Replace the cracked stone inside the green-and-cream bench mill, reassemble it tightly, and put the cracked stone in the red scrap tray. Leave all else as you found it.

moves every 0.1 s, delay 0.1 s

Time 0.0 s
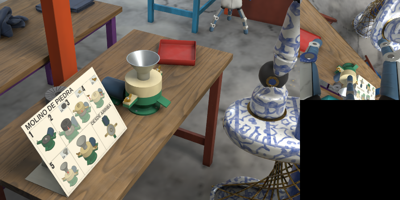C535 R584696670500600500485500401142t500418647i571541647m429541647e636634607

hold
R500497500
R500491500e500491500
R500483500e500482500
R500476500e500477500
R500473500e500478500
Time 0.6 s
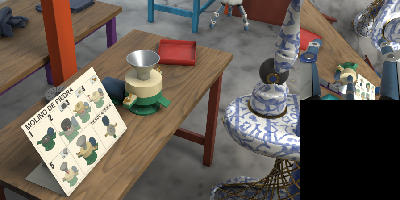C535 R584691670500600500485500401142t500418647i571541647m429541647e636630607

R500475500e500478500
R500477500e500478500
R500478500e500478500
R500479500e500478500
R500485500e500478500
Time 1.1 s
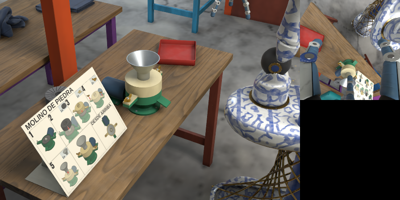C535 R584678670500600500485500401142t500418647i571541647m429541647e636619607

R500493500e500486500
hold
hold
hold
hold
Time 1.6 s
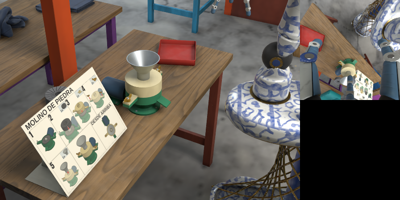C535 R584675670501600500485500401142t500418647i571541647m429541647e636613607

hold
B504500500
B512501500
B522503500
B530504500
B536504500
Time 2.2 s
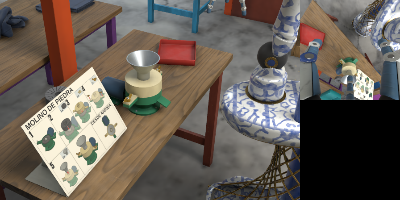C535 R578675670500600500485500401142t500418647i571541647m429541647e631613607

B541504500
B545504500
B547505500
B546505500
B544505500
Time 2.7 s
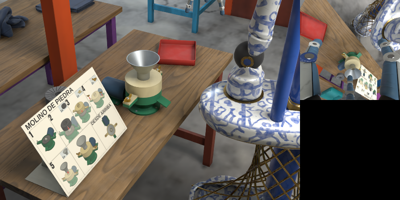C535 R555675671501600500485500401142t500418647i571541647m429541647e609613609

B541504500
B535504500
B528503500
B519502500
B511501500
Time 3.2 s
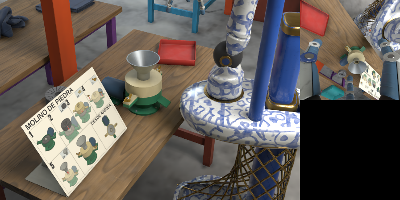C535 R537675672501600500485500401142t500418647i571541647m429541647e590613610

hold
hold
R499501499500501500500
R491506495500507500500
R481513488500514500500
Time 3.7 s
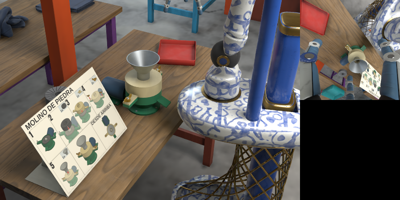C535 R535675672501600500484500401142t500418647i571541647m429541647e587613610

R473519482500521500500
R469522477500525500500
R468524474500526501500
R469524472500527501500
R469524472500527501500
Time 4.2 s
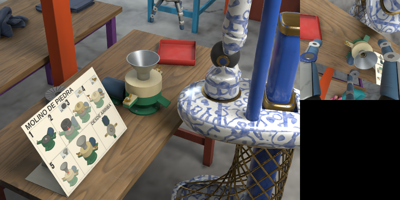C535 R519687659501600500442501419142t500418647i571541647m429541647e582612610

R468525474500527501500
R467525474499527501500
R467524474499527501500
R467524475500526501500
R469523476500525501500
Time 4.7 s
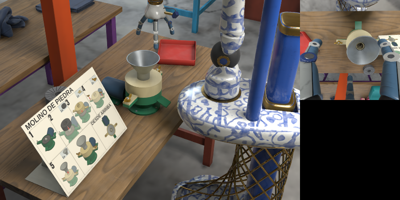C535 R504699647501600500413501451142t500418647i571541647m429541647e574612611

R474519480500521502500
R481513485500516502500
R490507492499509501500
hold
hold
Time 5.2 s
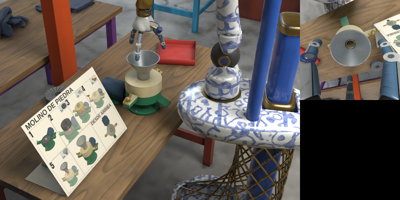C535 R494707639501600500402501478142t500418647i571541647m429541647e564612612

hold
R499510500
R498521501
R498527502
R499527501
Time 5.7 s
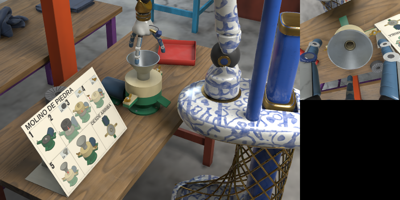C535 R494712639500600499402500478142t500418647i571541647m429541647e562612612

R500521501
R500514500
R500507500
hold
hold
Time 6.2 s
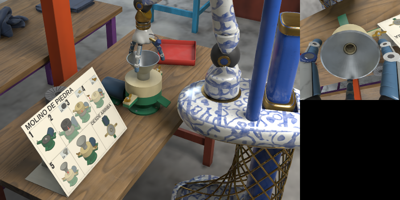C535 R494721639500600500402500478142t500418647i571541647m429541647e557613614

Rt500503500i498499500m502499500
Rt500505500i496498500m504498500
R500500500i496498500m504498500
Rt500504500i496498500m504498500
Rt500503500i499499500m504498500
Rt500503500i501500500m501499500
Rt500503500m499501500
Rt500500501i496498501m503498501
Rt500505502i488493503m512493503
Rt500511503i481489504m519489504
Rt500515503i481489504m520489504
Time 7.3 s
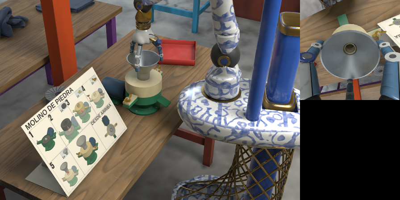C535 R494721639500600500402500478133t500426647i565537647m436537647e557613614

Rm518490503
Rt500514502
hold
Rt500513502m517489503
R500499500
R500493500
R501485500
R501474502
R501467508501502500500i483489503
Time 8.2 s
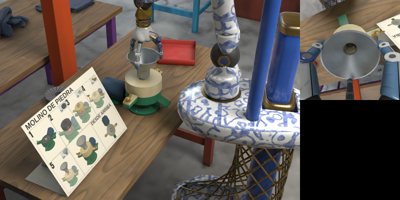C535 R494717639500600500402500478131t500427647i564537647m437536647e558613613

R503472525500505500500
R505484543500507500500
R507499554500508500500
R507509555500508500500
R507517554501509500500
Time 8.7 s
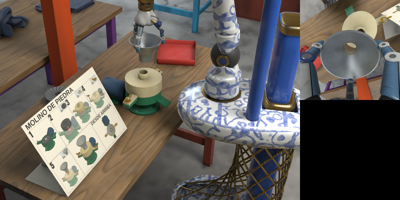C535 R496708658500600499401500488131t500427647i564536647m437536647e559613615

R506521553501509500500i484489504m517489503
R506525551501508500500
R507528550501508500500
R507531548501508500500
R506533546501508500500
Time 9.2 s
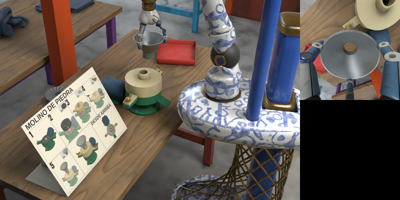C535 R499723687500600499400500505131t500426647i565536647m437536647e542620630

R505536544501508500500
R505539541501508500500i483488504m516488503
R505542537501508500500
R504545532501509501500
R503546524502508501500
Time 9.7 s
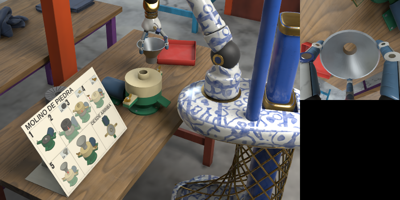C535 R501741705501600499402501517131t500426647i565535647m437535647e532631644

R502543515502507500500
R500533506501504500500i484488503m516489503
R499522502
R500511500
hold
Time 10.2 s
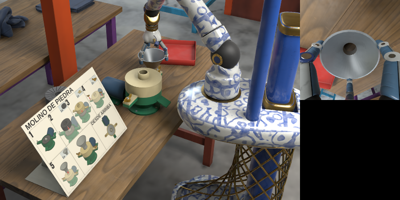C535 R501759711500600500403500525131t500426647i564535647m437535647e526643655

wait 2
Rt500510502i489491503m512491503
Rt500503501i496497501m504497501
R500500500t500499500i501500500m499500500
Ri501501500m499501500
Rt500499501i501501501m499501501
Rt500499501i501501501m499501501
Rt500495500i503502500m496503500
Rt500495500i503503500m495504500
Rt500496499m496504499
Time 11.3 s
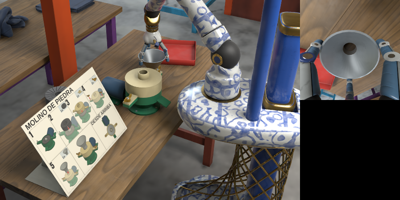C535 R501759711500600500403500525142t500418647i570539647m429540647e526643655

Rt500499500i501502500
Ri500501500m500501500
Rt500501500
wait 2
R500487500
R500473498500502500500t500503500i498499500m503498500
R501463492500512500500t500508500i493497500m508496500
R503461484500522500500t500512500i490495500m510494500
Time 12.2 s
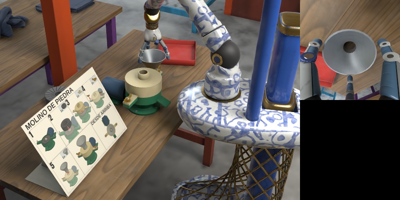C535 R501752711500600500404500528142t500420647i570540647m430540647e528638651

R504465474500527500500t500511500i491495499m509495499
R506472465499529500500t500508500i492495499m509495499
R507480459499529500500t500506500i491495500m509495500
R507486456499529500500t500504500i490494500m510494500
R507491454499528500500t500505500i490494500m511494500
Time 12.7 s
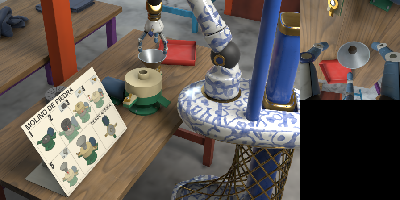C535 R504737697500600501425499566115t500434647i557533647m444533646e533627637

R508495453499528500500t500506500i490494500m510494500
R508501454499528500500t500508500i490494500m510494500e512487470
R507506456499527500500t500508500i490494500m510494500
R505510467499522499500t500508500i490494500m510494500
R504511480499515499500t500508500i490494500m510494500
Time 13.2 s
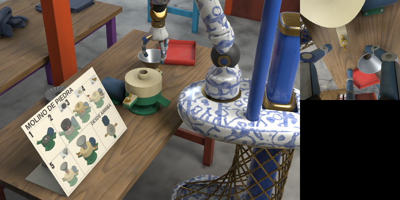C535 R508736673499600501467499594086t500444647i542524647m458524647e540619621

R502508491499508500500t500509500i495498500m504497500
Rt500510500i495498500m504497500
Rt500512500i497499500m503499500
R500500500t500501499i497498499m503498499
Rt500505499i491494498m510495498
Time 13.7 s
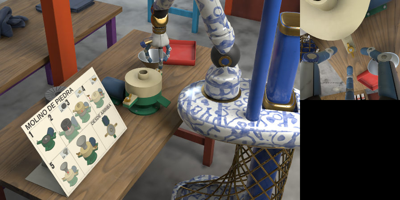C535 R509739668500600500481500598063t500457647i533519647m467519647e540619619

Rt500504500i499499500m501500500
R497503504496500499500t500507499i496497499m504498499
R490509512488500497500t500502500i504502501m496502501
R483516519481500496500t500501500
R480522523476500496500
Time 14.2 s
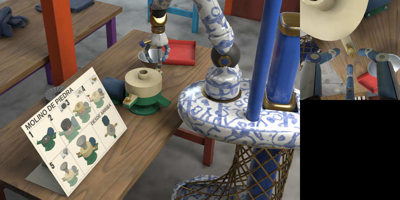C535 R508741669502600493481507598051t500464646i528516646m472516646e535622623

R483524520476500497500
R490524513482500498500
R497518501490500499500
R504509488
R511502483
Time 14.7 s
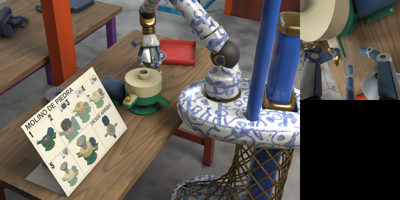C535 R501752676508591460483541590056t500464646i531518647m469518647e519641643

R519499486
R523499495
R524499506
R519499515
R511499522
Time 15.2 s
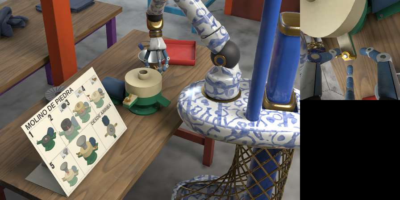C535 R510752672508591460483541590056t500464646i531518647m469518647e523637642

R501500525
R491500523
R482500516t500502500
R476499507
R476500497t500503500
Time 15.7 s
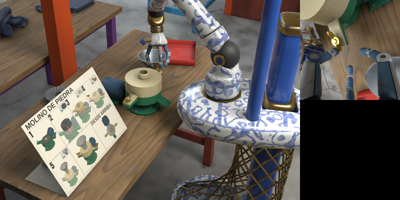C535 R509752682508591460483541590057t500462647i531518647m469518647e522642648

R479500487
R486500480
R495499476
R506499476
R516499481t500497500
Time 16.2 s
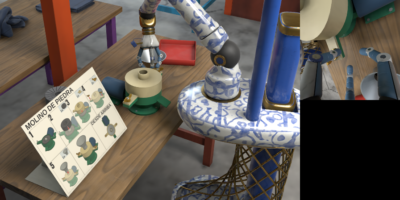C535 R501752676508591460483541590054t500467646i531518647m469518647e519641644

R522499489t500496500
R525500499
R523500510t500496501
R517499519e501505510
R508499524
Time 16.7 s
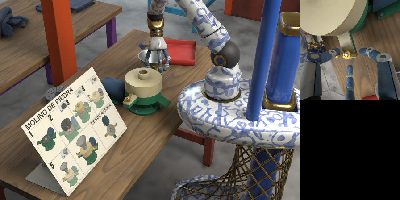C535 R511752673508591460483541590057t500462647i531518647m469518647e523637644

R497500524t500501500
R487500521t500503499
R479500514t500504499
R476500504
R476500492t500504499
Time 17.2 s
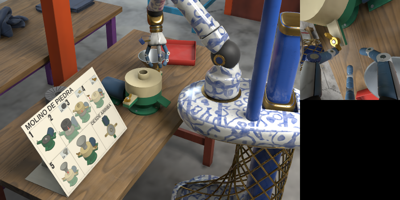C535 R508752683508591460483541590058t500461647i531518647m469518647e521642648

R481499483
R489499477
R500499476
R511500478t500498501
R519500484t500497501
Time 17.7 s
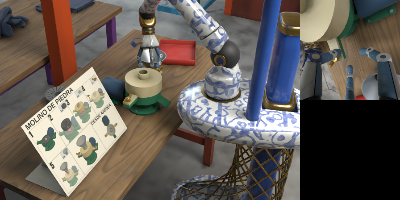C535 R501751675508591460483541590054t500468645i531518647m469518647e519640643

R524500493t500496501
R524499504t500496501
R519499515
R512499516
R506500510
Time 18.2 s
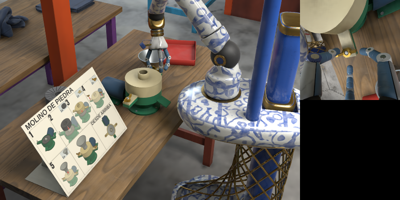C535 R511751673508591460483541590057t500462647i531518647m469518647e523637643

hold
Rt500502500
hold
Rt500503499
R500500502
R499500510t500504499
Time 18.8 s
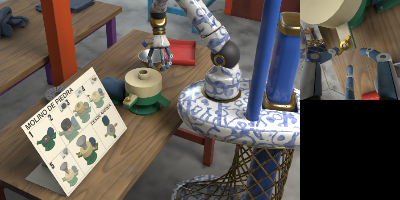C535 R513751676508591460483541590058t500462647i531518647m469518647e524637644

R496499519
R488499520t500504499
R480500514
R476500504
R476500493t500503500
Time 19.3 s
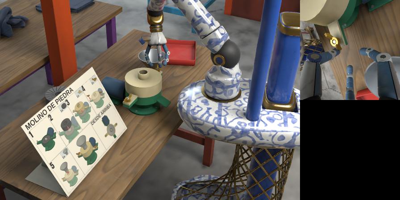C535 R508751683508591460482541590056t500464646i531518647m469518647e521642648

R482499484
R489499477t500500501
R500500476t500498501
R510500477t500496501
R519499484t500495501e506489490
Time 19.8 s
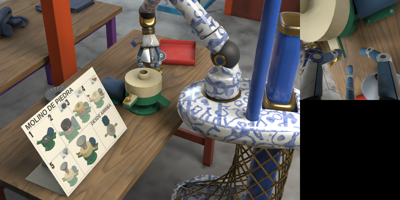C535 R502751674508591460483541590053t500469646i531518647m469518647e520639642

R524499493t500494501
R524500505
R521500515t500496500
R513499522
R503499525t500500499
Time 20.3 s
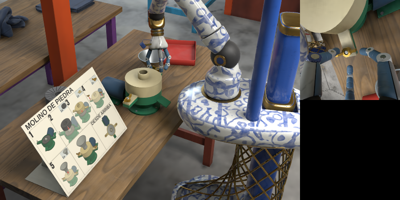C535 R512751674508591460483541590058t500461647i531518647m469518647e523637644

R491500523t500503499
R483500518t500504499
R477500508t500505499
R475499498t500505499
R478499487t500504500
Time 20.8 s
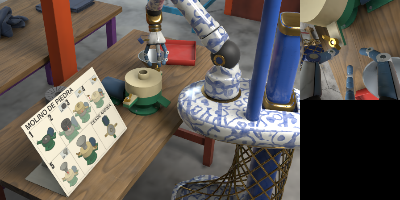C535 R507751683508591460483541589057t500462646i531518647m469518647e521642648

R485500479
R496500475
R506500476
R516499482t500497501
R522499490501500500500t500501501i498499500m502499500
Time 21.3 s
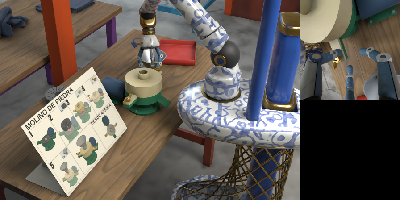C535 R502751673508591460483541590053t500468646i531518647m469518647e520639642

R517497495507500501500t500504500i495498500m504498500
R508496495513500503500t500505500
R502495493518500503500t500505500i495498500m504498500
R501495493519500503500t500504500i496497500m504498500
R500495493519500503500i496497500m504498500
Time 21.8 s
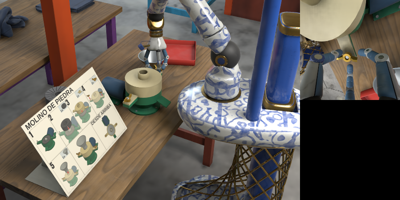C535 R508750670504597475481525595045t500471647i527516647m473516647e527630633

R501495493519500503500i499499500m501499500
R500497495513500502500t500505499i494497498m505497498
Rt500501500i499499500m501499500
R500500501t500504499i494497498m506497498
Rt500501501i500500501m500500501
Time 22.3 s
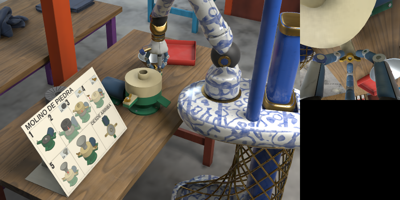C535 R508748668500600500481500598034t500476646i521512646m478513646e533623622

Rt500504501i497498501m503498501
Ri498499501
Rt500505500i496498500m503498500
Rt500506500i495497500m504497500
Rt500506500m504497500
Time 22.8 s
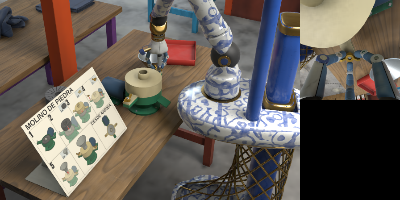C535 R508748668500600500481500598025t500481647i518510647m481511647e533623622

Rt500501500i496498500m504498500
Ri495497500m505498500
Ri495497500m505498500
Ri496499499m501500500
Rt500507497i494498496m505497497
Rt500511495i489495493m510494494
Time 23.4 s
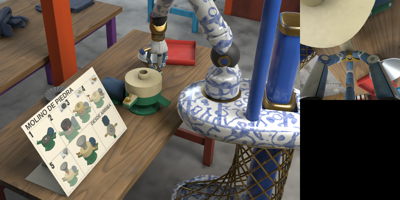C535 R508748668500600500481500598019t500482647i515507648m485508648e533623622

Rt500514494i485493491m514492491
Rt500512495m514492492
Rt500508497i490495495m509494495
hold
hold
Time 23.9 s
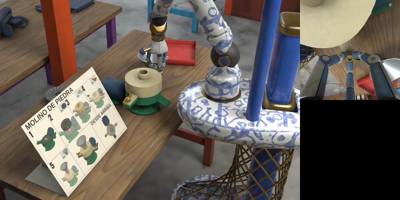C535 R508748668500600500481500598016t500484647i514507646m486508646e533623622

R500494500i490496495
R501487500
R505479502
R512476505
R528481513t500509496i490495495m511494494
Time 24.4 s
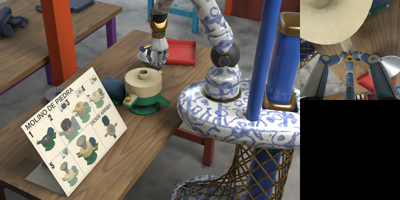C535 R510742669500600500481500598016t500484647i513507646m485508646e539619620

R542491519t500510495i489494494m512493493
R548506523t500509496i490495495m511494494
R548519522i489494494m512493493
R542532519t500510495i487493493m513492493
R536540517t500511495m514491492
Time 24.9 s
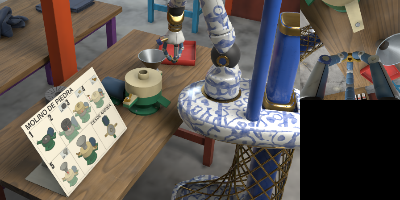C535 R529742678499600500481500598016t500485647i513507646m485508646e544618626

R528547513
R521551510
R513550506501500499500
R507545503
R502534500
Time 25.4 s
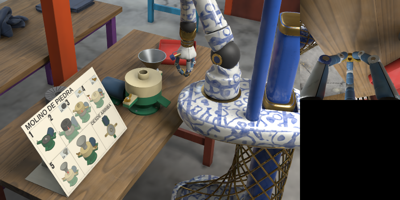C535 R542769684500600500481501598016t500485646i513507646m485508646e539633653

R500522500
R499511500
hold
hold
R500500500500500500500
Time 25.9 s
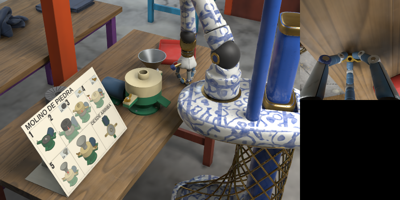C535 R543777684500600500481500598016t500485646i513507646m485508646e540637659

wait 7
Rt500510495m513492493
Rt500505498i494497497m506496497
Rt500499500i500500501m500500501
Ri501501500m499500500
Rt500498500i501501500m499501500
Rt500498499i502501499m498501499
Rt500497500i503502500m497502500
Rt500491500i508504500m493504500
Rt500493500i507504500m495503500
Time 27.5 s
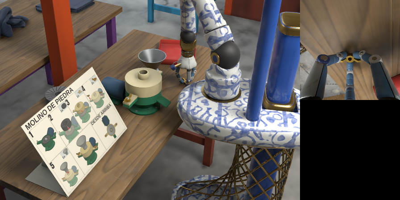C535 R543777684500600500481500598022t500482646i515509646m483510646e540637659

Rt500493500
Ri502501500
Rt500499500m501500500
Rt500501500i499499500m502499500
Rt500505499i493496498m507496498
Rt500509497i488494495m512493495
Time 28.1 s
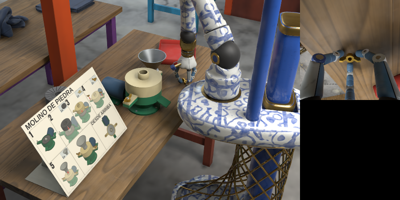C535 R543777684500600500481500598035t500474646i522512646m478513646e540637659

Rt500500501i501501501m499501501
R500492500i505503502m495503502
R499479500500499500500m493504503
R497465498500495500500t500493501i508505501m492504501
R495455496500490500500t500489500i511506500m490506500
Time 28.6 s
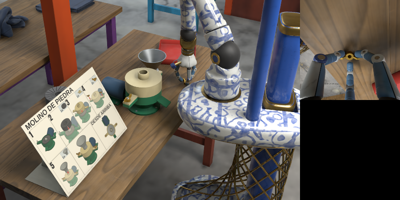C535 R543773684500600500481500598032t500476647i520512646m480512647e539634655

R492450491500487500500t500489500m491505500
R487450486499485500500
R481453481499484500500
R475456479499484499500
R470460477499485499500
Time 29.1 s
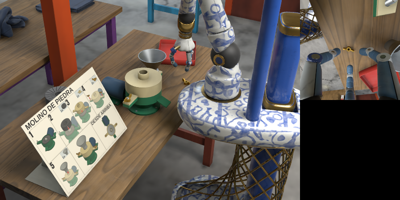C535 R536746678499600500456499590056t500464647i531517646m469518647e548617627

R465465476500485499500
R463470472500485500500
R462474469499484500500
R463477466499484500500
R463481462499484500500
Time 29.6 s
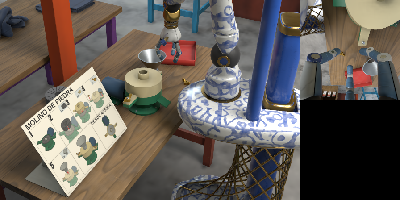C535 R520731665500600501435499576056t500464647i531518646m469518647e558613617

R465484458499485500500
R468488455499485500500
R470491454499484500500
R471494453499484500500
R469498454499485501500
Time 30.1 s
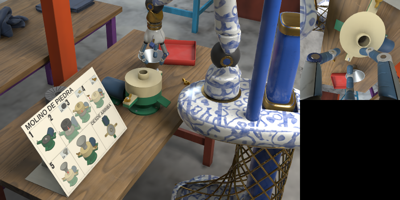C535 R503723643501600501417500555056t500464647i531518646m469518647e562612613

R466502456499485501500
R464507459499484500500
R463513460499484500500
R466522463499485501500
R471530468499485501500
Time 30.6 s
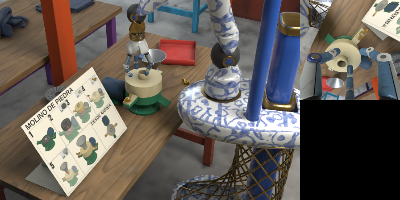C535 R486725621501600501405501530056t500464647i531518646m469518647e551614608

R480532478499487501500
R489528488500490501500
R496519496500494501500
R499509499
hold
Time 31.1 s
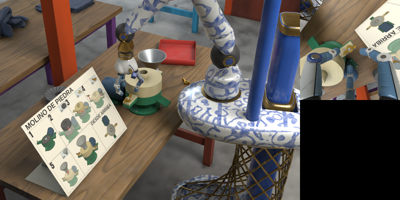C535 R478739611500600501401500511056t500464647i531518646m469518647e536620605

hold
R502501499501500501500
R509506492508500503500
R517513485516500506500
R523519479521500509500
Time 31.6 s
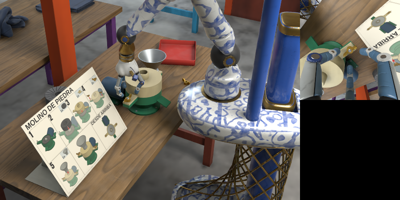C535 R479741610498600505401498510056t500464647i531518646m469518647e537620603

R523522478523500510500
R516522483518500508500
R508519491512500506500
R500512507506500503500
R493504517
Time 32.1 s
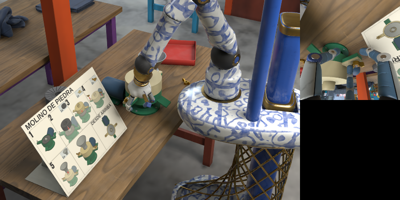C535 R488752603484592536402480507056t500464647i531518646m469518647e539624579

R484500517
R477500509m499501500
R475500498
R478500488m498504500
R487499480
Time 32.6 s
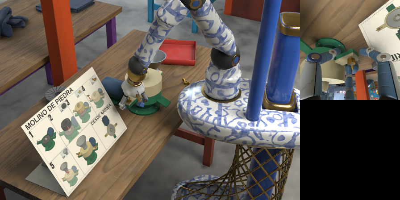C535 R479752608484591537402480507055t500464647i531518646m469515646e534626580

R496499475m501504500
R507499476m503503500
R516500480m505501499
R522500490
R525500500m505497499
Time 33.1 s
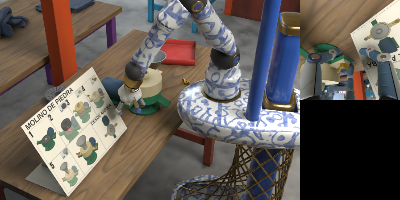C535 R480752596483591537402479506059t500464647i531518646m467522647e537627576

R522499511m504496499
R517499519
R507500524m501496500
R496500525
R486500521m497497501
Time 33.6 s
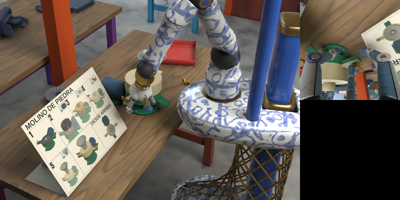C535 R488751604483591537402479506054t500464647i531518646m474519645e539624579

R478500514m494497501
R475500502m493499502
R476500491m494502502
R483499482
R491499476m498504500
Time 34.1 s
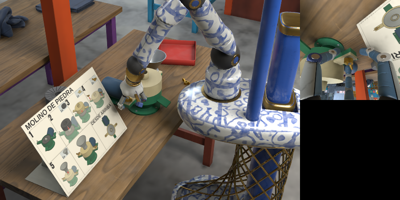C535 R477752606484591537402480507057t500464647i531518646m466513647e533627580

R502499476
R512500478m504502499
R520500486m506501499
R525500495m508500499
R524499507m507498499
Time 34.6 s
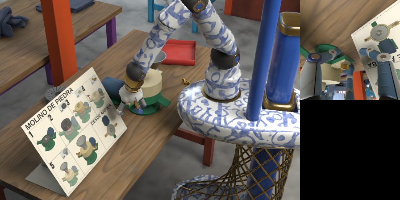C535 R480751596483591537402479506060t500464647i531518646m464521647e537627576

R520499516m505497499
R511500523m503496499
R501500525
R489500523m498497500
R481500517m495498501
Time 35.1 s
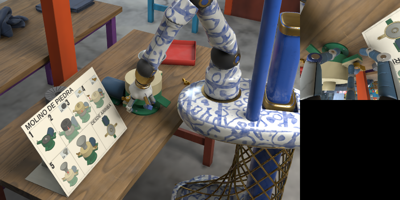C535 R488751604483591537402479506053t500464647i531518646m475519645e540624579

R476500507m494499501
R475500496m494502502
R481499485m495504501
R488499480m497505501
R495499485
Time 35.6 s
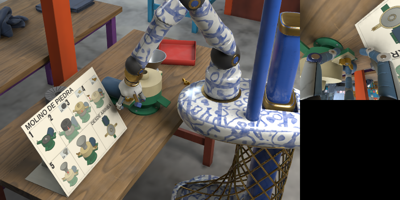C535 R477751606484591537402480507057t500464647i531518646m466514647e534627581

Rm503503500
Rm505502500
Rm506502500
R501500498m506501499
R504500490m506500499
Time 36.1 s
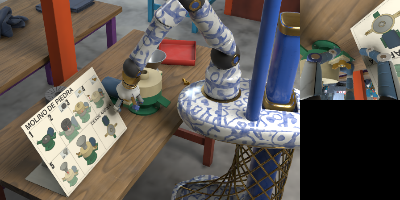C535 R476751602483591537402480507059t500464647i531518646m465520647e534627579

R508500482m506499499
R516500484m506498499
R523500491m506497499
R525499503m504495499
R522499513
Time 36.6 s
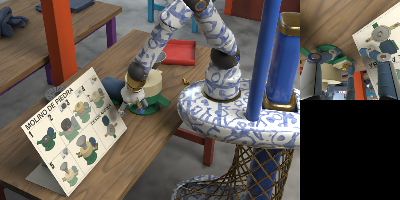C535 R483751596483591537402479506056t500464647i531518646m471521647e539625577

R513500520m501496499
R504500525m499496499
R493500524m497497500
R485500520m495497501
R478500511m494500502
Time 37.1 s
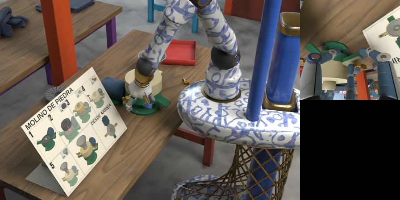C535 R487751606483591537402479506052t500464647i531518646m475516645e539624580

R475499501m494502502
R477499489m495504502
R483499480m496505501
R494500475m498504500
R504500475m501503500
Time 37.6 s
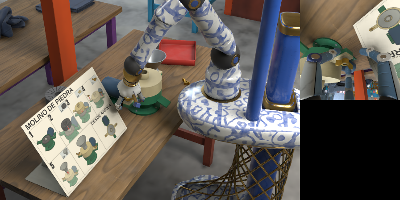C535 R476751604484591537402480507058t500464647i531518646m465515647e533627580

R514500480m504502499
R521499487m506502499
R525499498m507500499
R524499509m506498499
R518500519m504495499
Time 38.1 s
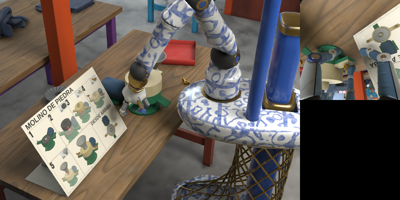C535 R485751597483591537402479506058t500464647i531518646m468523647e540624578

R509500524m503495499
R498500525
R488500522m498497501
R480500513m495498501
R477500505499500499500t500504499i498499500m498497501
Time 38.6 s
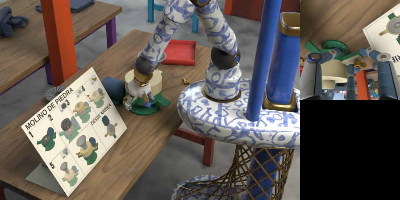C535 R486750607483591537402480506053t500464647i531518646m475517645e539624581

R484498502493500497500t500506500i493496501m503497501
R493496505486500495500i491496501m504498501
R497495508483500493500t500505500i496498500m504499500
R497495507482500492500t500505500i496498500m504499500
R497495506481500492500t500504499i495497498m505497498
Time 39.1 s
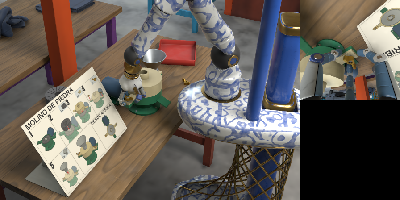C535 R479750609490597523401488509043t500470647i524514647m475514647e533623595

R497495506482500494500t500502500i498499500m502499500
R498497504488500496500t500503499i496498499m503498499
R499499501t500506498i493496497m507496498
Rt500501500i501500500m499500500
Rt500500501i500500501m500500501
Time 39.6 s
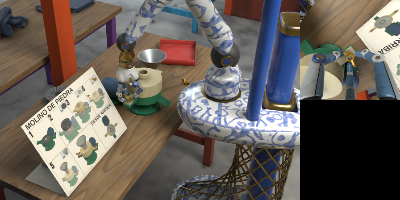C535 R478748610500600500401500511028t500477645i518511645m481511645e531623609

Rt500502502i499499502m501499502
Rt500503501m502499501
Rt500505500i496498500m504498500
Rt500506500i495497500m505497500
Rt500506500i495497500
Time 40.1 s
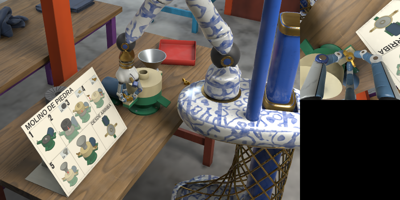C535 R478748611500600500401500511026t500479647i517510647m482510647e531623609

Rt500503500m505498500
Rt500499499i499500499m506497499
Ri500500499m506497499
Rt500506498i494497497m505498497
Rt500510497i489494495m509496495
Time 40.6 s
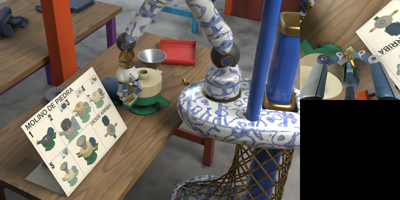C535 R478748611500600500401500511020t500481647i515509647m485508648e531623609

Rt500513495i485491492m513494492
Rt500509497i489493495m511495495
hold
hold
R500494500i489492494
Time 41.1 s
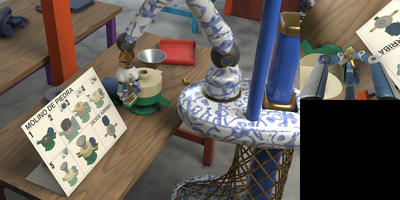C535 R478748611500600500401500511016t500484647i514508647m486507647e531623609

R500487500
R500479500
R501474498
R503476485
R506484469
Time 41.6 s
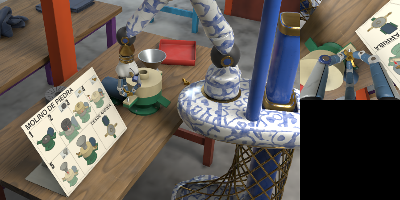C535 R478740610500600500401500511016t500484647i514508647m486507647e536620609

R509501458
R510517454
R509527454
R509531455t500509495i488491493m512495493
R509534457t500511495i486491493m513494493
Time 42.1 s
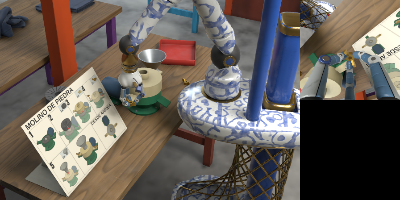C535 R483743590500600501401500511016t500484647i514508647m486507647e537620602

R509537460t500512494i485490491m515494492
R507540464
R506542468t500511495m514493493
R505542476
R503540485
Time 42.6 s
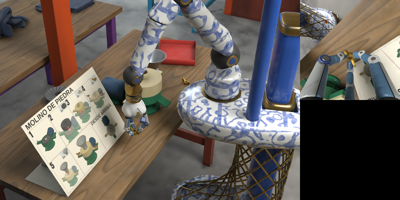C535 R487763570501600501401501511016t500485647i514508647m487508646e525630588

R501531493
R501521498
R500510500
Rt500509496i487492493m511495494
Rt500510495i486491492m513494493
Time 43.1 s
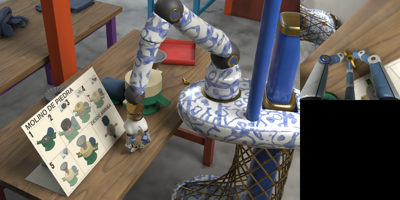C535 R489777566500600500401500511016t500484647i514508647m487507647e517639581

Rt500511495i485490492m514494492
R500500500
hold
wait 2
R500500500
hold
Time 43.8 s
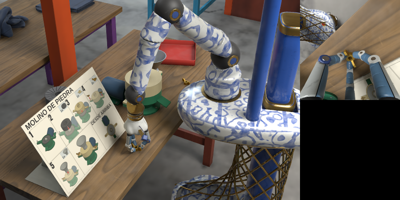C535 R489777566500600500401500511016t500485646i514508647m487507646e517639581

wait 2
Rt501510495i486491492m513494493
Rt500505498i493495497m506497497
Rt500499500i500500501m500500501
Ri501500500m499500500
Rt500498500i502501500m499501500
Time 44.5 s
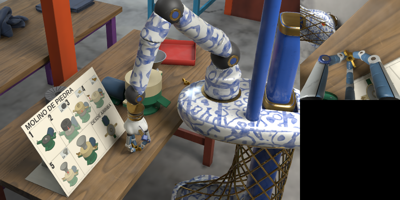C535 R489777566500600500401500511017t500484647i515508647m486508647e517639581

Rt500498500i502501499m499501499
Rt500497500i503502500m498502500
Rt500492500i507504500m493505500
Rt500494500i507504500m494504500
hold
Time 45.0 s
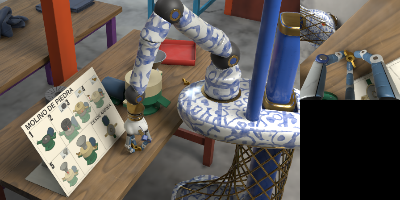C535 R489777566500600500401500511028t500478647i519511647m481511647e517639581

hold
Ri500500499
Ri499499500
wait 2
R500488500
R500474502500498500500t500497500i502501500m498501500
R501461507500495500500t500492500i507504500m493504500
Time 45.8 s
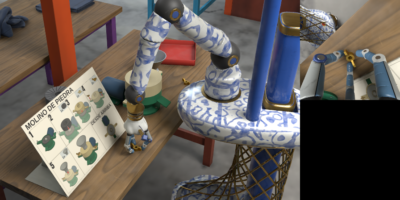C535 R488775566500600500401500511034t500475647i522512647m478513647e518638582

R502455513500492500500t500486500i511507500m488507500
R502454522500490500500t500486500i512507500m488507500
R503456531500489499500t500491500
R503460537500489499500
R503463540501490499500
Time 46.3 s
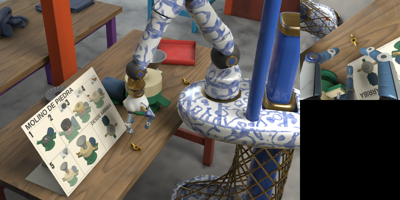C535 R489753575499600499400499496063t500460647i534519647m466519647e532623595

R504467543501490499500
R504470546501489500500
R504472548501489500500
R505474549501489499500
R505476550501489499500
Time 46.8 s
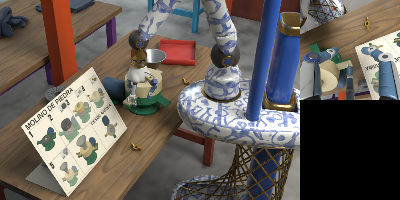C535 R490736597499600499403499477066t500459647i536520647m465520647e548615607

R504479551501489499500
R504482552501490499500
R505485552501490499500
R505489552501490500500
R504495549501490500500
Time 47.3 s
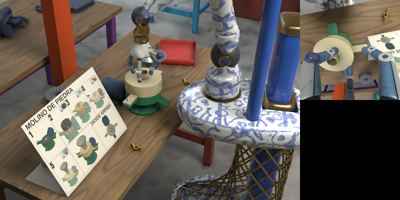C535 R492726623500600499409499459066t500459647i536520647m465520647e556613612

R503503537501492499500
R502509523501495499500
R501508510
R501503504501499500500
R500501501
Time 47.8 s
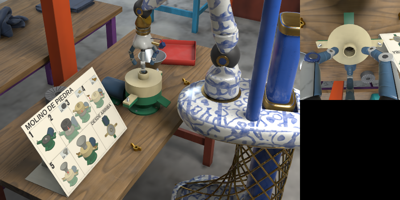C535 R493727639500600499414500449066t500459647i536520647m465520647e553614616

hold
R500501500t500503500i497499500m503499500
R500508500t500506499i493496499m507496499
R500517499t500502500i498499500m502499500
R500522499
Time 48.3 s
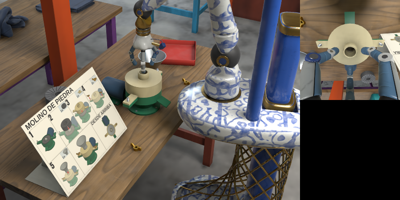C535 R493728639500600500414500448062t500462647i534519647m467519647e552614616

R500521500t500499500
R500516500i501500500
R500511500
R500506500
hold
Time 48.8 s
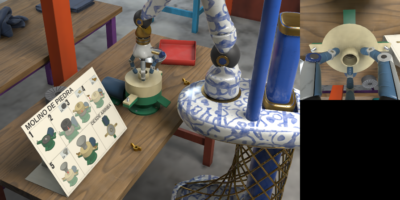C535 R493738639500600500414500448060t500462646i533519647m467519647e546616618

hold
Rt500502500i497499500m502498500
Rt500505500i495498500m504497500
hold
Rt500505500i495497500m505498500
Rt500505500i496497500m505498500
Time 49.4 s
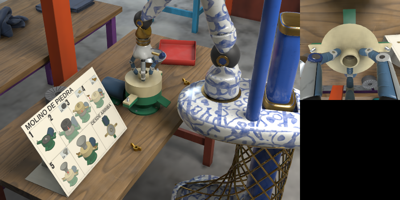C535 R493738639500600500414500448051t500467646i529517647m470517647e546617618

Rt500505500i496497500m504498500
Rt500505500i495497500m504497500
Rt500501500i499500500m501499500
Rt500508497i489494496m511494496
Rt500516493i480488490m521488490
Rt500522490i473484484m528484484
Rm526485486
Ri474485486
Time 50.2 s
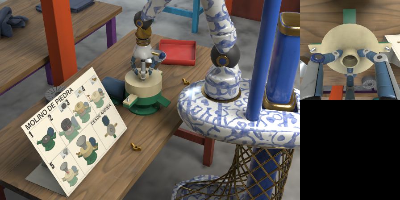C535 R493738639500600500414500448040t500472646i524514646m476514646e546617618

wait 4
R500498500
hold
hold
R500493500
R500487500
R500483500
R500481500
R500472500500502500500
R499464503500505500500
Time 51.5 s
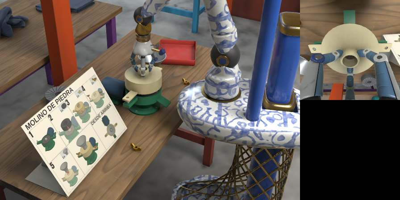C535 R493733639500600500414500448040t500472646i524514646m476515646e549615617

R493462514500515500500
R485466526500524500500
R477474537500529500500
R475483542500529500500
R474491544500529500500
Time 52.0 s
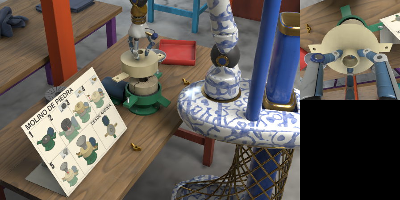C535 R487717648500600500403500476040t500472646i524514646m476515646e552615617

R473496544500530501500
R473500545501530501500
R474502545501529501500
R474504544501529501500
R474506544501529501500
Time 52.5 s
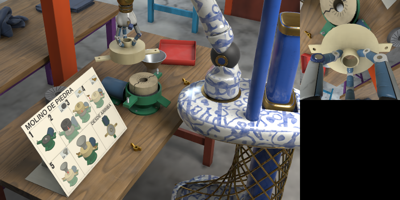C535 R473716671501600499404501529040t500472646i524514646m476515646e534623627

R474509543501529501500
R474512543501529501500
R475517541501529501500
R477523537501528501500
R485534526501522501500
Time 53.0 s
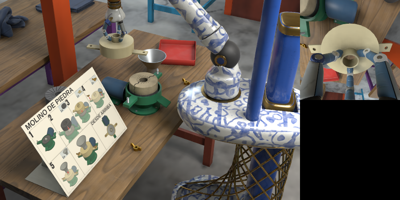C535 R459723693501600499432501574040t500472646i524514646m476515646e517641640

R492544513501514501500
R497551504501506501500
R499553500
R500551499
R501544499
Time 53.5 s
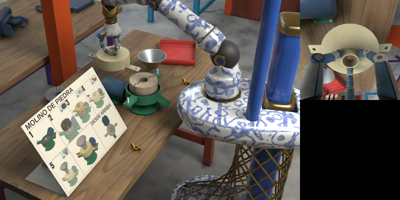C535 R454747701501600499451501587040t500472646i524514646m476515646e509657647

R501531499
R501519500
R501508499500500501500
hold
R500497499
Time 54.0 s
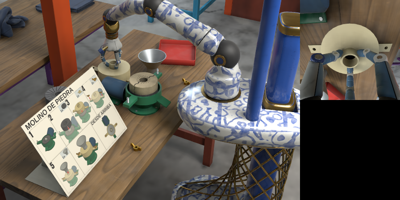C535 R454764701500600500451500587040t500472646i524514646m476515646e506664649

hold
R500499500t500515494i480488490m520488490
Rt500505499i493496498m507496498
Rt500499500i501500500m499500500
Rt500499500i501501500m499501500
Rt500499500i501501500m499501500
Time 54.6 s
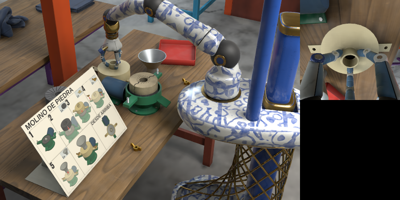C535 R454763701500600500451500587044t500470646i526515647m474515647e506664649

Rt500498500i501501500m499501500
Rt500494500i505503500m495503500
Rt500493500i506503500m495503500
Rt500495500i505503500
Ri502501500m498501500
Rm499500500
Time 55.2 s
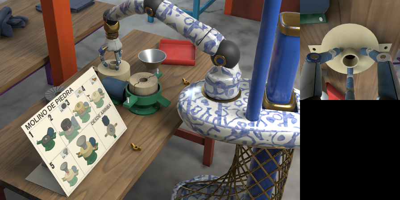C535 R454763701500600500451500587058t500463646i532518647m469519647e506664649

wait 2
R500487500
R500472500t500497500i502501500m497501500
R501457499500499500500t500492500i507504500m492504500
R502451497500497500500t500487500i512507500m488507500
R509454486500496500500t500483500i515509500m485509500
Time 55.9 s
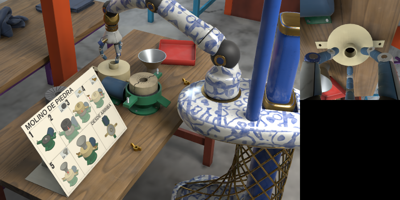C535 R455748700499600500449500586071t500456647i537521647m462522647e509655647

R517464472500497499500t500482500i517510500m484510500e514460473
R524476460500497499500t500482500i517510500m483510500e517458467
R527485455500497499500t500482500i517510500m483509500
R529491453499497499500t500480500i516509500m484509500
R530494452499497499500t500487500i512507499m488507499
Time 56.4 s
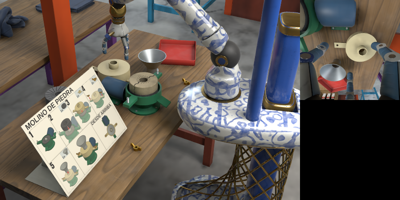C535 R465736684499600501445499583122t500431647i560535647m440534647e517638635

R530496451499496499500
R530497451499496499500t500498500
R530499451499497499500
R529500451499497499500
R528500452499496499500
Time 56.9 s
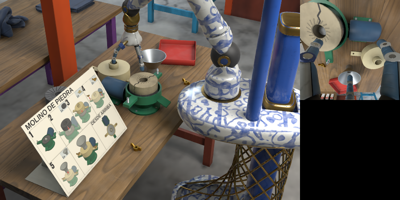C535 R481734659499600500439499580142t500420647i569540647m431540646e532623621

R527500454499497499500
R523501462499498499500
R517501472499498499500
R509501485
hold
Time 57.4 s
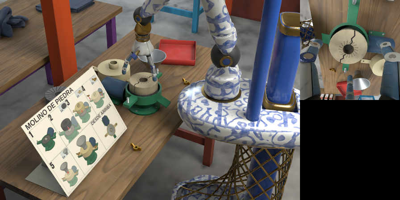C535 R493735640500600500436500577142t500420647i569540647m431540646e546616613

R500500500500500500500
hold
hold
R500510500t500503500i497499500m503498500
R500521499t500504501i495497502m505497502
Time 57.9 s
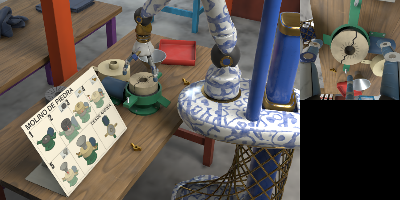C535 R493735639500600500436500576142t500420647i569540647m431540646e547616613

R500527499t500515504i481489505m520489505
R500526499t500502500i499499500m501499500
R500521500t500509501i488493502m513492502
R500515500t500507501i488493502m513492502
R500507500t500496498i506503498m494503498
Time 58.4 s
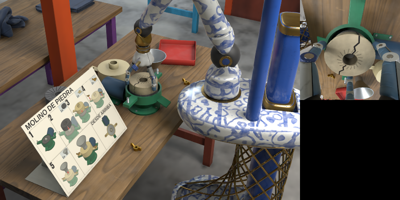C535 R493748639500600500436500577120t500431649i558533649m441533649e536620615

Rt500492497i509505496m492506497
R501501499t500491497i510506496m491507497
Rt500503499i503502498m498502498
Rt500510500i496498500m504498500
hold
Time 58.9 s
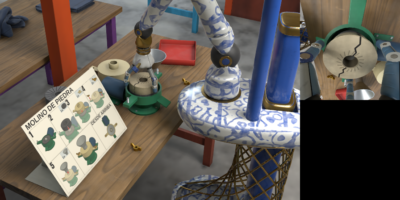C535 R493748639500600500436500576135t500426646i566538646m434538646e536620615

Rt500505500i495497500m505497500
Rt500499500i495497500m505497500
Rt500495500i495498500m504497500
Ri495497500m500499500
Rt500504502i491495502m510494502
Rt500521502i473485501m527485501
Rt500534500i457476495m544475495
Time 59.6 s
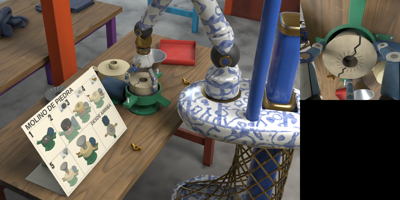C535 R493748639500600500436500576121t500431647i558533646m440534647e536620615

Rt500535498i453474492m548473492
hold
Rt500533498
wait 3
R500494500
R500488500
R500479501
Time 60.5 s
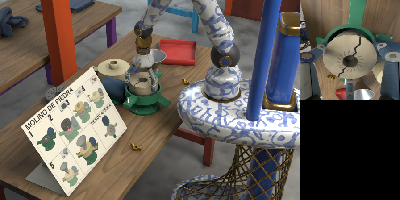C535 R493748639500600500436500577117t500434648i557532647m442533647e537620615

R502472505
R507466518
R513468533
R517477545i453475492m547474492
R519486550
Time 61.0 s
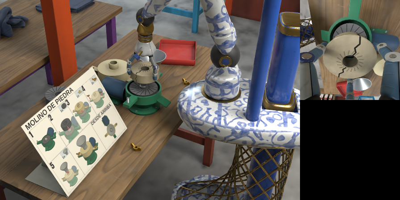C535 R496735646499600500435500576117t500434648i557532647m442533647e546616615

R519491552
R520494552
R521497552
R520498551501500499500
R520499551
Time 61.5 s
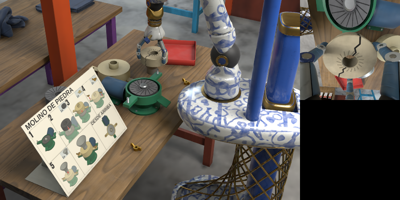C535 R505732673499600499435500576117t500434648i557532647m442533647e545618624

R520500551
R520502552i452476492m548475492
R520503551
R520504551
R520505550
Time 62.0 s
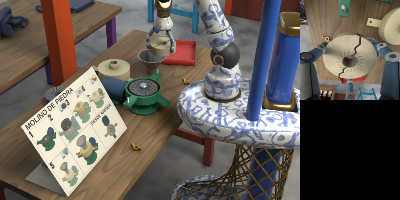C535 R515735700500600499435501576117t500435648i557533647m442534647e540624639

R520506551
R519507550
R519509549
R519510549
R519513549
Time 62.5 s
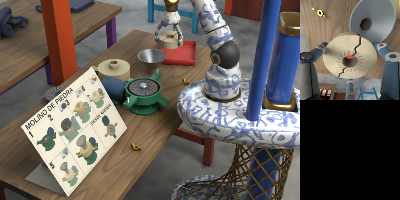C535 R524740726500600498435501576117t500435648i557533647m442534647e538636658

R518515548
R516519544
R514522538502500500500
R510522526
R505517515
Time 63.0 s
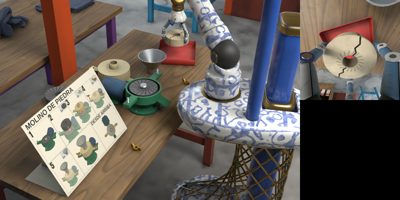C535 R533751750500600499435501576117t500435648i557533647m442534647e542656676

R501508506
hold
hold
Ri452477492m548476493
hold
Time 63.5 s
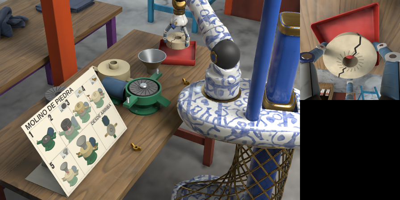C535 R535756754500600500435500576117t500435648i557533647m442534647e543661680

hold
R499508501
R498520502
R498529502
R499528501
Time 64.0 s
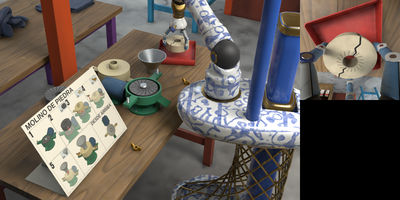C535 R534763755500600500435500576117t500435648i557533647m442534647e543665681

R500522499
R500514499
R501505499
hold
Rm549476492
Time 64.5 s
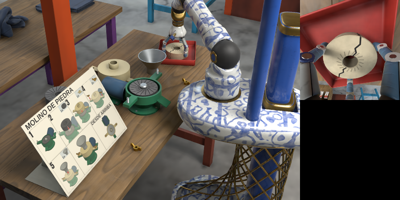C535 R534773755500600500435500576117t500435648i557533647m442534647e542671684

R500497500
hold
R500500500t500523500i463482497m538482497
Rt500508501i487494502m513494502
Rt500499500i500501500m499500500
Rt500499500i501501500m499501500
Rt500498500i501501500m499501500
Rt500498500i501501500m499501500
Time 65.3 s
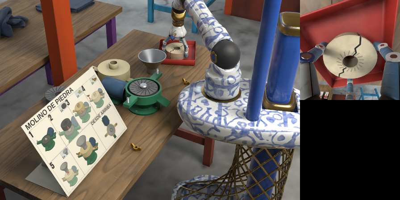C535 R534773755500600500436500576122t500433648i560535647m439535647e543671684

Rt500494500i504503500m496503500
Rt500492499i506504500m493504500
Ri505503500m495502500
Rm499500500
Rm501499500
hold
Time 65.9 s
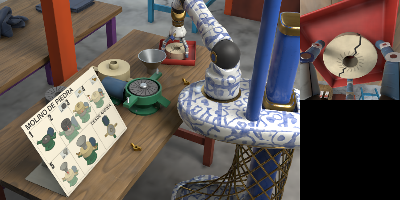C535 R534773755500600500436500576137t500424647i566539646m433539647e542671684

Ri500499500
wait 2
R500490500
R500478500
R500466499e498482493
R500461499e497481492
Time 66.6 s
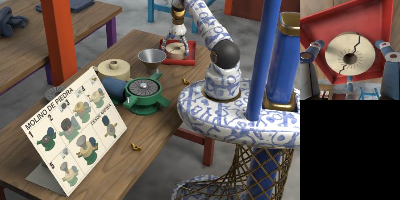C535 R534769755500600500436500576136t500424647i566538647m434538647e543669683

R500459500e500481492
R500461500
R500469500
R500478500
R500488500
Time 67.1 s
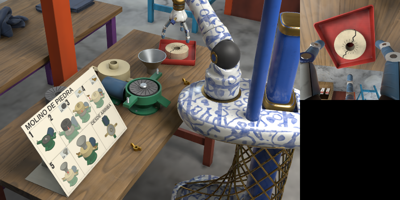C535 R534749755500600501435499576136t500424647i566538647m434538647e543659678

hold
hold
hold
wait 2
B502503500
B507511500
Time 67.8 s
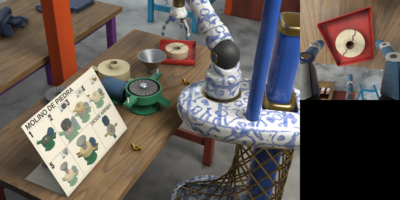C535 R534746755500600500435500576136t500424647i566538647m434538647e543658678

B515522500
B523533500
B529542500
B533549500
B535552500
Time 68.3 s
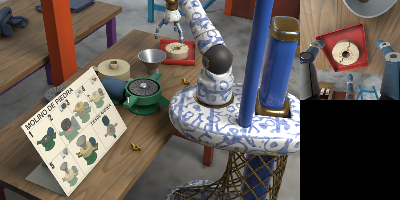C535 R523746744500600500435500576136t500424647i566538647m434538647e532658667

B535551500
B533547500
B528541500
B521532500
B514521500
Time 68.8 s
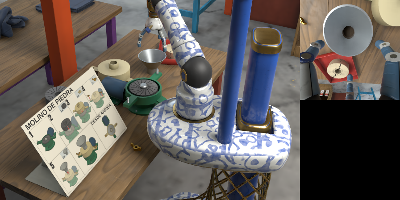C535 R502746721500600500435500576136t500424647i566538647m434538647e511658645

hold
hold
hold
hold
hold
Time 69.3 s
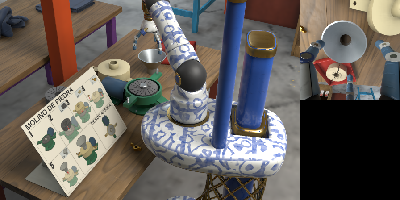C535 R498746717500600500436500576136t500424647i566538647m434538647e507658640

hold
hold
hold
R489498492t500497500i503502500m497502500
R476496484t500496500m496502500
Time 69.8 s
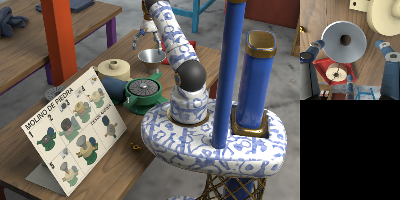C535 R498746717500600500435500576136t500424647i566538647m434538647e507658640

R463495476i503502500
R457494471
R454495469
R454495468
R454495469
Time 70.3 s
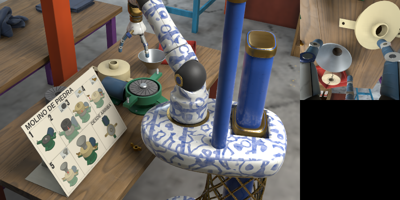C535 R480744704500600501435500576142t500420647i569540646m430540647e498651631

R453496468
R453496468
R453497468
R453498468
R453499468
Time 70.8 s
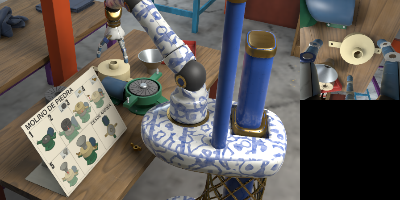C535 R456742687500600501436500576142t500420647i569540646m430540647e488647619

R453500469
R453501469
R453503468
R453503468500500501500
R453505468
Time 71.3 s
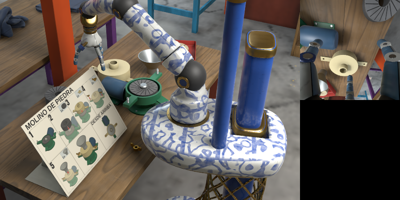C535 R432742670501600500436500576142t500420647i569540646m430540647e478650610

R453508469
R454512469
R456516470
R460522473
R465528477
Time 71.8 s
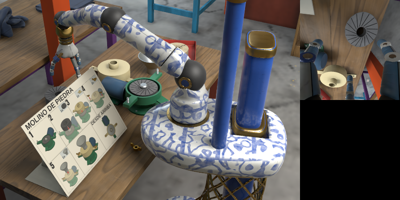C535 R408747654501600500436500577142t500420647i569540646m430540647e468661604

R477529485
R489525492
R496514498
hold
hold
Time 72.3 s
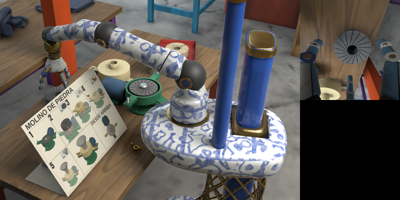C535 R398760646501600500436500577142t500420647i569540646m430540647e462673603

hold
R498510501t500504500i498499500m502499500
R495521501t500510503i488493504m512493504
R495528501t500502500i498499500m502499500
R497527500t500505501i493496502m507496502
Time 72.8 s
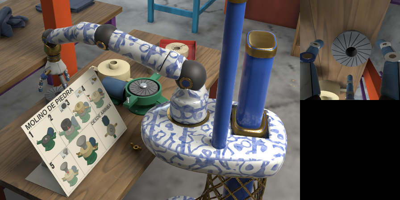C535 R397764647500600500436500577138t500423647i567538647m433539647e461677604

R499522500t500514502i481489503m519489503
R500515500t500500499i499499500m501500500
R500508500t500508501i488493501m512493501
Rt500491497i508506496m492505496
Rt500493498i509506496m492505496
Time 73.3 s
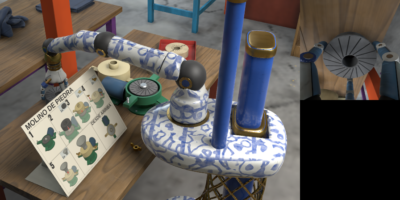C535 R396774647500600500436500577120t500432648i559533649m441534649e461684605

Rt500502499i500501499m500500499
Rt500522501i476486502m524486502
Rt500537500i456475499m543475499
Rt500498499i502501499m498502499
Rt500511500i486492501m515492501
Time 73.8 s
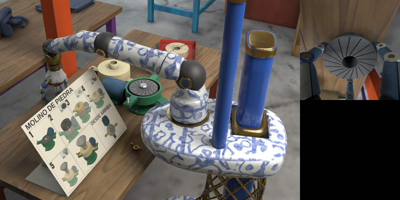C535 R396774647500600500436500577117t500434647i557533648m441533648e460684605

Rt500525500i468482499m533481499
Rt500537497i454474493m547473493
Rm546474494
R500499500t500535497
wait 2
R500485500
R500470500
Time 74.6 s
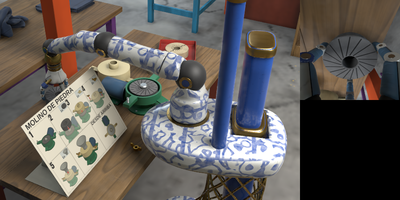C535 R396773647500600500436500577117t500435647i557533648m441534647e461683605

R500452500
R500439500
R500436500
R501441500
R501453500
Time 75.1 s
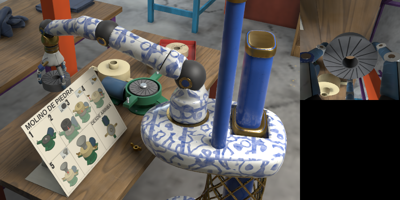C535 R396749647500600500436500576117t500435647i557533648m441534647e463672603

R501465500
R501480499
hold
hold
hold
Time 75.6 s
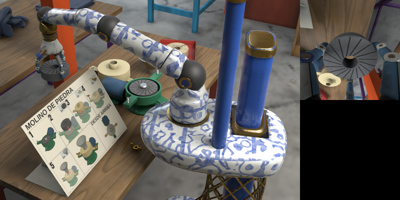C535 R396738647500600500436500576117t500435647i557533648m441534647e465667603

B499499500
B496494500
Ri455476493 B491486500
B486478500
B481473500
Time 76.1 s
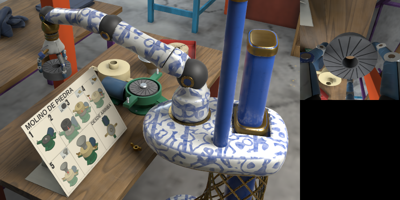C535 R399738650500600500436500576117t500435647i557533648m441534647e467667605

B478468500
B475464500
B474460500
B473459499
B473460499
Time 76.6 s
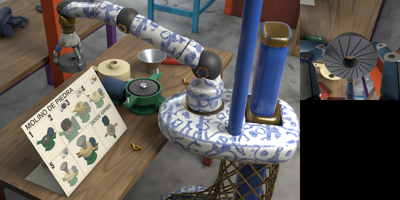C535 R416738668500600500436500577117t500435647i557533648m441534647e484667625

B474463500
B477466500
B481471500
B485477500
B489484500
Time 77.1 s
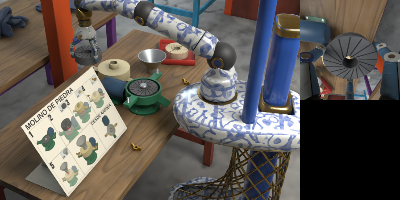C535 R429738682500600500436500577117t500435647i557533648m441534647e496667637

B494491500
hold
hold
hold
hold
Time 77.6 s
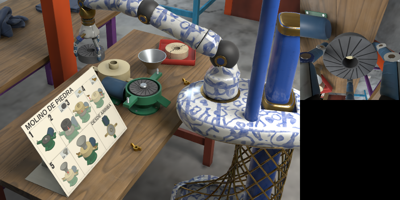C535 R431738685500600500436500577117t500435647i557533648m441534647e500667641

hold
hold
R511495492
R523494483
R534491474
R541491469
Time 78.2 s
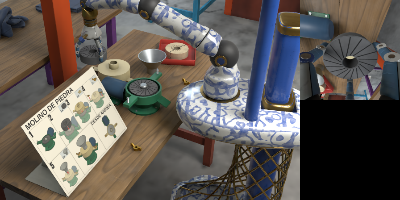C535 R435738682500600500436500577117t500436647i557534648m441534647e502659637

R544493467
R545493466
R544493467i455476493m547475493
R544494467
R544495467
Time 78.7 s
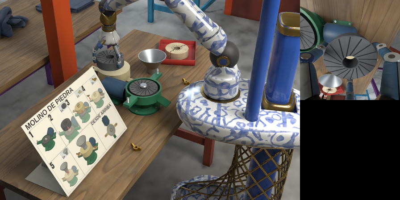C535 R457737665499600501435499576117t500436647i557534648m441534647e516635623

R544495466499500499500
R543496466
R542497467
R541499469
R538501471
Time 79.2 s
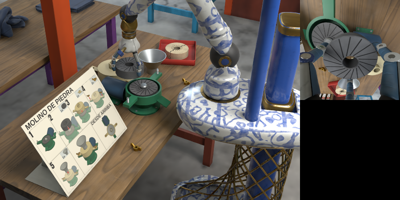C535 R480736648499600501435499576117t500436647i557533648m441534647e534621615

R529504478
R519506486
R508503494
R502499498
hold
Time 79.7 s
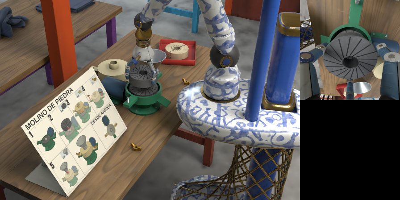C535 R493740639500600501435499576117t500436647i557533648m441534647e542617612

hold
R501505500
R501513500
R501514500
R500510500
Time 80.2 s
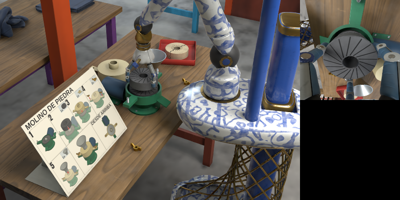C535 R494744639500600500435500576117t500436647i557533648m441534647e539618612

R501508500
R501508500
R501504500
hold
Ri454477493
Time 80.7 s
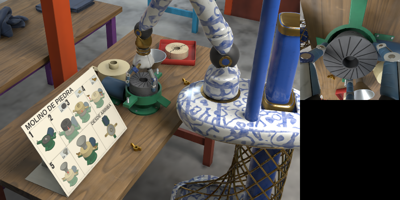C535 R494749639500600500435500576117t500436647i557534648m442534647e535620613

hold
R500497500
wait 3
R501500500t500529499i461480496m540478497
Rt500512501i483492501m517491502
Rt500499500i500500501m499500500
Ri501500500m499500500
Rt500498500i501501500m499501500
Rt500498500i501501500m499501500
Rt500495500i503502501m496502501
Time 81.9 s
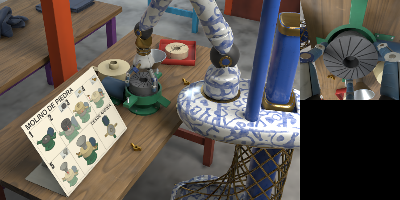C535 R494749639500600500435500576122t500433647i560535647m439536647e535620613

Rt500491500i508504500m493504500
Rm495503500
Ri503501499m498501499
Ri499499499m501499499
hold
hold
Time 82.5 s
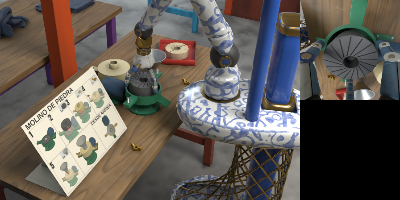C535 R494749639500600500435500576136t500424647i566538647m434538647e535620613

R500487500
R498475503
R492469514500501500500
R484471527500503500500t500502500i498499500m503498500
R476478539500503500500t500508500i493496500m508495500
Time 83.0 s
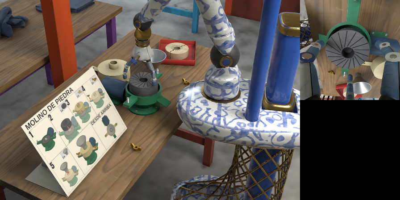C535 R492739642500600500436500577136t500424647i566538647m434538646e540618613

R473487545500503500500t500511500i490494500m511494500
R472495548500503500500t500510500i490494500m511494500
R471498548500503500500t500507499i490494500m511494500
R471500548501503500500t500505499i490494500m511494500
R471502548501503500500t500505500i490494500m511494500
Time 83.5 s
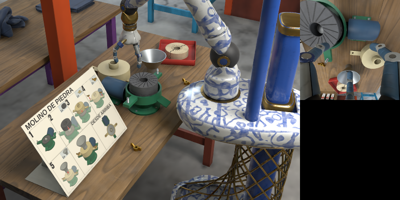C535 R477734665501600499441501581106t500437647i552530647m449530646e529624621

R471505548501503501500t500506500i490494500m511494500
R472508548501503501500t500508500i490494500m510494500
R472511547501503501500t500509500i490494500m504497500
R472515546501503501500t500509500i496498500m504497500
R476523539501503501500t500509500i496498500m503498500
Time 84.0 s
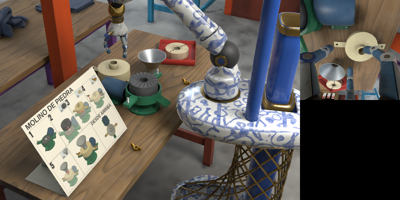C535 R462738690501600499445501584078t500447647i538522647m462522646e514640635

R481530531501503501500t500510500
R489530518t500507499i488493497m510494498
R496526507501502501500t500501500i499499500m501500500
R499515500t500504500i497498500m504498500
Rt500501500i505503501m496502501
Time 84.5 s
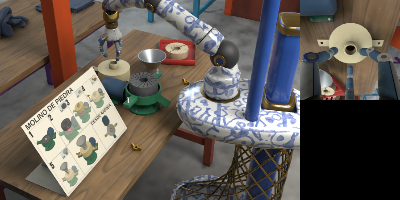C535 R455751701501600500449501586062t500457646i531518646m468519646e507658646

R500500499t500502500
hold
R500501500t500502500i499499500m501499500
R499509500t500503499i495497499m505497499
R499517500t500510498i486492497m514492497
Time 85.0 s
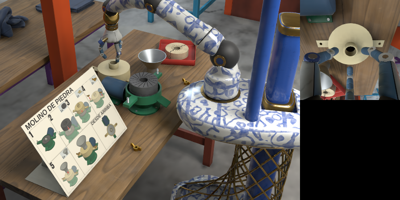C535 R455752701500600500449500586064t500460646i534520646m466520646e507658646

R499521500t500502500i497499500m503499500
R500521500500499501500t500499501i503502501m497502501
R500517500
R500513500
hold
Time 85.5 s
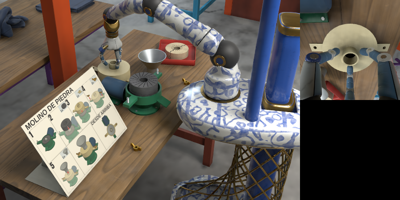C535 R454763701500600500448500586059t500462646i532519646m468519647e505663648

hold
hold
Rt500505500i496497500m504497500
R500500500
Rm504497500
Rt500505500i496498500m504498500
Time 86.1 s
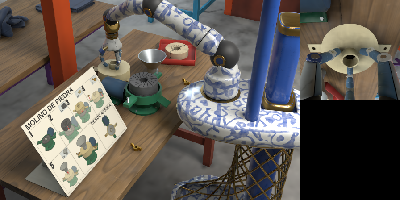C535 R454763701500600500448500586054t500466646i531517646m470517647e505664648

Rt500504500i496498500m504498500
Rt500504500i496498500m504498500
Rt500504500i496498500m504498500
Rt500499500i499499500m500501500
Rt500507497i490494496m510494496
Rt500516494i480489491m521488490
Rt500522491i473485486m528484485
hold
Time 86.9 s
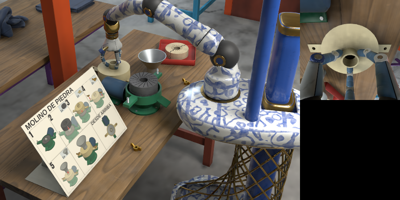C535 R454763701500600500448500586041t500472646i525514646m475514646e505664648

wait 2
R500486500
R500472500
R500455500
R501444500
R501439500
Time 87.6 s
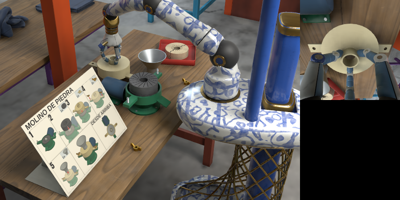C535 R454751701500600500448500586040t500473646i524514646m475514646e508656646

R501441498500499500500
R506448490500492499500
R511456481500483499500
R518467471500476500500
R522476464500473500500
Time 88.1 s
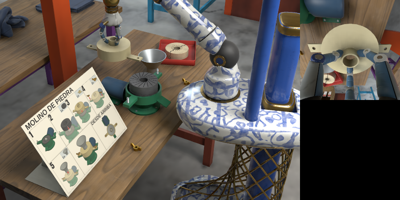C535 R457728697500600501439499579040t500473646i524514646m475514646e513645641

R525484459499472499500
R526488457499471499500
R526491457500471499500
R526491457500471499500
R526493457499472499500
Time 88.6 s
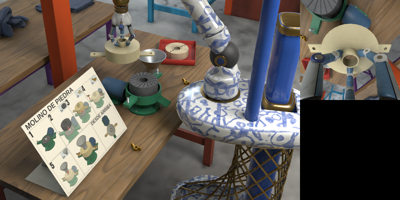C535 R469721677499600501408499539040t500473646i524514646m475514646e529627629

R526495457499472499500
R526497457500472499500
R526499457500471499500
R526502457499471499500
R525505459499472499500
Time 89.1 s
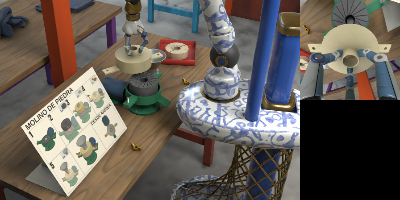C535 R483720655499600501401499489040t500473646i524514646m475514646e545617619

R522512464500474499500
R517518471500476499500
R509518484499485499500
R503514495
R501507500i474486486m525484486
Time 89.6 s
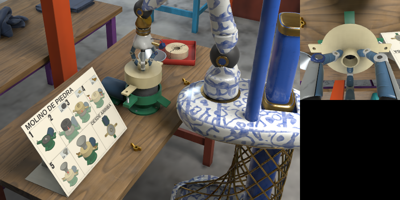C535 R493728639500600500414500448040t500473646i525514646m476515646e552614615

hold
hold
R500497500
hold
R500499500500498500500
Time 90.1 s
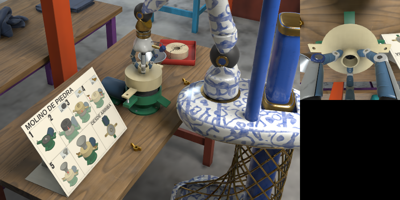C535 R494730639500600500414500449040t500473646i524514646m475514646e551615616

R500501500500496500500
R499502500
R499501500
R500500500500499500500
hold
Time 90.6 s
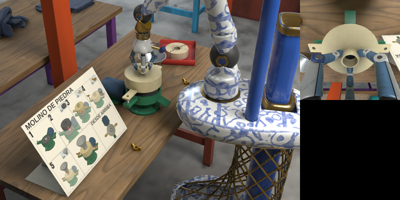C535 R493732639500600500416500446040t500473646i524514646m475514646e550615616

R501498500500501500500
R501498500500503500500
R500498500500501501500
R500499500
R500500500500499500500
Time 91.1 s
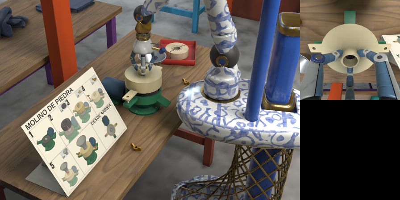C535 R493733639500600500416499446040t500473646i524514646m475514646e549615616

R500502500
R500503500
R501503500
R500503500
R500503500
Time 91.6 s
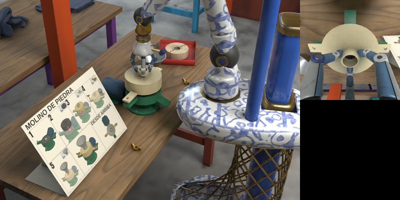C535 R493735639500600500416500446040t500473646i524514646m475514646e548616617

R500503500
R500503500
R500503500
R500502500
R500501500
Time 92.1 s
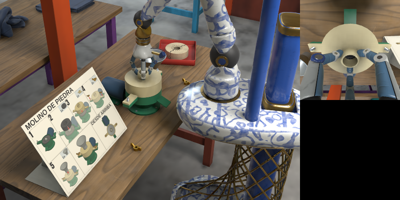C535 R493738639500600500416500446040t500473646i524514646m475514646e545616618

hold
R500497500
hold
R500498500
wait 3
R500500500t500518492i477487488m524486488
Rt500508497i489494496m511493496
Rt500499500i500500501m500500501
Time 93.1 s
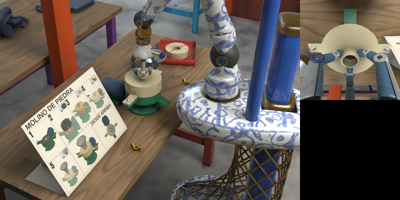C535 R493738639500600500416500446042t500471646i525514646m474514647e545616618

Rt500499500i501501500m499500500
Rt500499500i501501500m499501500
Rt500499500i501501499m499501499
Rt500497500i503502500m497502500
Rt500493500i506503500m494504500
Rm495503500
Rm497502500
hold
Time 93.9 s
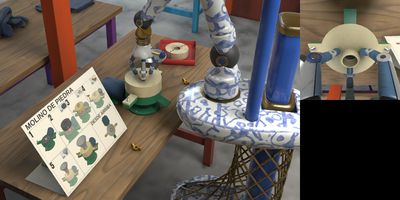C535 R493738639500600500416500446057t500464646i531518646m468518647e545616618

hold
R500487500
R500474498500498500500t500502500i498499500m502499500
R500464489501491500500i496498499m504498499
R498464477500483500500t500509498i488493497m513493497
R497478463500478500500t500500501i499500500m501500500
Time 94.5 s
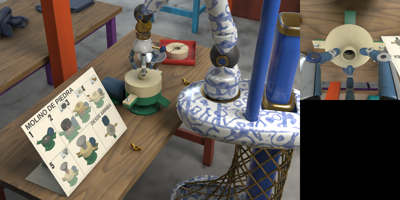C535 R493729638500600500419500442056t500464646i531518646m469518646e552614615

R495495453500477500500t500508499i491495498m509495498
R495510448500477499500t500498501i504503502m495503502
R495517448500477499500m496502501
R496522450499477500500t500496501
R496525451499477500500
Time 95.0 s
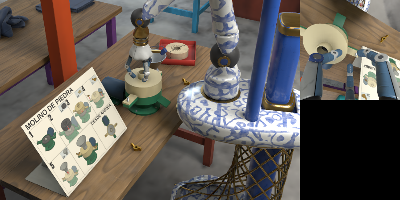C535 R492727614500600501448501414046t500468646i526516646m474515646e555613610

R496528453499477500500
R495530454499477500500i501500500
R496531455499477500500
R496532456499477500500
R496534457499477501500
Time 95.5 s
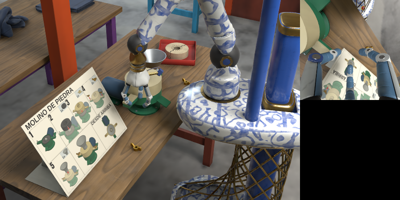C535 R490742590500600501488501401052t500466647i529517647m471517646e541618606

R496536458500477501500
R496537462500478501500
R497537467499479500500
R498531477499483500500
R499524487499488501500
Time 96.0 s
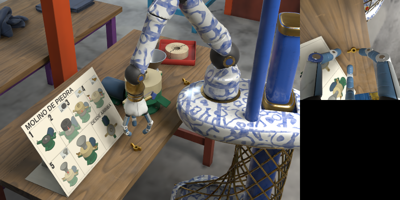C535 R489760569500600501528501404052t500466647i529517647m471517646e523628596

R500514494500494501500
hold
hold
hold
R499512501499499500500t500505500i495497500m504498500
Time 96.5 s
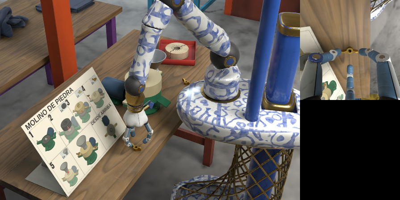C535 R489767566500600501538501408052t500466647i529517647m471517646e519633592

R499523501
R499524501500499500500t500505500m504498500
R500517500t500504500i496498500m504498500
R501509500t500502499i497498499m502499499
Rt500506498i492496497m507496498
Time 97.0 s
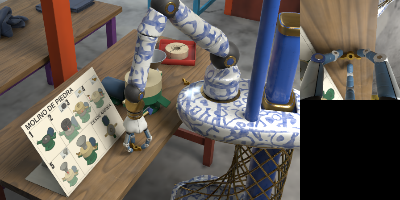C535 R488776566500600500539500408040t500472647i524514647m475514646e513639588

Rt500501500i499499500m500499500
Rt500504499i496498499m504497499
Rt500499501i501501501m499500501
Rt500503501i498499501m502499501
Rt500503501i498499501m502499501
Rt500504501i497498501m503498501
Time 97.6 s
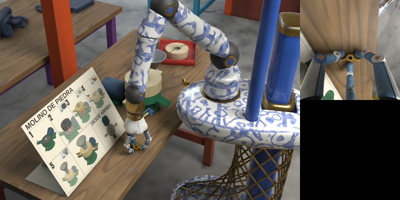C535 R488776566500600500539500408032t500476647i520512646m479512646e513639588

Rt500505500i496497500m504498500
Rt500505500i496497500m504498500
Rt500506500i495497500m505498500
Rt500506500i495498500m504498500
Rt500503500i495497500m505497500
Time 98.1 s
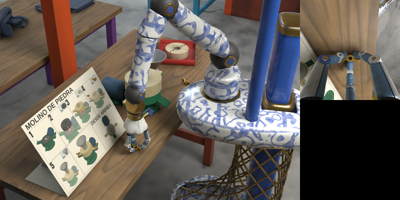C535 R488776566500600500539500408019t500484647i515508647m484509647e513639588

Rt500504498i495497498m504497498
Rt500507496i490494494m510494495
Rt500511494i486492491m514492491
Rt500511494
hold
Rt500507497i491496495m510495495
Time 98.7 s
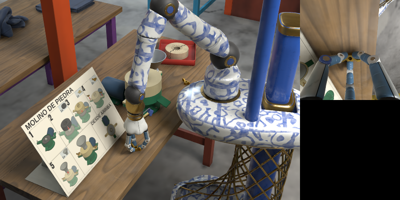C535 R488776566500600500539500408015t500485646i513507646m485509646e513639588

hold
hold
R500487502500505500500
R499473505500512500500
R498462513499519500500
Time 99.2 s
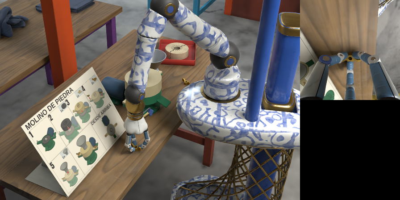C535 R488774566500600500537500407016t500485646i513507646m485509646e514638589

R496457521499525500500t500509496i488495494m511493494
R494456530500528500500t500510495i487494493m513492493
R493459535500529500500i486493493
R492462538500529499500
R492465541500529499500
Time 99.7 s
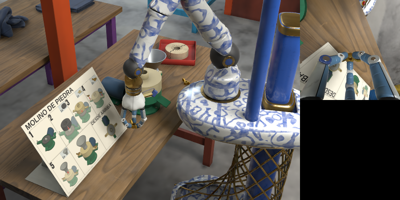C535 R485751580499600500489500401015t500486646i513507646m485509646e531622602

R491468544500529499500m514492492
R490471546500528500500
R490477546500527500500
R491484545500526500500
R493497534501521499500
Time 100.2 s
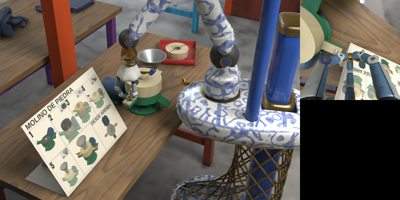C535 R481738600499600499446499416015t500486646i513507646m485509646e539618608

R495507521501515499500t500506497i491496495m509494495
R498508509501508500500t500507497i490496495m510494495
Rt500506497i491496495
Rt500507497
R500500500
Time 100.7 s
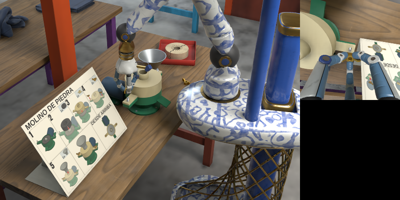C535 R478738611500600500428500431016t500485646i513508646m484509646e537619610

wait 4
R500500500
hold
hold
R501510499
R502520498
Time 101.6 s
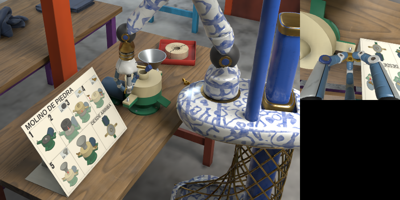C535 R478738611500600500428500431016t500485646i513508646m484509646e537619610

R502520499
R501514500t500508496i490495495m512494494
R501510500t500507497i491496496m511495495
R500509500
R500506500
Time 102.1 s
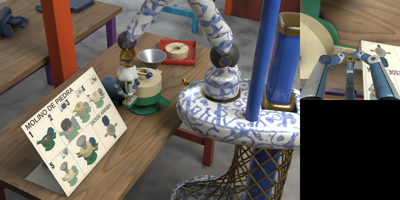C535 R479747610500600500428500431016t500485646i513508646m485509646e532622610

R501502499500502500500
R501501499500516500500t500508496i490495495m512494494e499500493
R500501499499531500500t500509496i489495494m514493493
R500501498499539500500t500510495i487494493m515491492
R500501499499541500500i487495494
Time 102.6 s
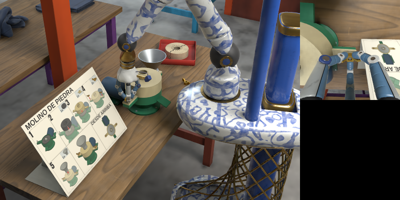C535 R479748610500600500415500448015t500486646i513506646m485509646e531622609

R500501499500541500500m514491492
R500501499500538500500
R500501499500525500500
hold
hold
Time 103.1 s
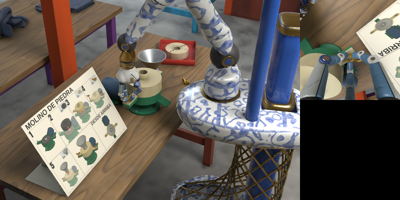C535 R479748610500600500400500509015t500486646i513507646m485510646e530623604

hold
R500500500t499509496i487496493
hold
hold
hold
R500500500
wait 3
Rt500506497i491498496m510493495
R501501499501500501500t500502499i497499499m503498499
R501502497505500502500t500499500i501500500m499500500
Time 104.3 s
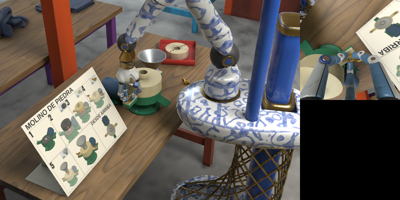C535 R479748610500600500401500510015t500486646i513507646m485509646e531623604

R502503495510500504500t500499500i501501500m499501500
R502505494515500506500t500498500i502501500m499501500
R502505493518500507500t500497500i502502500m499500499
R502505492520500508500t500492500i506504500m496502499
R504504492520500509500t500487500i511506500m491504498
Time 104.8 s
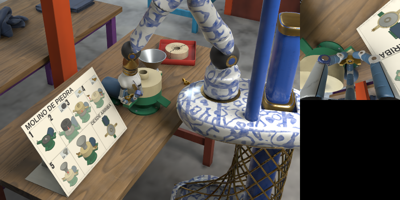C535 R479750609492598519401490509022t500484646i515508646m480512647e533623593

R512502495513500506500t500483500i515508500m487507498
R520500498i512507501m487507498
R522500493m491504498
R517500484t500497500m498501500
R508500477i502501500m504498501
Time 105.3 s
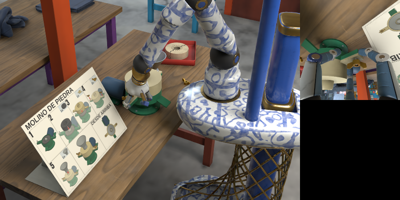C535 R486751607483592536402480507058t500465646i529517647m464521645e540625576

R499500475m508495501
R489500479m510494501
R481500485m510496500
R476500495m508498500
R475500505m506500499
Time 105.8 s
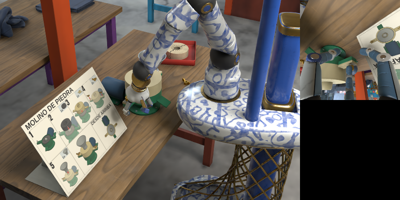C535 R484751596484591537402480507056t500464646i531518647m468516647e541626572

R480500515500500501500
R488500522m501503500
R499500525m499504501
R509501524m497504501
R518501517m495504501
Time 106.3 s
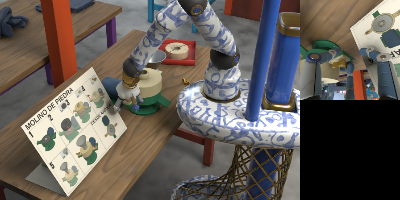C535 R476751603483591537402479507052t500464646i531518647m475516646e535628575

R524500509m493502501
R524500498m493501501
R522500489m495499500
R514500480m498497500
R506500476m500495499
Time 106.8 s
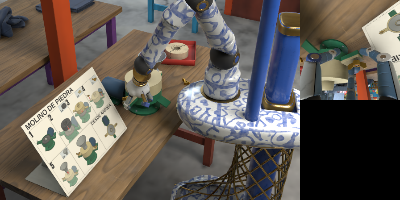C535 R486751606483591537402479506059t500464646i531518647m467524647e540625575

R494500476m502493499
R485500480m504494499
R477500489m505496499
R475500499m506499499
R477500510m505500499
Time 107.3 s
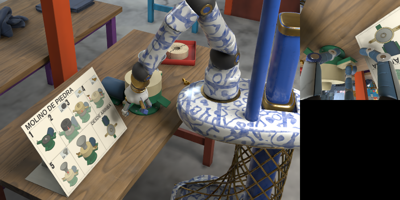C535 R482751596483591538402479507056t500464646i531518647m466514646e538628571

R483500518m503502500
R493500523m501504501
R502500525m500505501
R513500521m498505501
R520501515m496504501
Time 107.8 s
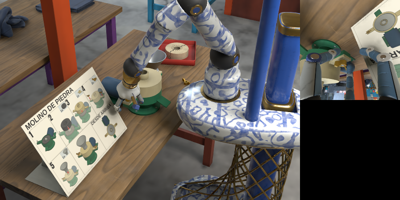C535 R477751604483591537402479507053t500464646i531518647m473516646e535628575

R524500503m495502501
R522500494m495500501
R514500494m496499501
R506500497m499496500
Rm500495500
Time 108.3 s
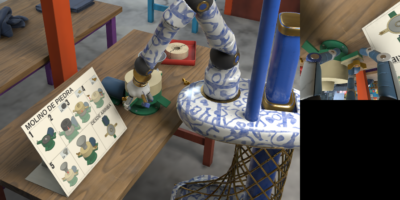C535 R486751607483591537402479506059t500464646i531518647m467523647e540626575

Rm501494499
R501500498m502494499
R504500490m503494499
R506500481m504495499
R500500476m505495499
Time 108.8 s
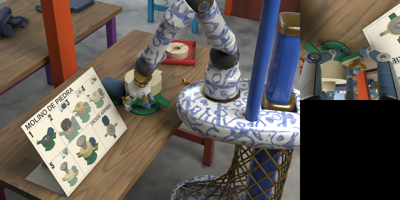C535 R487752605483591537402479507059t500464646i531518647m465519647e541625574

R490500477m506497499
R480500485m507498499
R476500494
R476500506m504501499
R480500516m502503499
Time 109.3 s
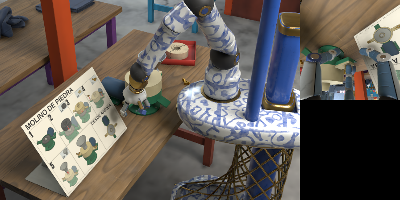C535 R480752596483591538402479507053t500464646i531518647m470512646e537629571

R489500523m501505500
R499500526m499506501
R510500523m497506501
R519500517m495505502
R525500506m493503502
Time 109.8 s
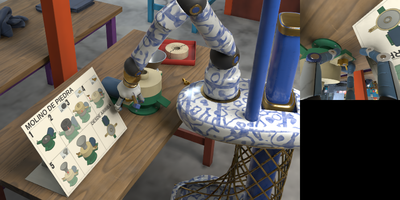C535 R477752606483591537402479507053t500464646i531518647m475518645e534628575

R526500496m493501502
R520500486m496499501
R512500478m499497500
R501500475m501495499
R491500476m503493498
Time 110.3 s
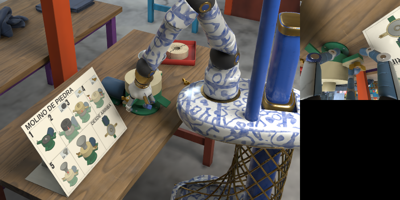C535 R488752602483591537402479507061t500464646i531518647m464523648e542626572

R481500483m505494498
R475500492m506496498
R475500504m506499499
R479500514
R488500522m502503501
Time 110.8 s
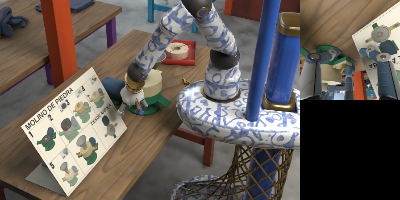C535 R479752597483591538402479507055t500464646i531518647m469514645e537629571

R498500526m500504501
R509500524m499505501
R518501518m496504502
R523501507
R524500497m494500501
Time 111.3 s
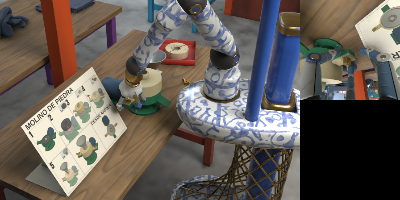C535 R481752608483591537402479507055t500464646i531518647m473521646e536627575

R519500490
R513500489
R507500489m502494499
R504499490m506490499
R502499490m510487498
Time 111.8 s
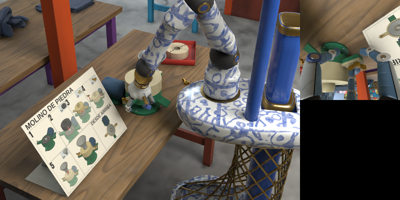C535 R487752605483591537402479506064t500464646i531518647m461528648e540626573

R502499491m513485497
R502498493m516482496
Rm519480495
Rm522479494
Rm524478492
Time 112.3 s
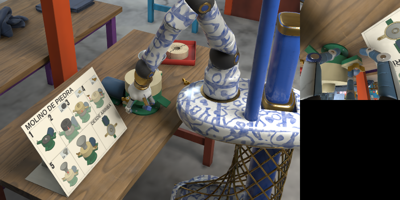C535 R487752603484592537402480507067t500464646i531518647m456528649e541626573

Rm527477491
Rm528476490
Rm530475489
Rm531474488
R502499496m532473486
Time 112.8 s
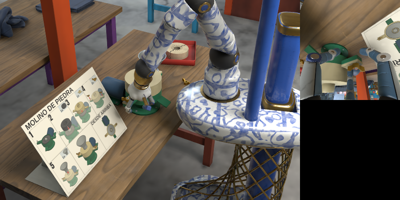C535 R487752603484592536402480507065t500464646i531518647m458526648e541626573

R502499501m534472485
R502495505m534472484
R503482502m532474485
R503468498500499500500i499500500m513491496
R503453496499497498500t500506499i491495498m510499498
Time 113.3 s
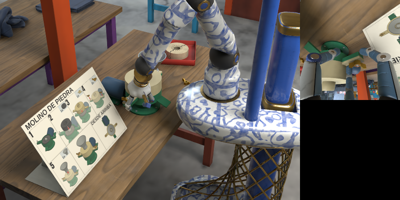C535 R487750606484592537402480507055t500464646i531518647m469512646e542624576

R503448504499494496500t500502500i498499500m488514507
R510451517498492495500m489510505
R517459529498491495500m492507503
R519471541498491494500
R517483550498491494500
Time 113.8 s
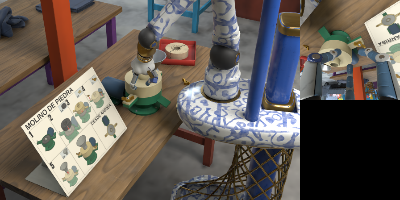C535 R492726611485594531401485496050t500467646i529516646m473516646e560613602

R516493555497491494500
R517499556497490495500e518502529
R519504555497490495500e516503525
R523507554498490496500e514503521
R527510552498490496500e513503519
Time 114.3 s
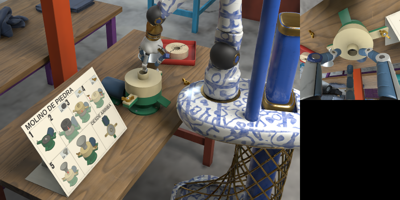C535 R500723637489597522402494479051t500466646i529517647m471517646e572613621

R530512549497490496500e514505521
R533515546497490495500e516508524
R536517543498490496500e519510527
R538520539498490496500
R540523535497490496500
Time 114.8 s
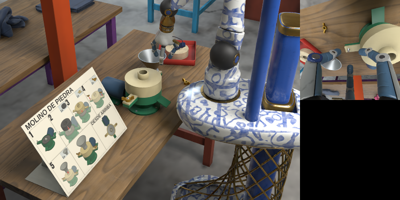C535 R518731664492599514408499460051t500466646i529517647m471517646e583618638

R540528531497490496500
R540532528497490496500
R537537525497490496500
R531541522497490497500
R523546520497490497500
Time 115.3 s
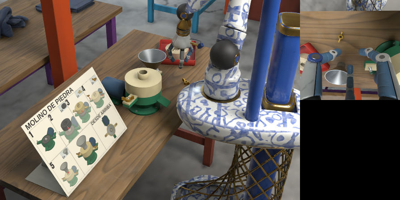C535 R536746677496600506416500445051t500466646i529517647m471517646e593627652

R515545517497491497500
R508538511498493497500
R504527506499495498500
R501513503
hold
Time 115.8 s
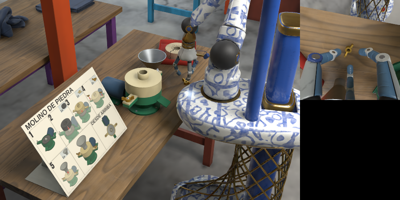C535 R543766684499600499425499434051t500466646i529517647m471517646e595642669

hold
hold
hold
R501511501500503500500t500503500i497498500m502498500
R501522501500505500500t500504500i496498500m503498500e499518515
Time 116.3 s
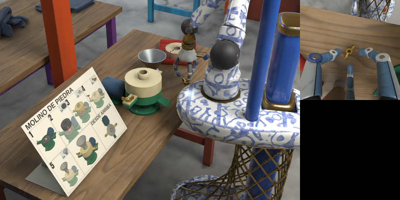C535 R543767685500600500425500433051t500466646i529517647m471517646e594643670

R500524501500504500500i496498500e503523516
R500517501t500504500i496498500m504498500e503518512
R501509500t500504500i497498500m503498500
Rt500499500i499500500m500500501
Rt500503499i495497498m504497498
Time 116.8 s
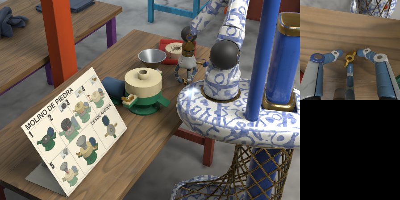C535 R543776685500600500422500437040t500472646i524514647m475514646e595651676

Rt500507498i490494496m509495497
Rt500510497i487492495m513492495
Rt500499501i501501501m499501501
Rt500500502i501501503m499500503
Ri502501504m498501504
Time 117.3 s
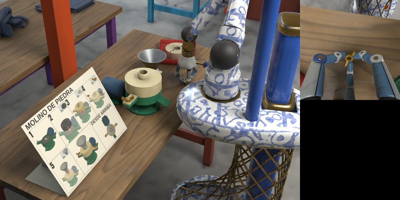C535 R543776685500600500422500437021t500479644i514508643m485509643e595651676

Rt500503501
Rt500504500i496498500m504498500
Rt500505501i495497500m505497500
Rt500505500m506497499
Rt500505500i496497500m505497500
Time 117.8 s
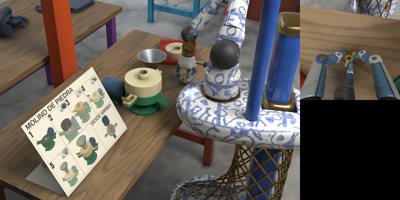C535 R543776685500600500422500437020t500481647i514508647m484509647e595651676

Rt500502499i498499499m503499499
Rt500506497i492496496m507496496
Rt500510495i487493493m512493493
Rt500512494i486491491m514491491
hold
Rm513492492
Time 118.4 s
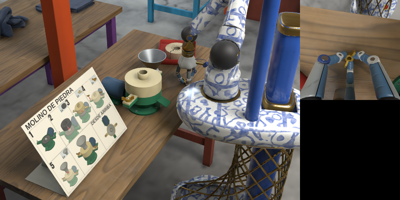C535 R543776685500600500422500437016t500483647i512508647m487508647e595651676

Ri488492493m513492493
hold
hold
R499487500500505500500
R497473499500512500500
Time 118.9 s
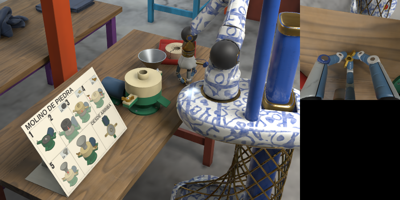C535 R543776685500600500422500437015t500483646i512507646m487508646e595651676

R494461497500519500500
R489455495500524500500
R482453492499527500500
R476455489499528500500
R471459487499529500500
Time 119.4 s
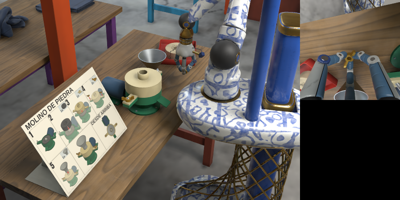C535 R539757683500600501406500467015t500483646i512507646m487508646e594637665

R467462485499529500500e477476476
R463466483499528501500e473479479
R460471482499528501500e472484483
R458480481499528501500
R459489481499526500500
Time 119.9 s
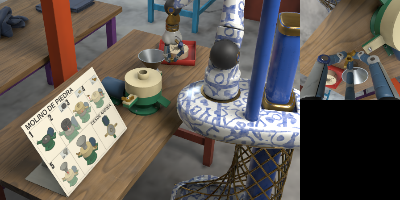C535 R522738674500600501402500518015t500483646i512507646m487508646e582624652

R470502485499520500500
R482511492500514501500i488491493m512491493
R492510497500508501500
hold
hold
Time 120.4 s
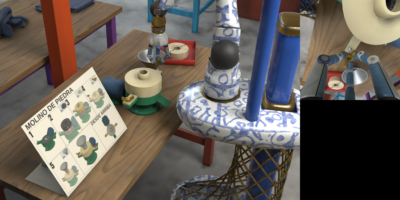C535 R508739668500600500413500549015t500483646i512507646m486508646e570624653

hold
R500510501
R499520502
R499521501
R499515500
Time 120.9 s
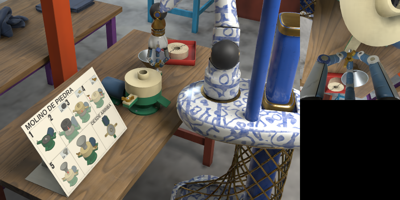C535 R508743668500600500413500549015t500483646i512507646m486507646e568626656

R500511499
R500509500
R501506500
R501502500500503500500
R501502501500516500500i489490492
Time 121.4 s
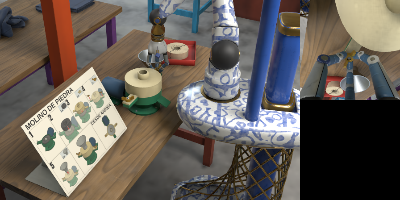C535 R508748668500600500413500549015t500483646i512507646m487508646e566629659

R501502501500530500500
R501502501500539500500
R501502501500541500500e495498496
R501502500500541500500i487492493m510489494e499501501
R501502500499539500500e500502502
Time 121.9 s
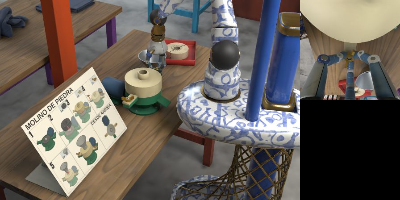C535 R508748669500600500447500585015t500483646i513506646m488508646e563627656

R501502500500525500500
R500502500500510500500
hold
hold
R500500500
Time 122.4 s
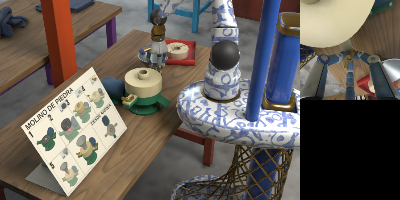C535 R508748669500600500481500598015t500483646i513506646m487508646e563627656

hold
hold
Ri487493493m509489493
R500500500
hold
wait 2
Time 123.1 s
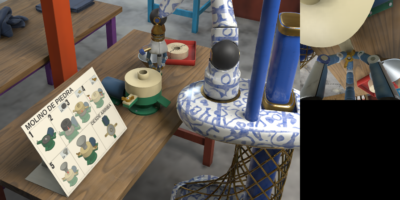C535 R508748669500600500481500598015t500482646i513507646m487507646e563627656

R500501500t500508497i491494496m507492496
R500503500498500500500t500502499i497498499m502498499
R500503502494500499500t500499500i501500500m499500500
R500504504489500498500t500498500i501501500m499501500
R500505505485500497500t500498500i502501500m498501500
R499505506481500497500t500498500i502501500m498501500
R499505507479500496500t500495499i508505500m493504500
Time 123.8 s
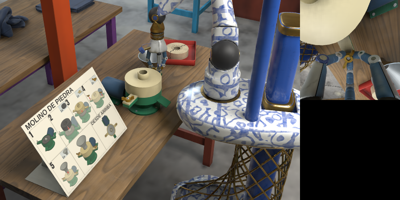C535 R508749669502599486481514597020t500479647i514507646m486508646e566633664

R498506507479500496500t500489499i515510501m486509501
R489505506486500497500t500484498i522516501m480512500
R481503507t500484498i525519503m487508500
R480501512t500490499i511507501m494503500
R487500519t500501501i500500501
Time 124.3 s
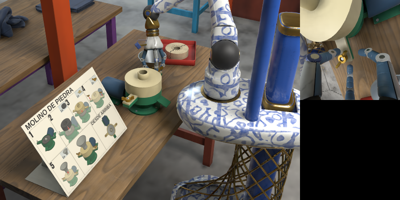C535 R503751672508591460483541590062t500460645i534520646m468518646e563650678

R498500523t500505502
R507500524t500508501
R516501519t500508500
R522501511
R524500499t500505499
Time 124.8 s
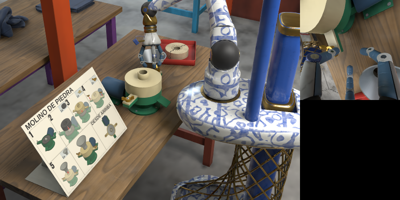C535 R504751682508591460483541590058t500463647i532519647m468518646e564653680

R522499489
R516500481t500500499
R507500477t500498500
R496500476t500496501
R487499479t500495501e489495496
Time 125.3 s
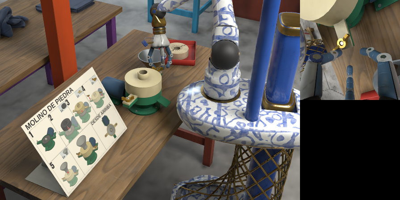C535 R513751677508592460483540590053t500469645i532518647m468518646e571648678

R479500487t500494501e483500499
R475500496t500495501
R476500507t500496501
R481500516
R491501523
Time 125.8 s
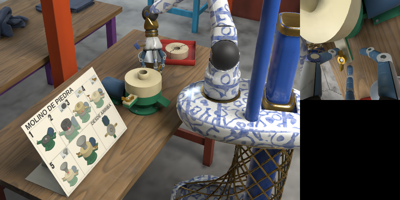C535 R503751672508591460482541590058t500462647i532518647m468518646e563649678

R501501525
R512500522t500503499
R519500516t500504499
R524500506t500505499
R525500496
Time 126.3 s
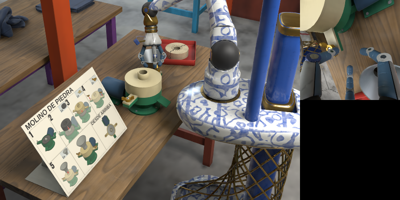C535 R504751683508591460483541590058t500462647i532518647m468518646e564652680

R520500485t500502500
R512500478
R501500476
R492500477t500497501
R483500482t500496501
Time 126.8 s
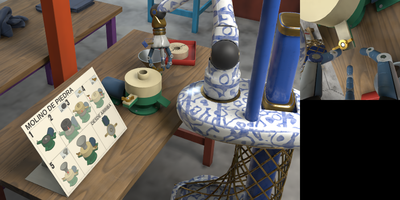C535 R512751676508592460483540590054t500468646i532518647m468518646e570647677

R477500490t500495501
R476500502
R480500511
R488500510
hold
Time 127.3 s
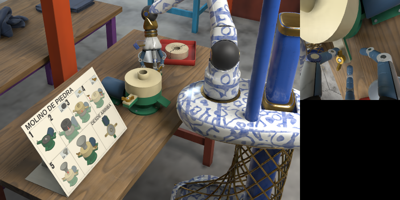C535 R503751673508591460482541590058t500462647i532518647m468518646e563650678

Rt500502499
hold
R500500502t500503499
R498500511
R498500520t500503500
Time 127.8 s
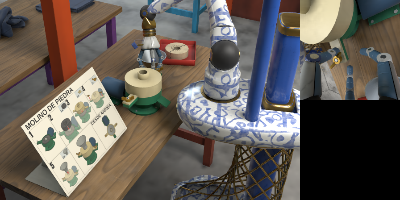C535 R501751674508591460483541590058t500462647i532518647m468518646e562651679

R505500523t500504500
R515500519
R523500510t500504499e521502503
R526500500e524499501
R522500489e520493496
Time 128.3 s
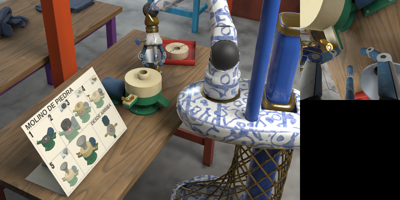C535 R507751683507591460483541590056t500466646i532518647m468518646e569653681

R516500481e513489493
R505500476t500498501e505490494
R496500475t500497501e497493496
R485500480t500495501e489497498
R477500487t500495501
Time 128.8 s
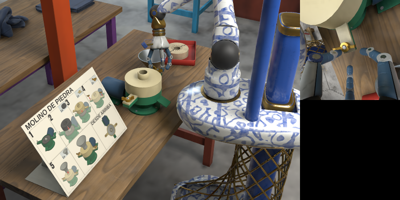C535 R512752674508592460483540590054t500468646i532518647m468518646e572649679

R474500499t500495501
R476500510
R484500519
R493500524
R505500525t500502500
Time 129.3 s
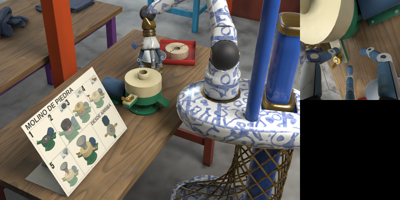C535 R501752675508591460482541590059t500461647i532518647m468518646e563653680

R515501521t500503499
R522500512t500504499
R525500502t500505499
R523500491
R518500482
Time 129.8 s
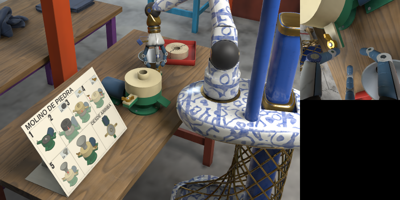C535 R508752683508591460483541590057t500464646i532518647m468518646e569654681

R508500476
R497500475
R486500479t500497501
R478499486t500496501
R475500498t500495501
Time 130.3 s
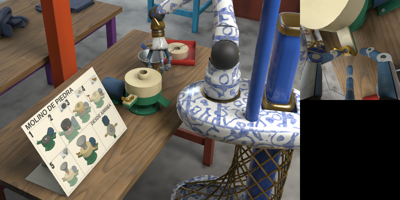C535 R511752673508592460483540590054t500468646i532518647m468518646e571649679

R477500508
R485500514
R492500514
R497500512t500503499
R498500511t500507499
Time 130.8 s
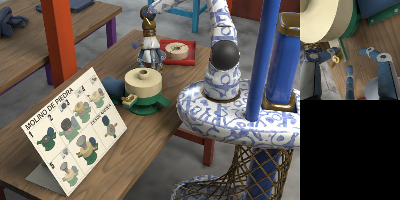C535 R501752675508591460482541590062t500456648i532518647m468518646e564654681

R500499511t500510498
R501499510t500514498
Rt500517497
R501499507t500519497
Rt500521496
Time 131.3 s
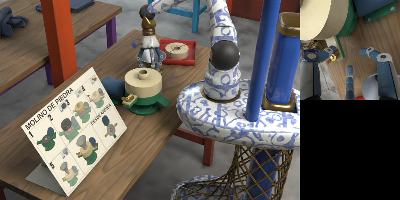C535 R501752677508592460482540590064t500453648i532518647m468518646e564654681

Rt500523495
Rt500525494
Rt500526494
R500500505t500527493
R499500500t500528493
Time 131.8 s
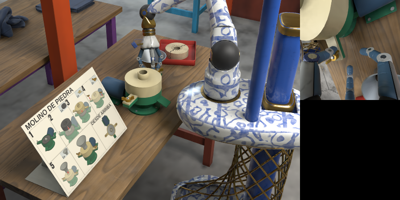C535 R501752677508592461483540590062t500456648i532518647m468518646e564654681

R499495497t500528492
R499485500t500525492
R499474504500499501500t500522492
R500466508501494503500t500519493
R501468510503488505500t500497500i503501500m497502500
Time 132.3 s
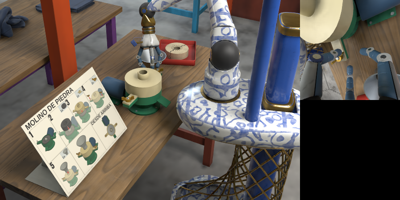C535 R500747675507592461482539590049t500476643i532518647m468518646e565650679

R501476517505482508500t500475506i507504500m493505500
R501485525507478509500t500467506i512507500m488507500
R502493530507476509500t500469504i515509500m485509500
R501499531508476508500t500475501i517510500m484509500
R501503531509476507500t500479500i517510500m483510500
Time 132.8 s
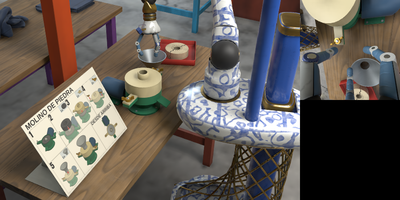C535 R501736686505596472449527582080t500453646i542524647m458524647e569647677

R501506531509476507500t500482500i517510500m483510500
R501508530509475506500t500481500i516509500m483510500
R501510529509475505500t500487501i514508500m486508500
R501512528509475504500i509505499
R501515525509477503500t500494499
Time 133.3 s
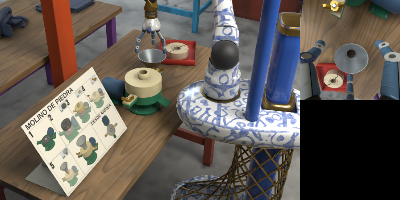C535 R501739702502599488416508554140t500422647i567539647m433539647e572652681

R501516518508480503500t500497499
R501514510506486502500e501502501
R500508504504493501500e499499500
hold
R500500500
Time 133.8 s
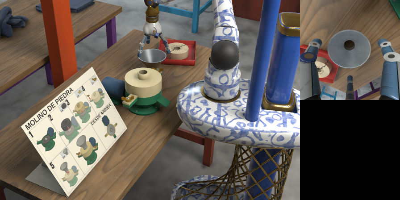C535 R501746711500600499403500526142t500418647i571541646m429541647e572656683

R501500500500500500500
hold
hold
R501508501
R501517503
R501523502
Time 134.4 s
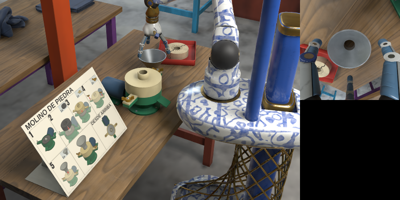C535 R501748711500600500403500526142t500418646i571541646m429541647e572657684

R500522501
R500518500
R500512500
R500506500
hold
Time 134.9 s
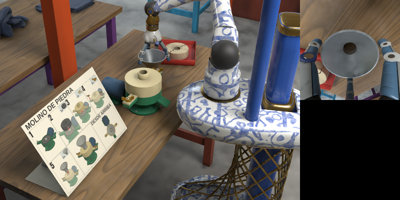C535 R501758712500600500403500526142t500418646i571541646m429541647e571662686

hold
Rt500504500i497498500m502499500
Rt500506500i495497500m504498500
hold
Rt500504500i496498500m503498500
Rt500503500i496498500m503498499
Rt500503500i499500500m503498500
Rt500500501i497498501m502499501
Rt500506502i490494503m508495503
Rt500512503i482489504m516491504
Rt500515503i480488504m519489504
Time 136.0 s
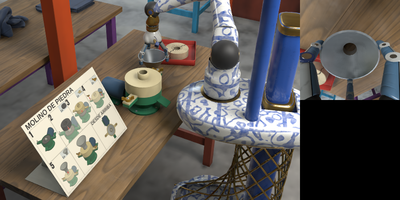C535 R501758712500600500403500526131t500426647i563537647m437536648e571662686

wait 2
R500488499500499500500i482489503
R500475497500497500500
R499462490500495500500
R498456482500494500500
R497455474500493500500
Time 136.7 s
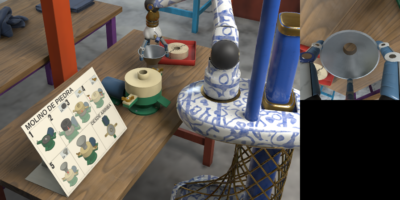C535 R501749710500600500402500522131t500426647i563537647m437536648e573657683

R496457468500492500500i483488503m516490503
R495461464499492500500
R494464461499492500500
R494467458499492499500
R494469456499492499500
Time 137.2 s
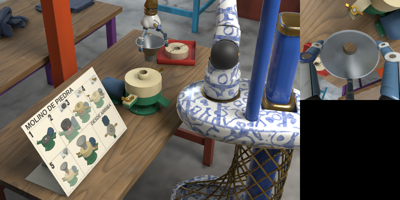C535 R499726691499600501400499507131t500425647i563536647m437536648e576641672

R494472455499493500500
R494474454499493500500
R494475452499492500500
R494477452499492500500
R494480451499492500500t500513502i483487503
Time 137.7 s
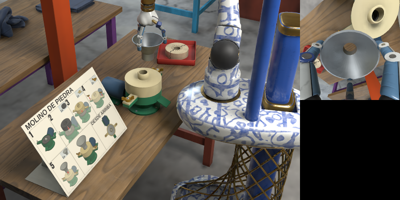C535 R497713667500600501400500493131t500425647i563536647m437536648e576631662

R493483450499492500500e494490488
R493488450499492500500e492493490
R494493454499493500500e490494491
R496501466499495500500
R497508478499496500500
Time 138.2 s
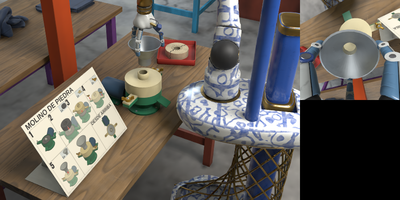C535 R494707645500600501402500481131t500425647i563535647m437536648e573627657

R499507490
R499502497t500514503i483488503m514490503
hold
hold
R499508500
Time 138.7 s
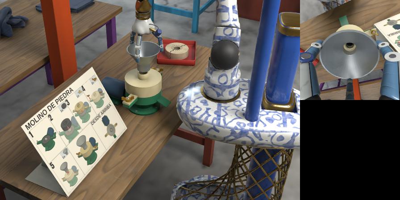C535 R494709639500600500403500478131t500425647i563535647m437535648e571626656

R498516500
R499517500
R500513500
R500511500
R500511500
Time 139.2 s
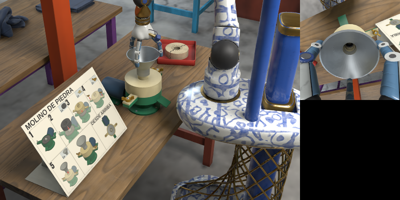C535 R493716639500600500402500478131t500425647i563535647m437535648e569627657

R500511500i484487503m514490503
R500510500
R500506500
hold
hold
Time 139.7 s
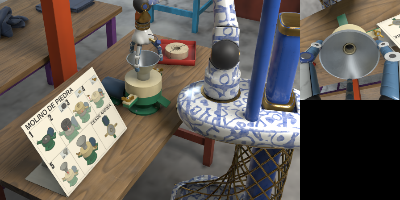C535 R493720639500600500402500478131t500425647i564535647m437535648e567628658

R500499500
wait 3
R500501500t501513503i486489503m512491503
Rt500506502i494495502m505496502
Rt500499500i500500501m500500501
Ri501500500m499501500
Rt500499500i501500500
Rt500499500i501500500m499500500
Rt500497501i502501501m498501501
Rt500495500i505504500m495504500
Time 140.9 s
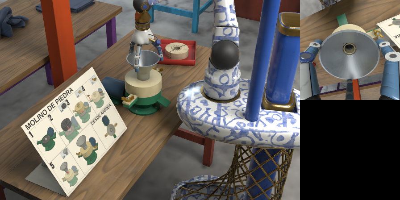C535 R493721639500600500402500478138t500421646i567536647m434537647e567628658

Rt500497500m495504500
Rm497503499
hold
Ri500501500
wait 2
R500489500
R501478500
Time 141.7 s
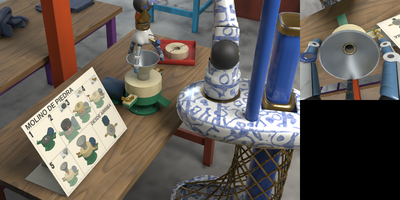C535 R493720639500600500402500478142t500418646i571541647m429541647e567628658

R504466499
R508458497e519494492
R517459493e525496494
R524466490e528499496
R524476490e525502498
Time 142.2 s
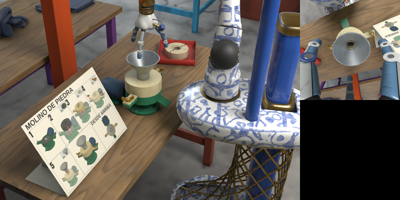C535 R498702637499600500403499478142t500418646i571541647m429541647e576625654

R519485492
R511493496
R504498498
hold
hold
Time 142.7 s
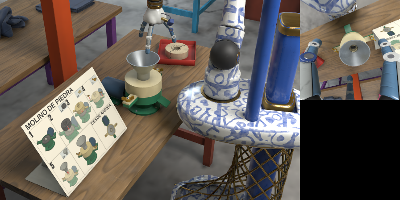C535 R505696635499600500402499478142t500418646i571541647m429541647e584626654

hold
hold
hold
hold
hold
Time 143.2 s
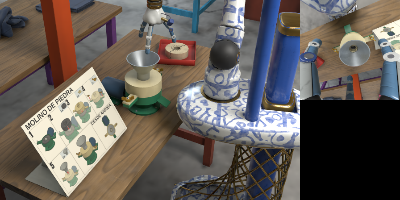C535 R505696635500600500402500478142t500418646i571541647m429541647e584626654

hold
hold
hold
hold
hold
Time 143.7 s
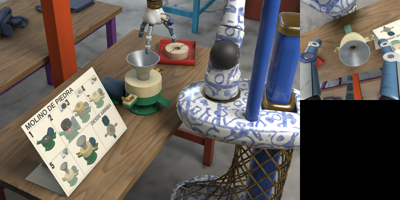C535 R505696635500600500402500478142t500418646i571541647m429541647e584626654

done
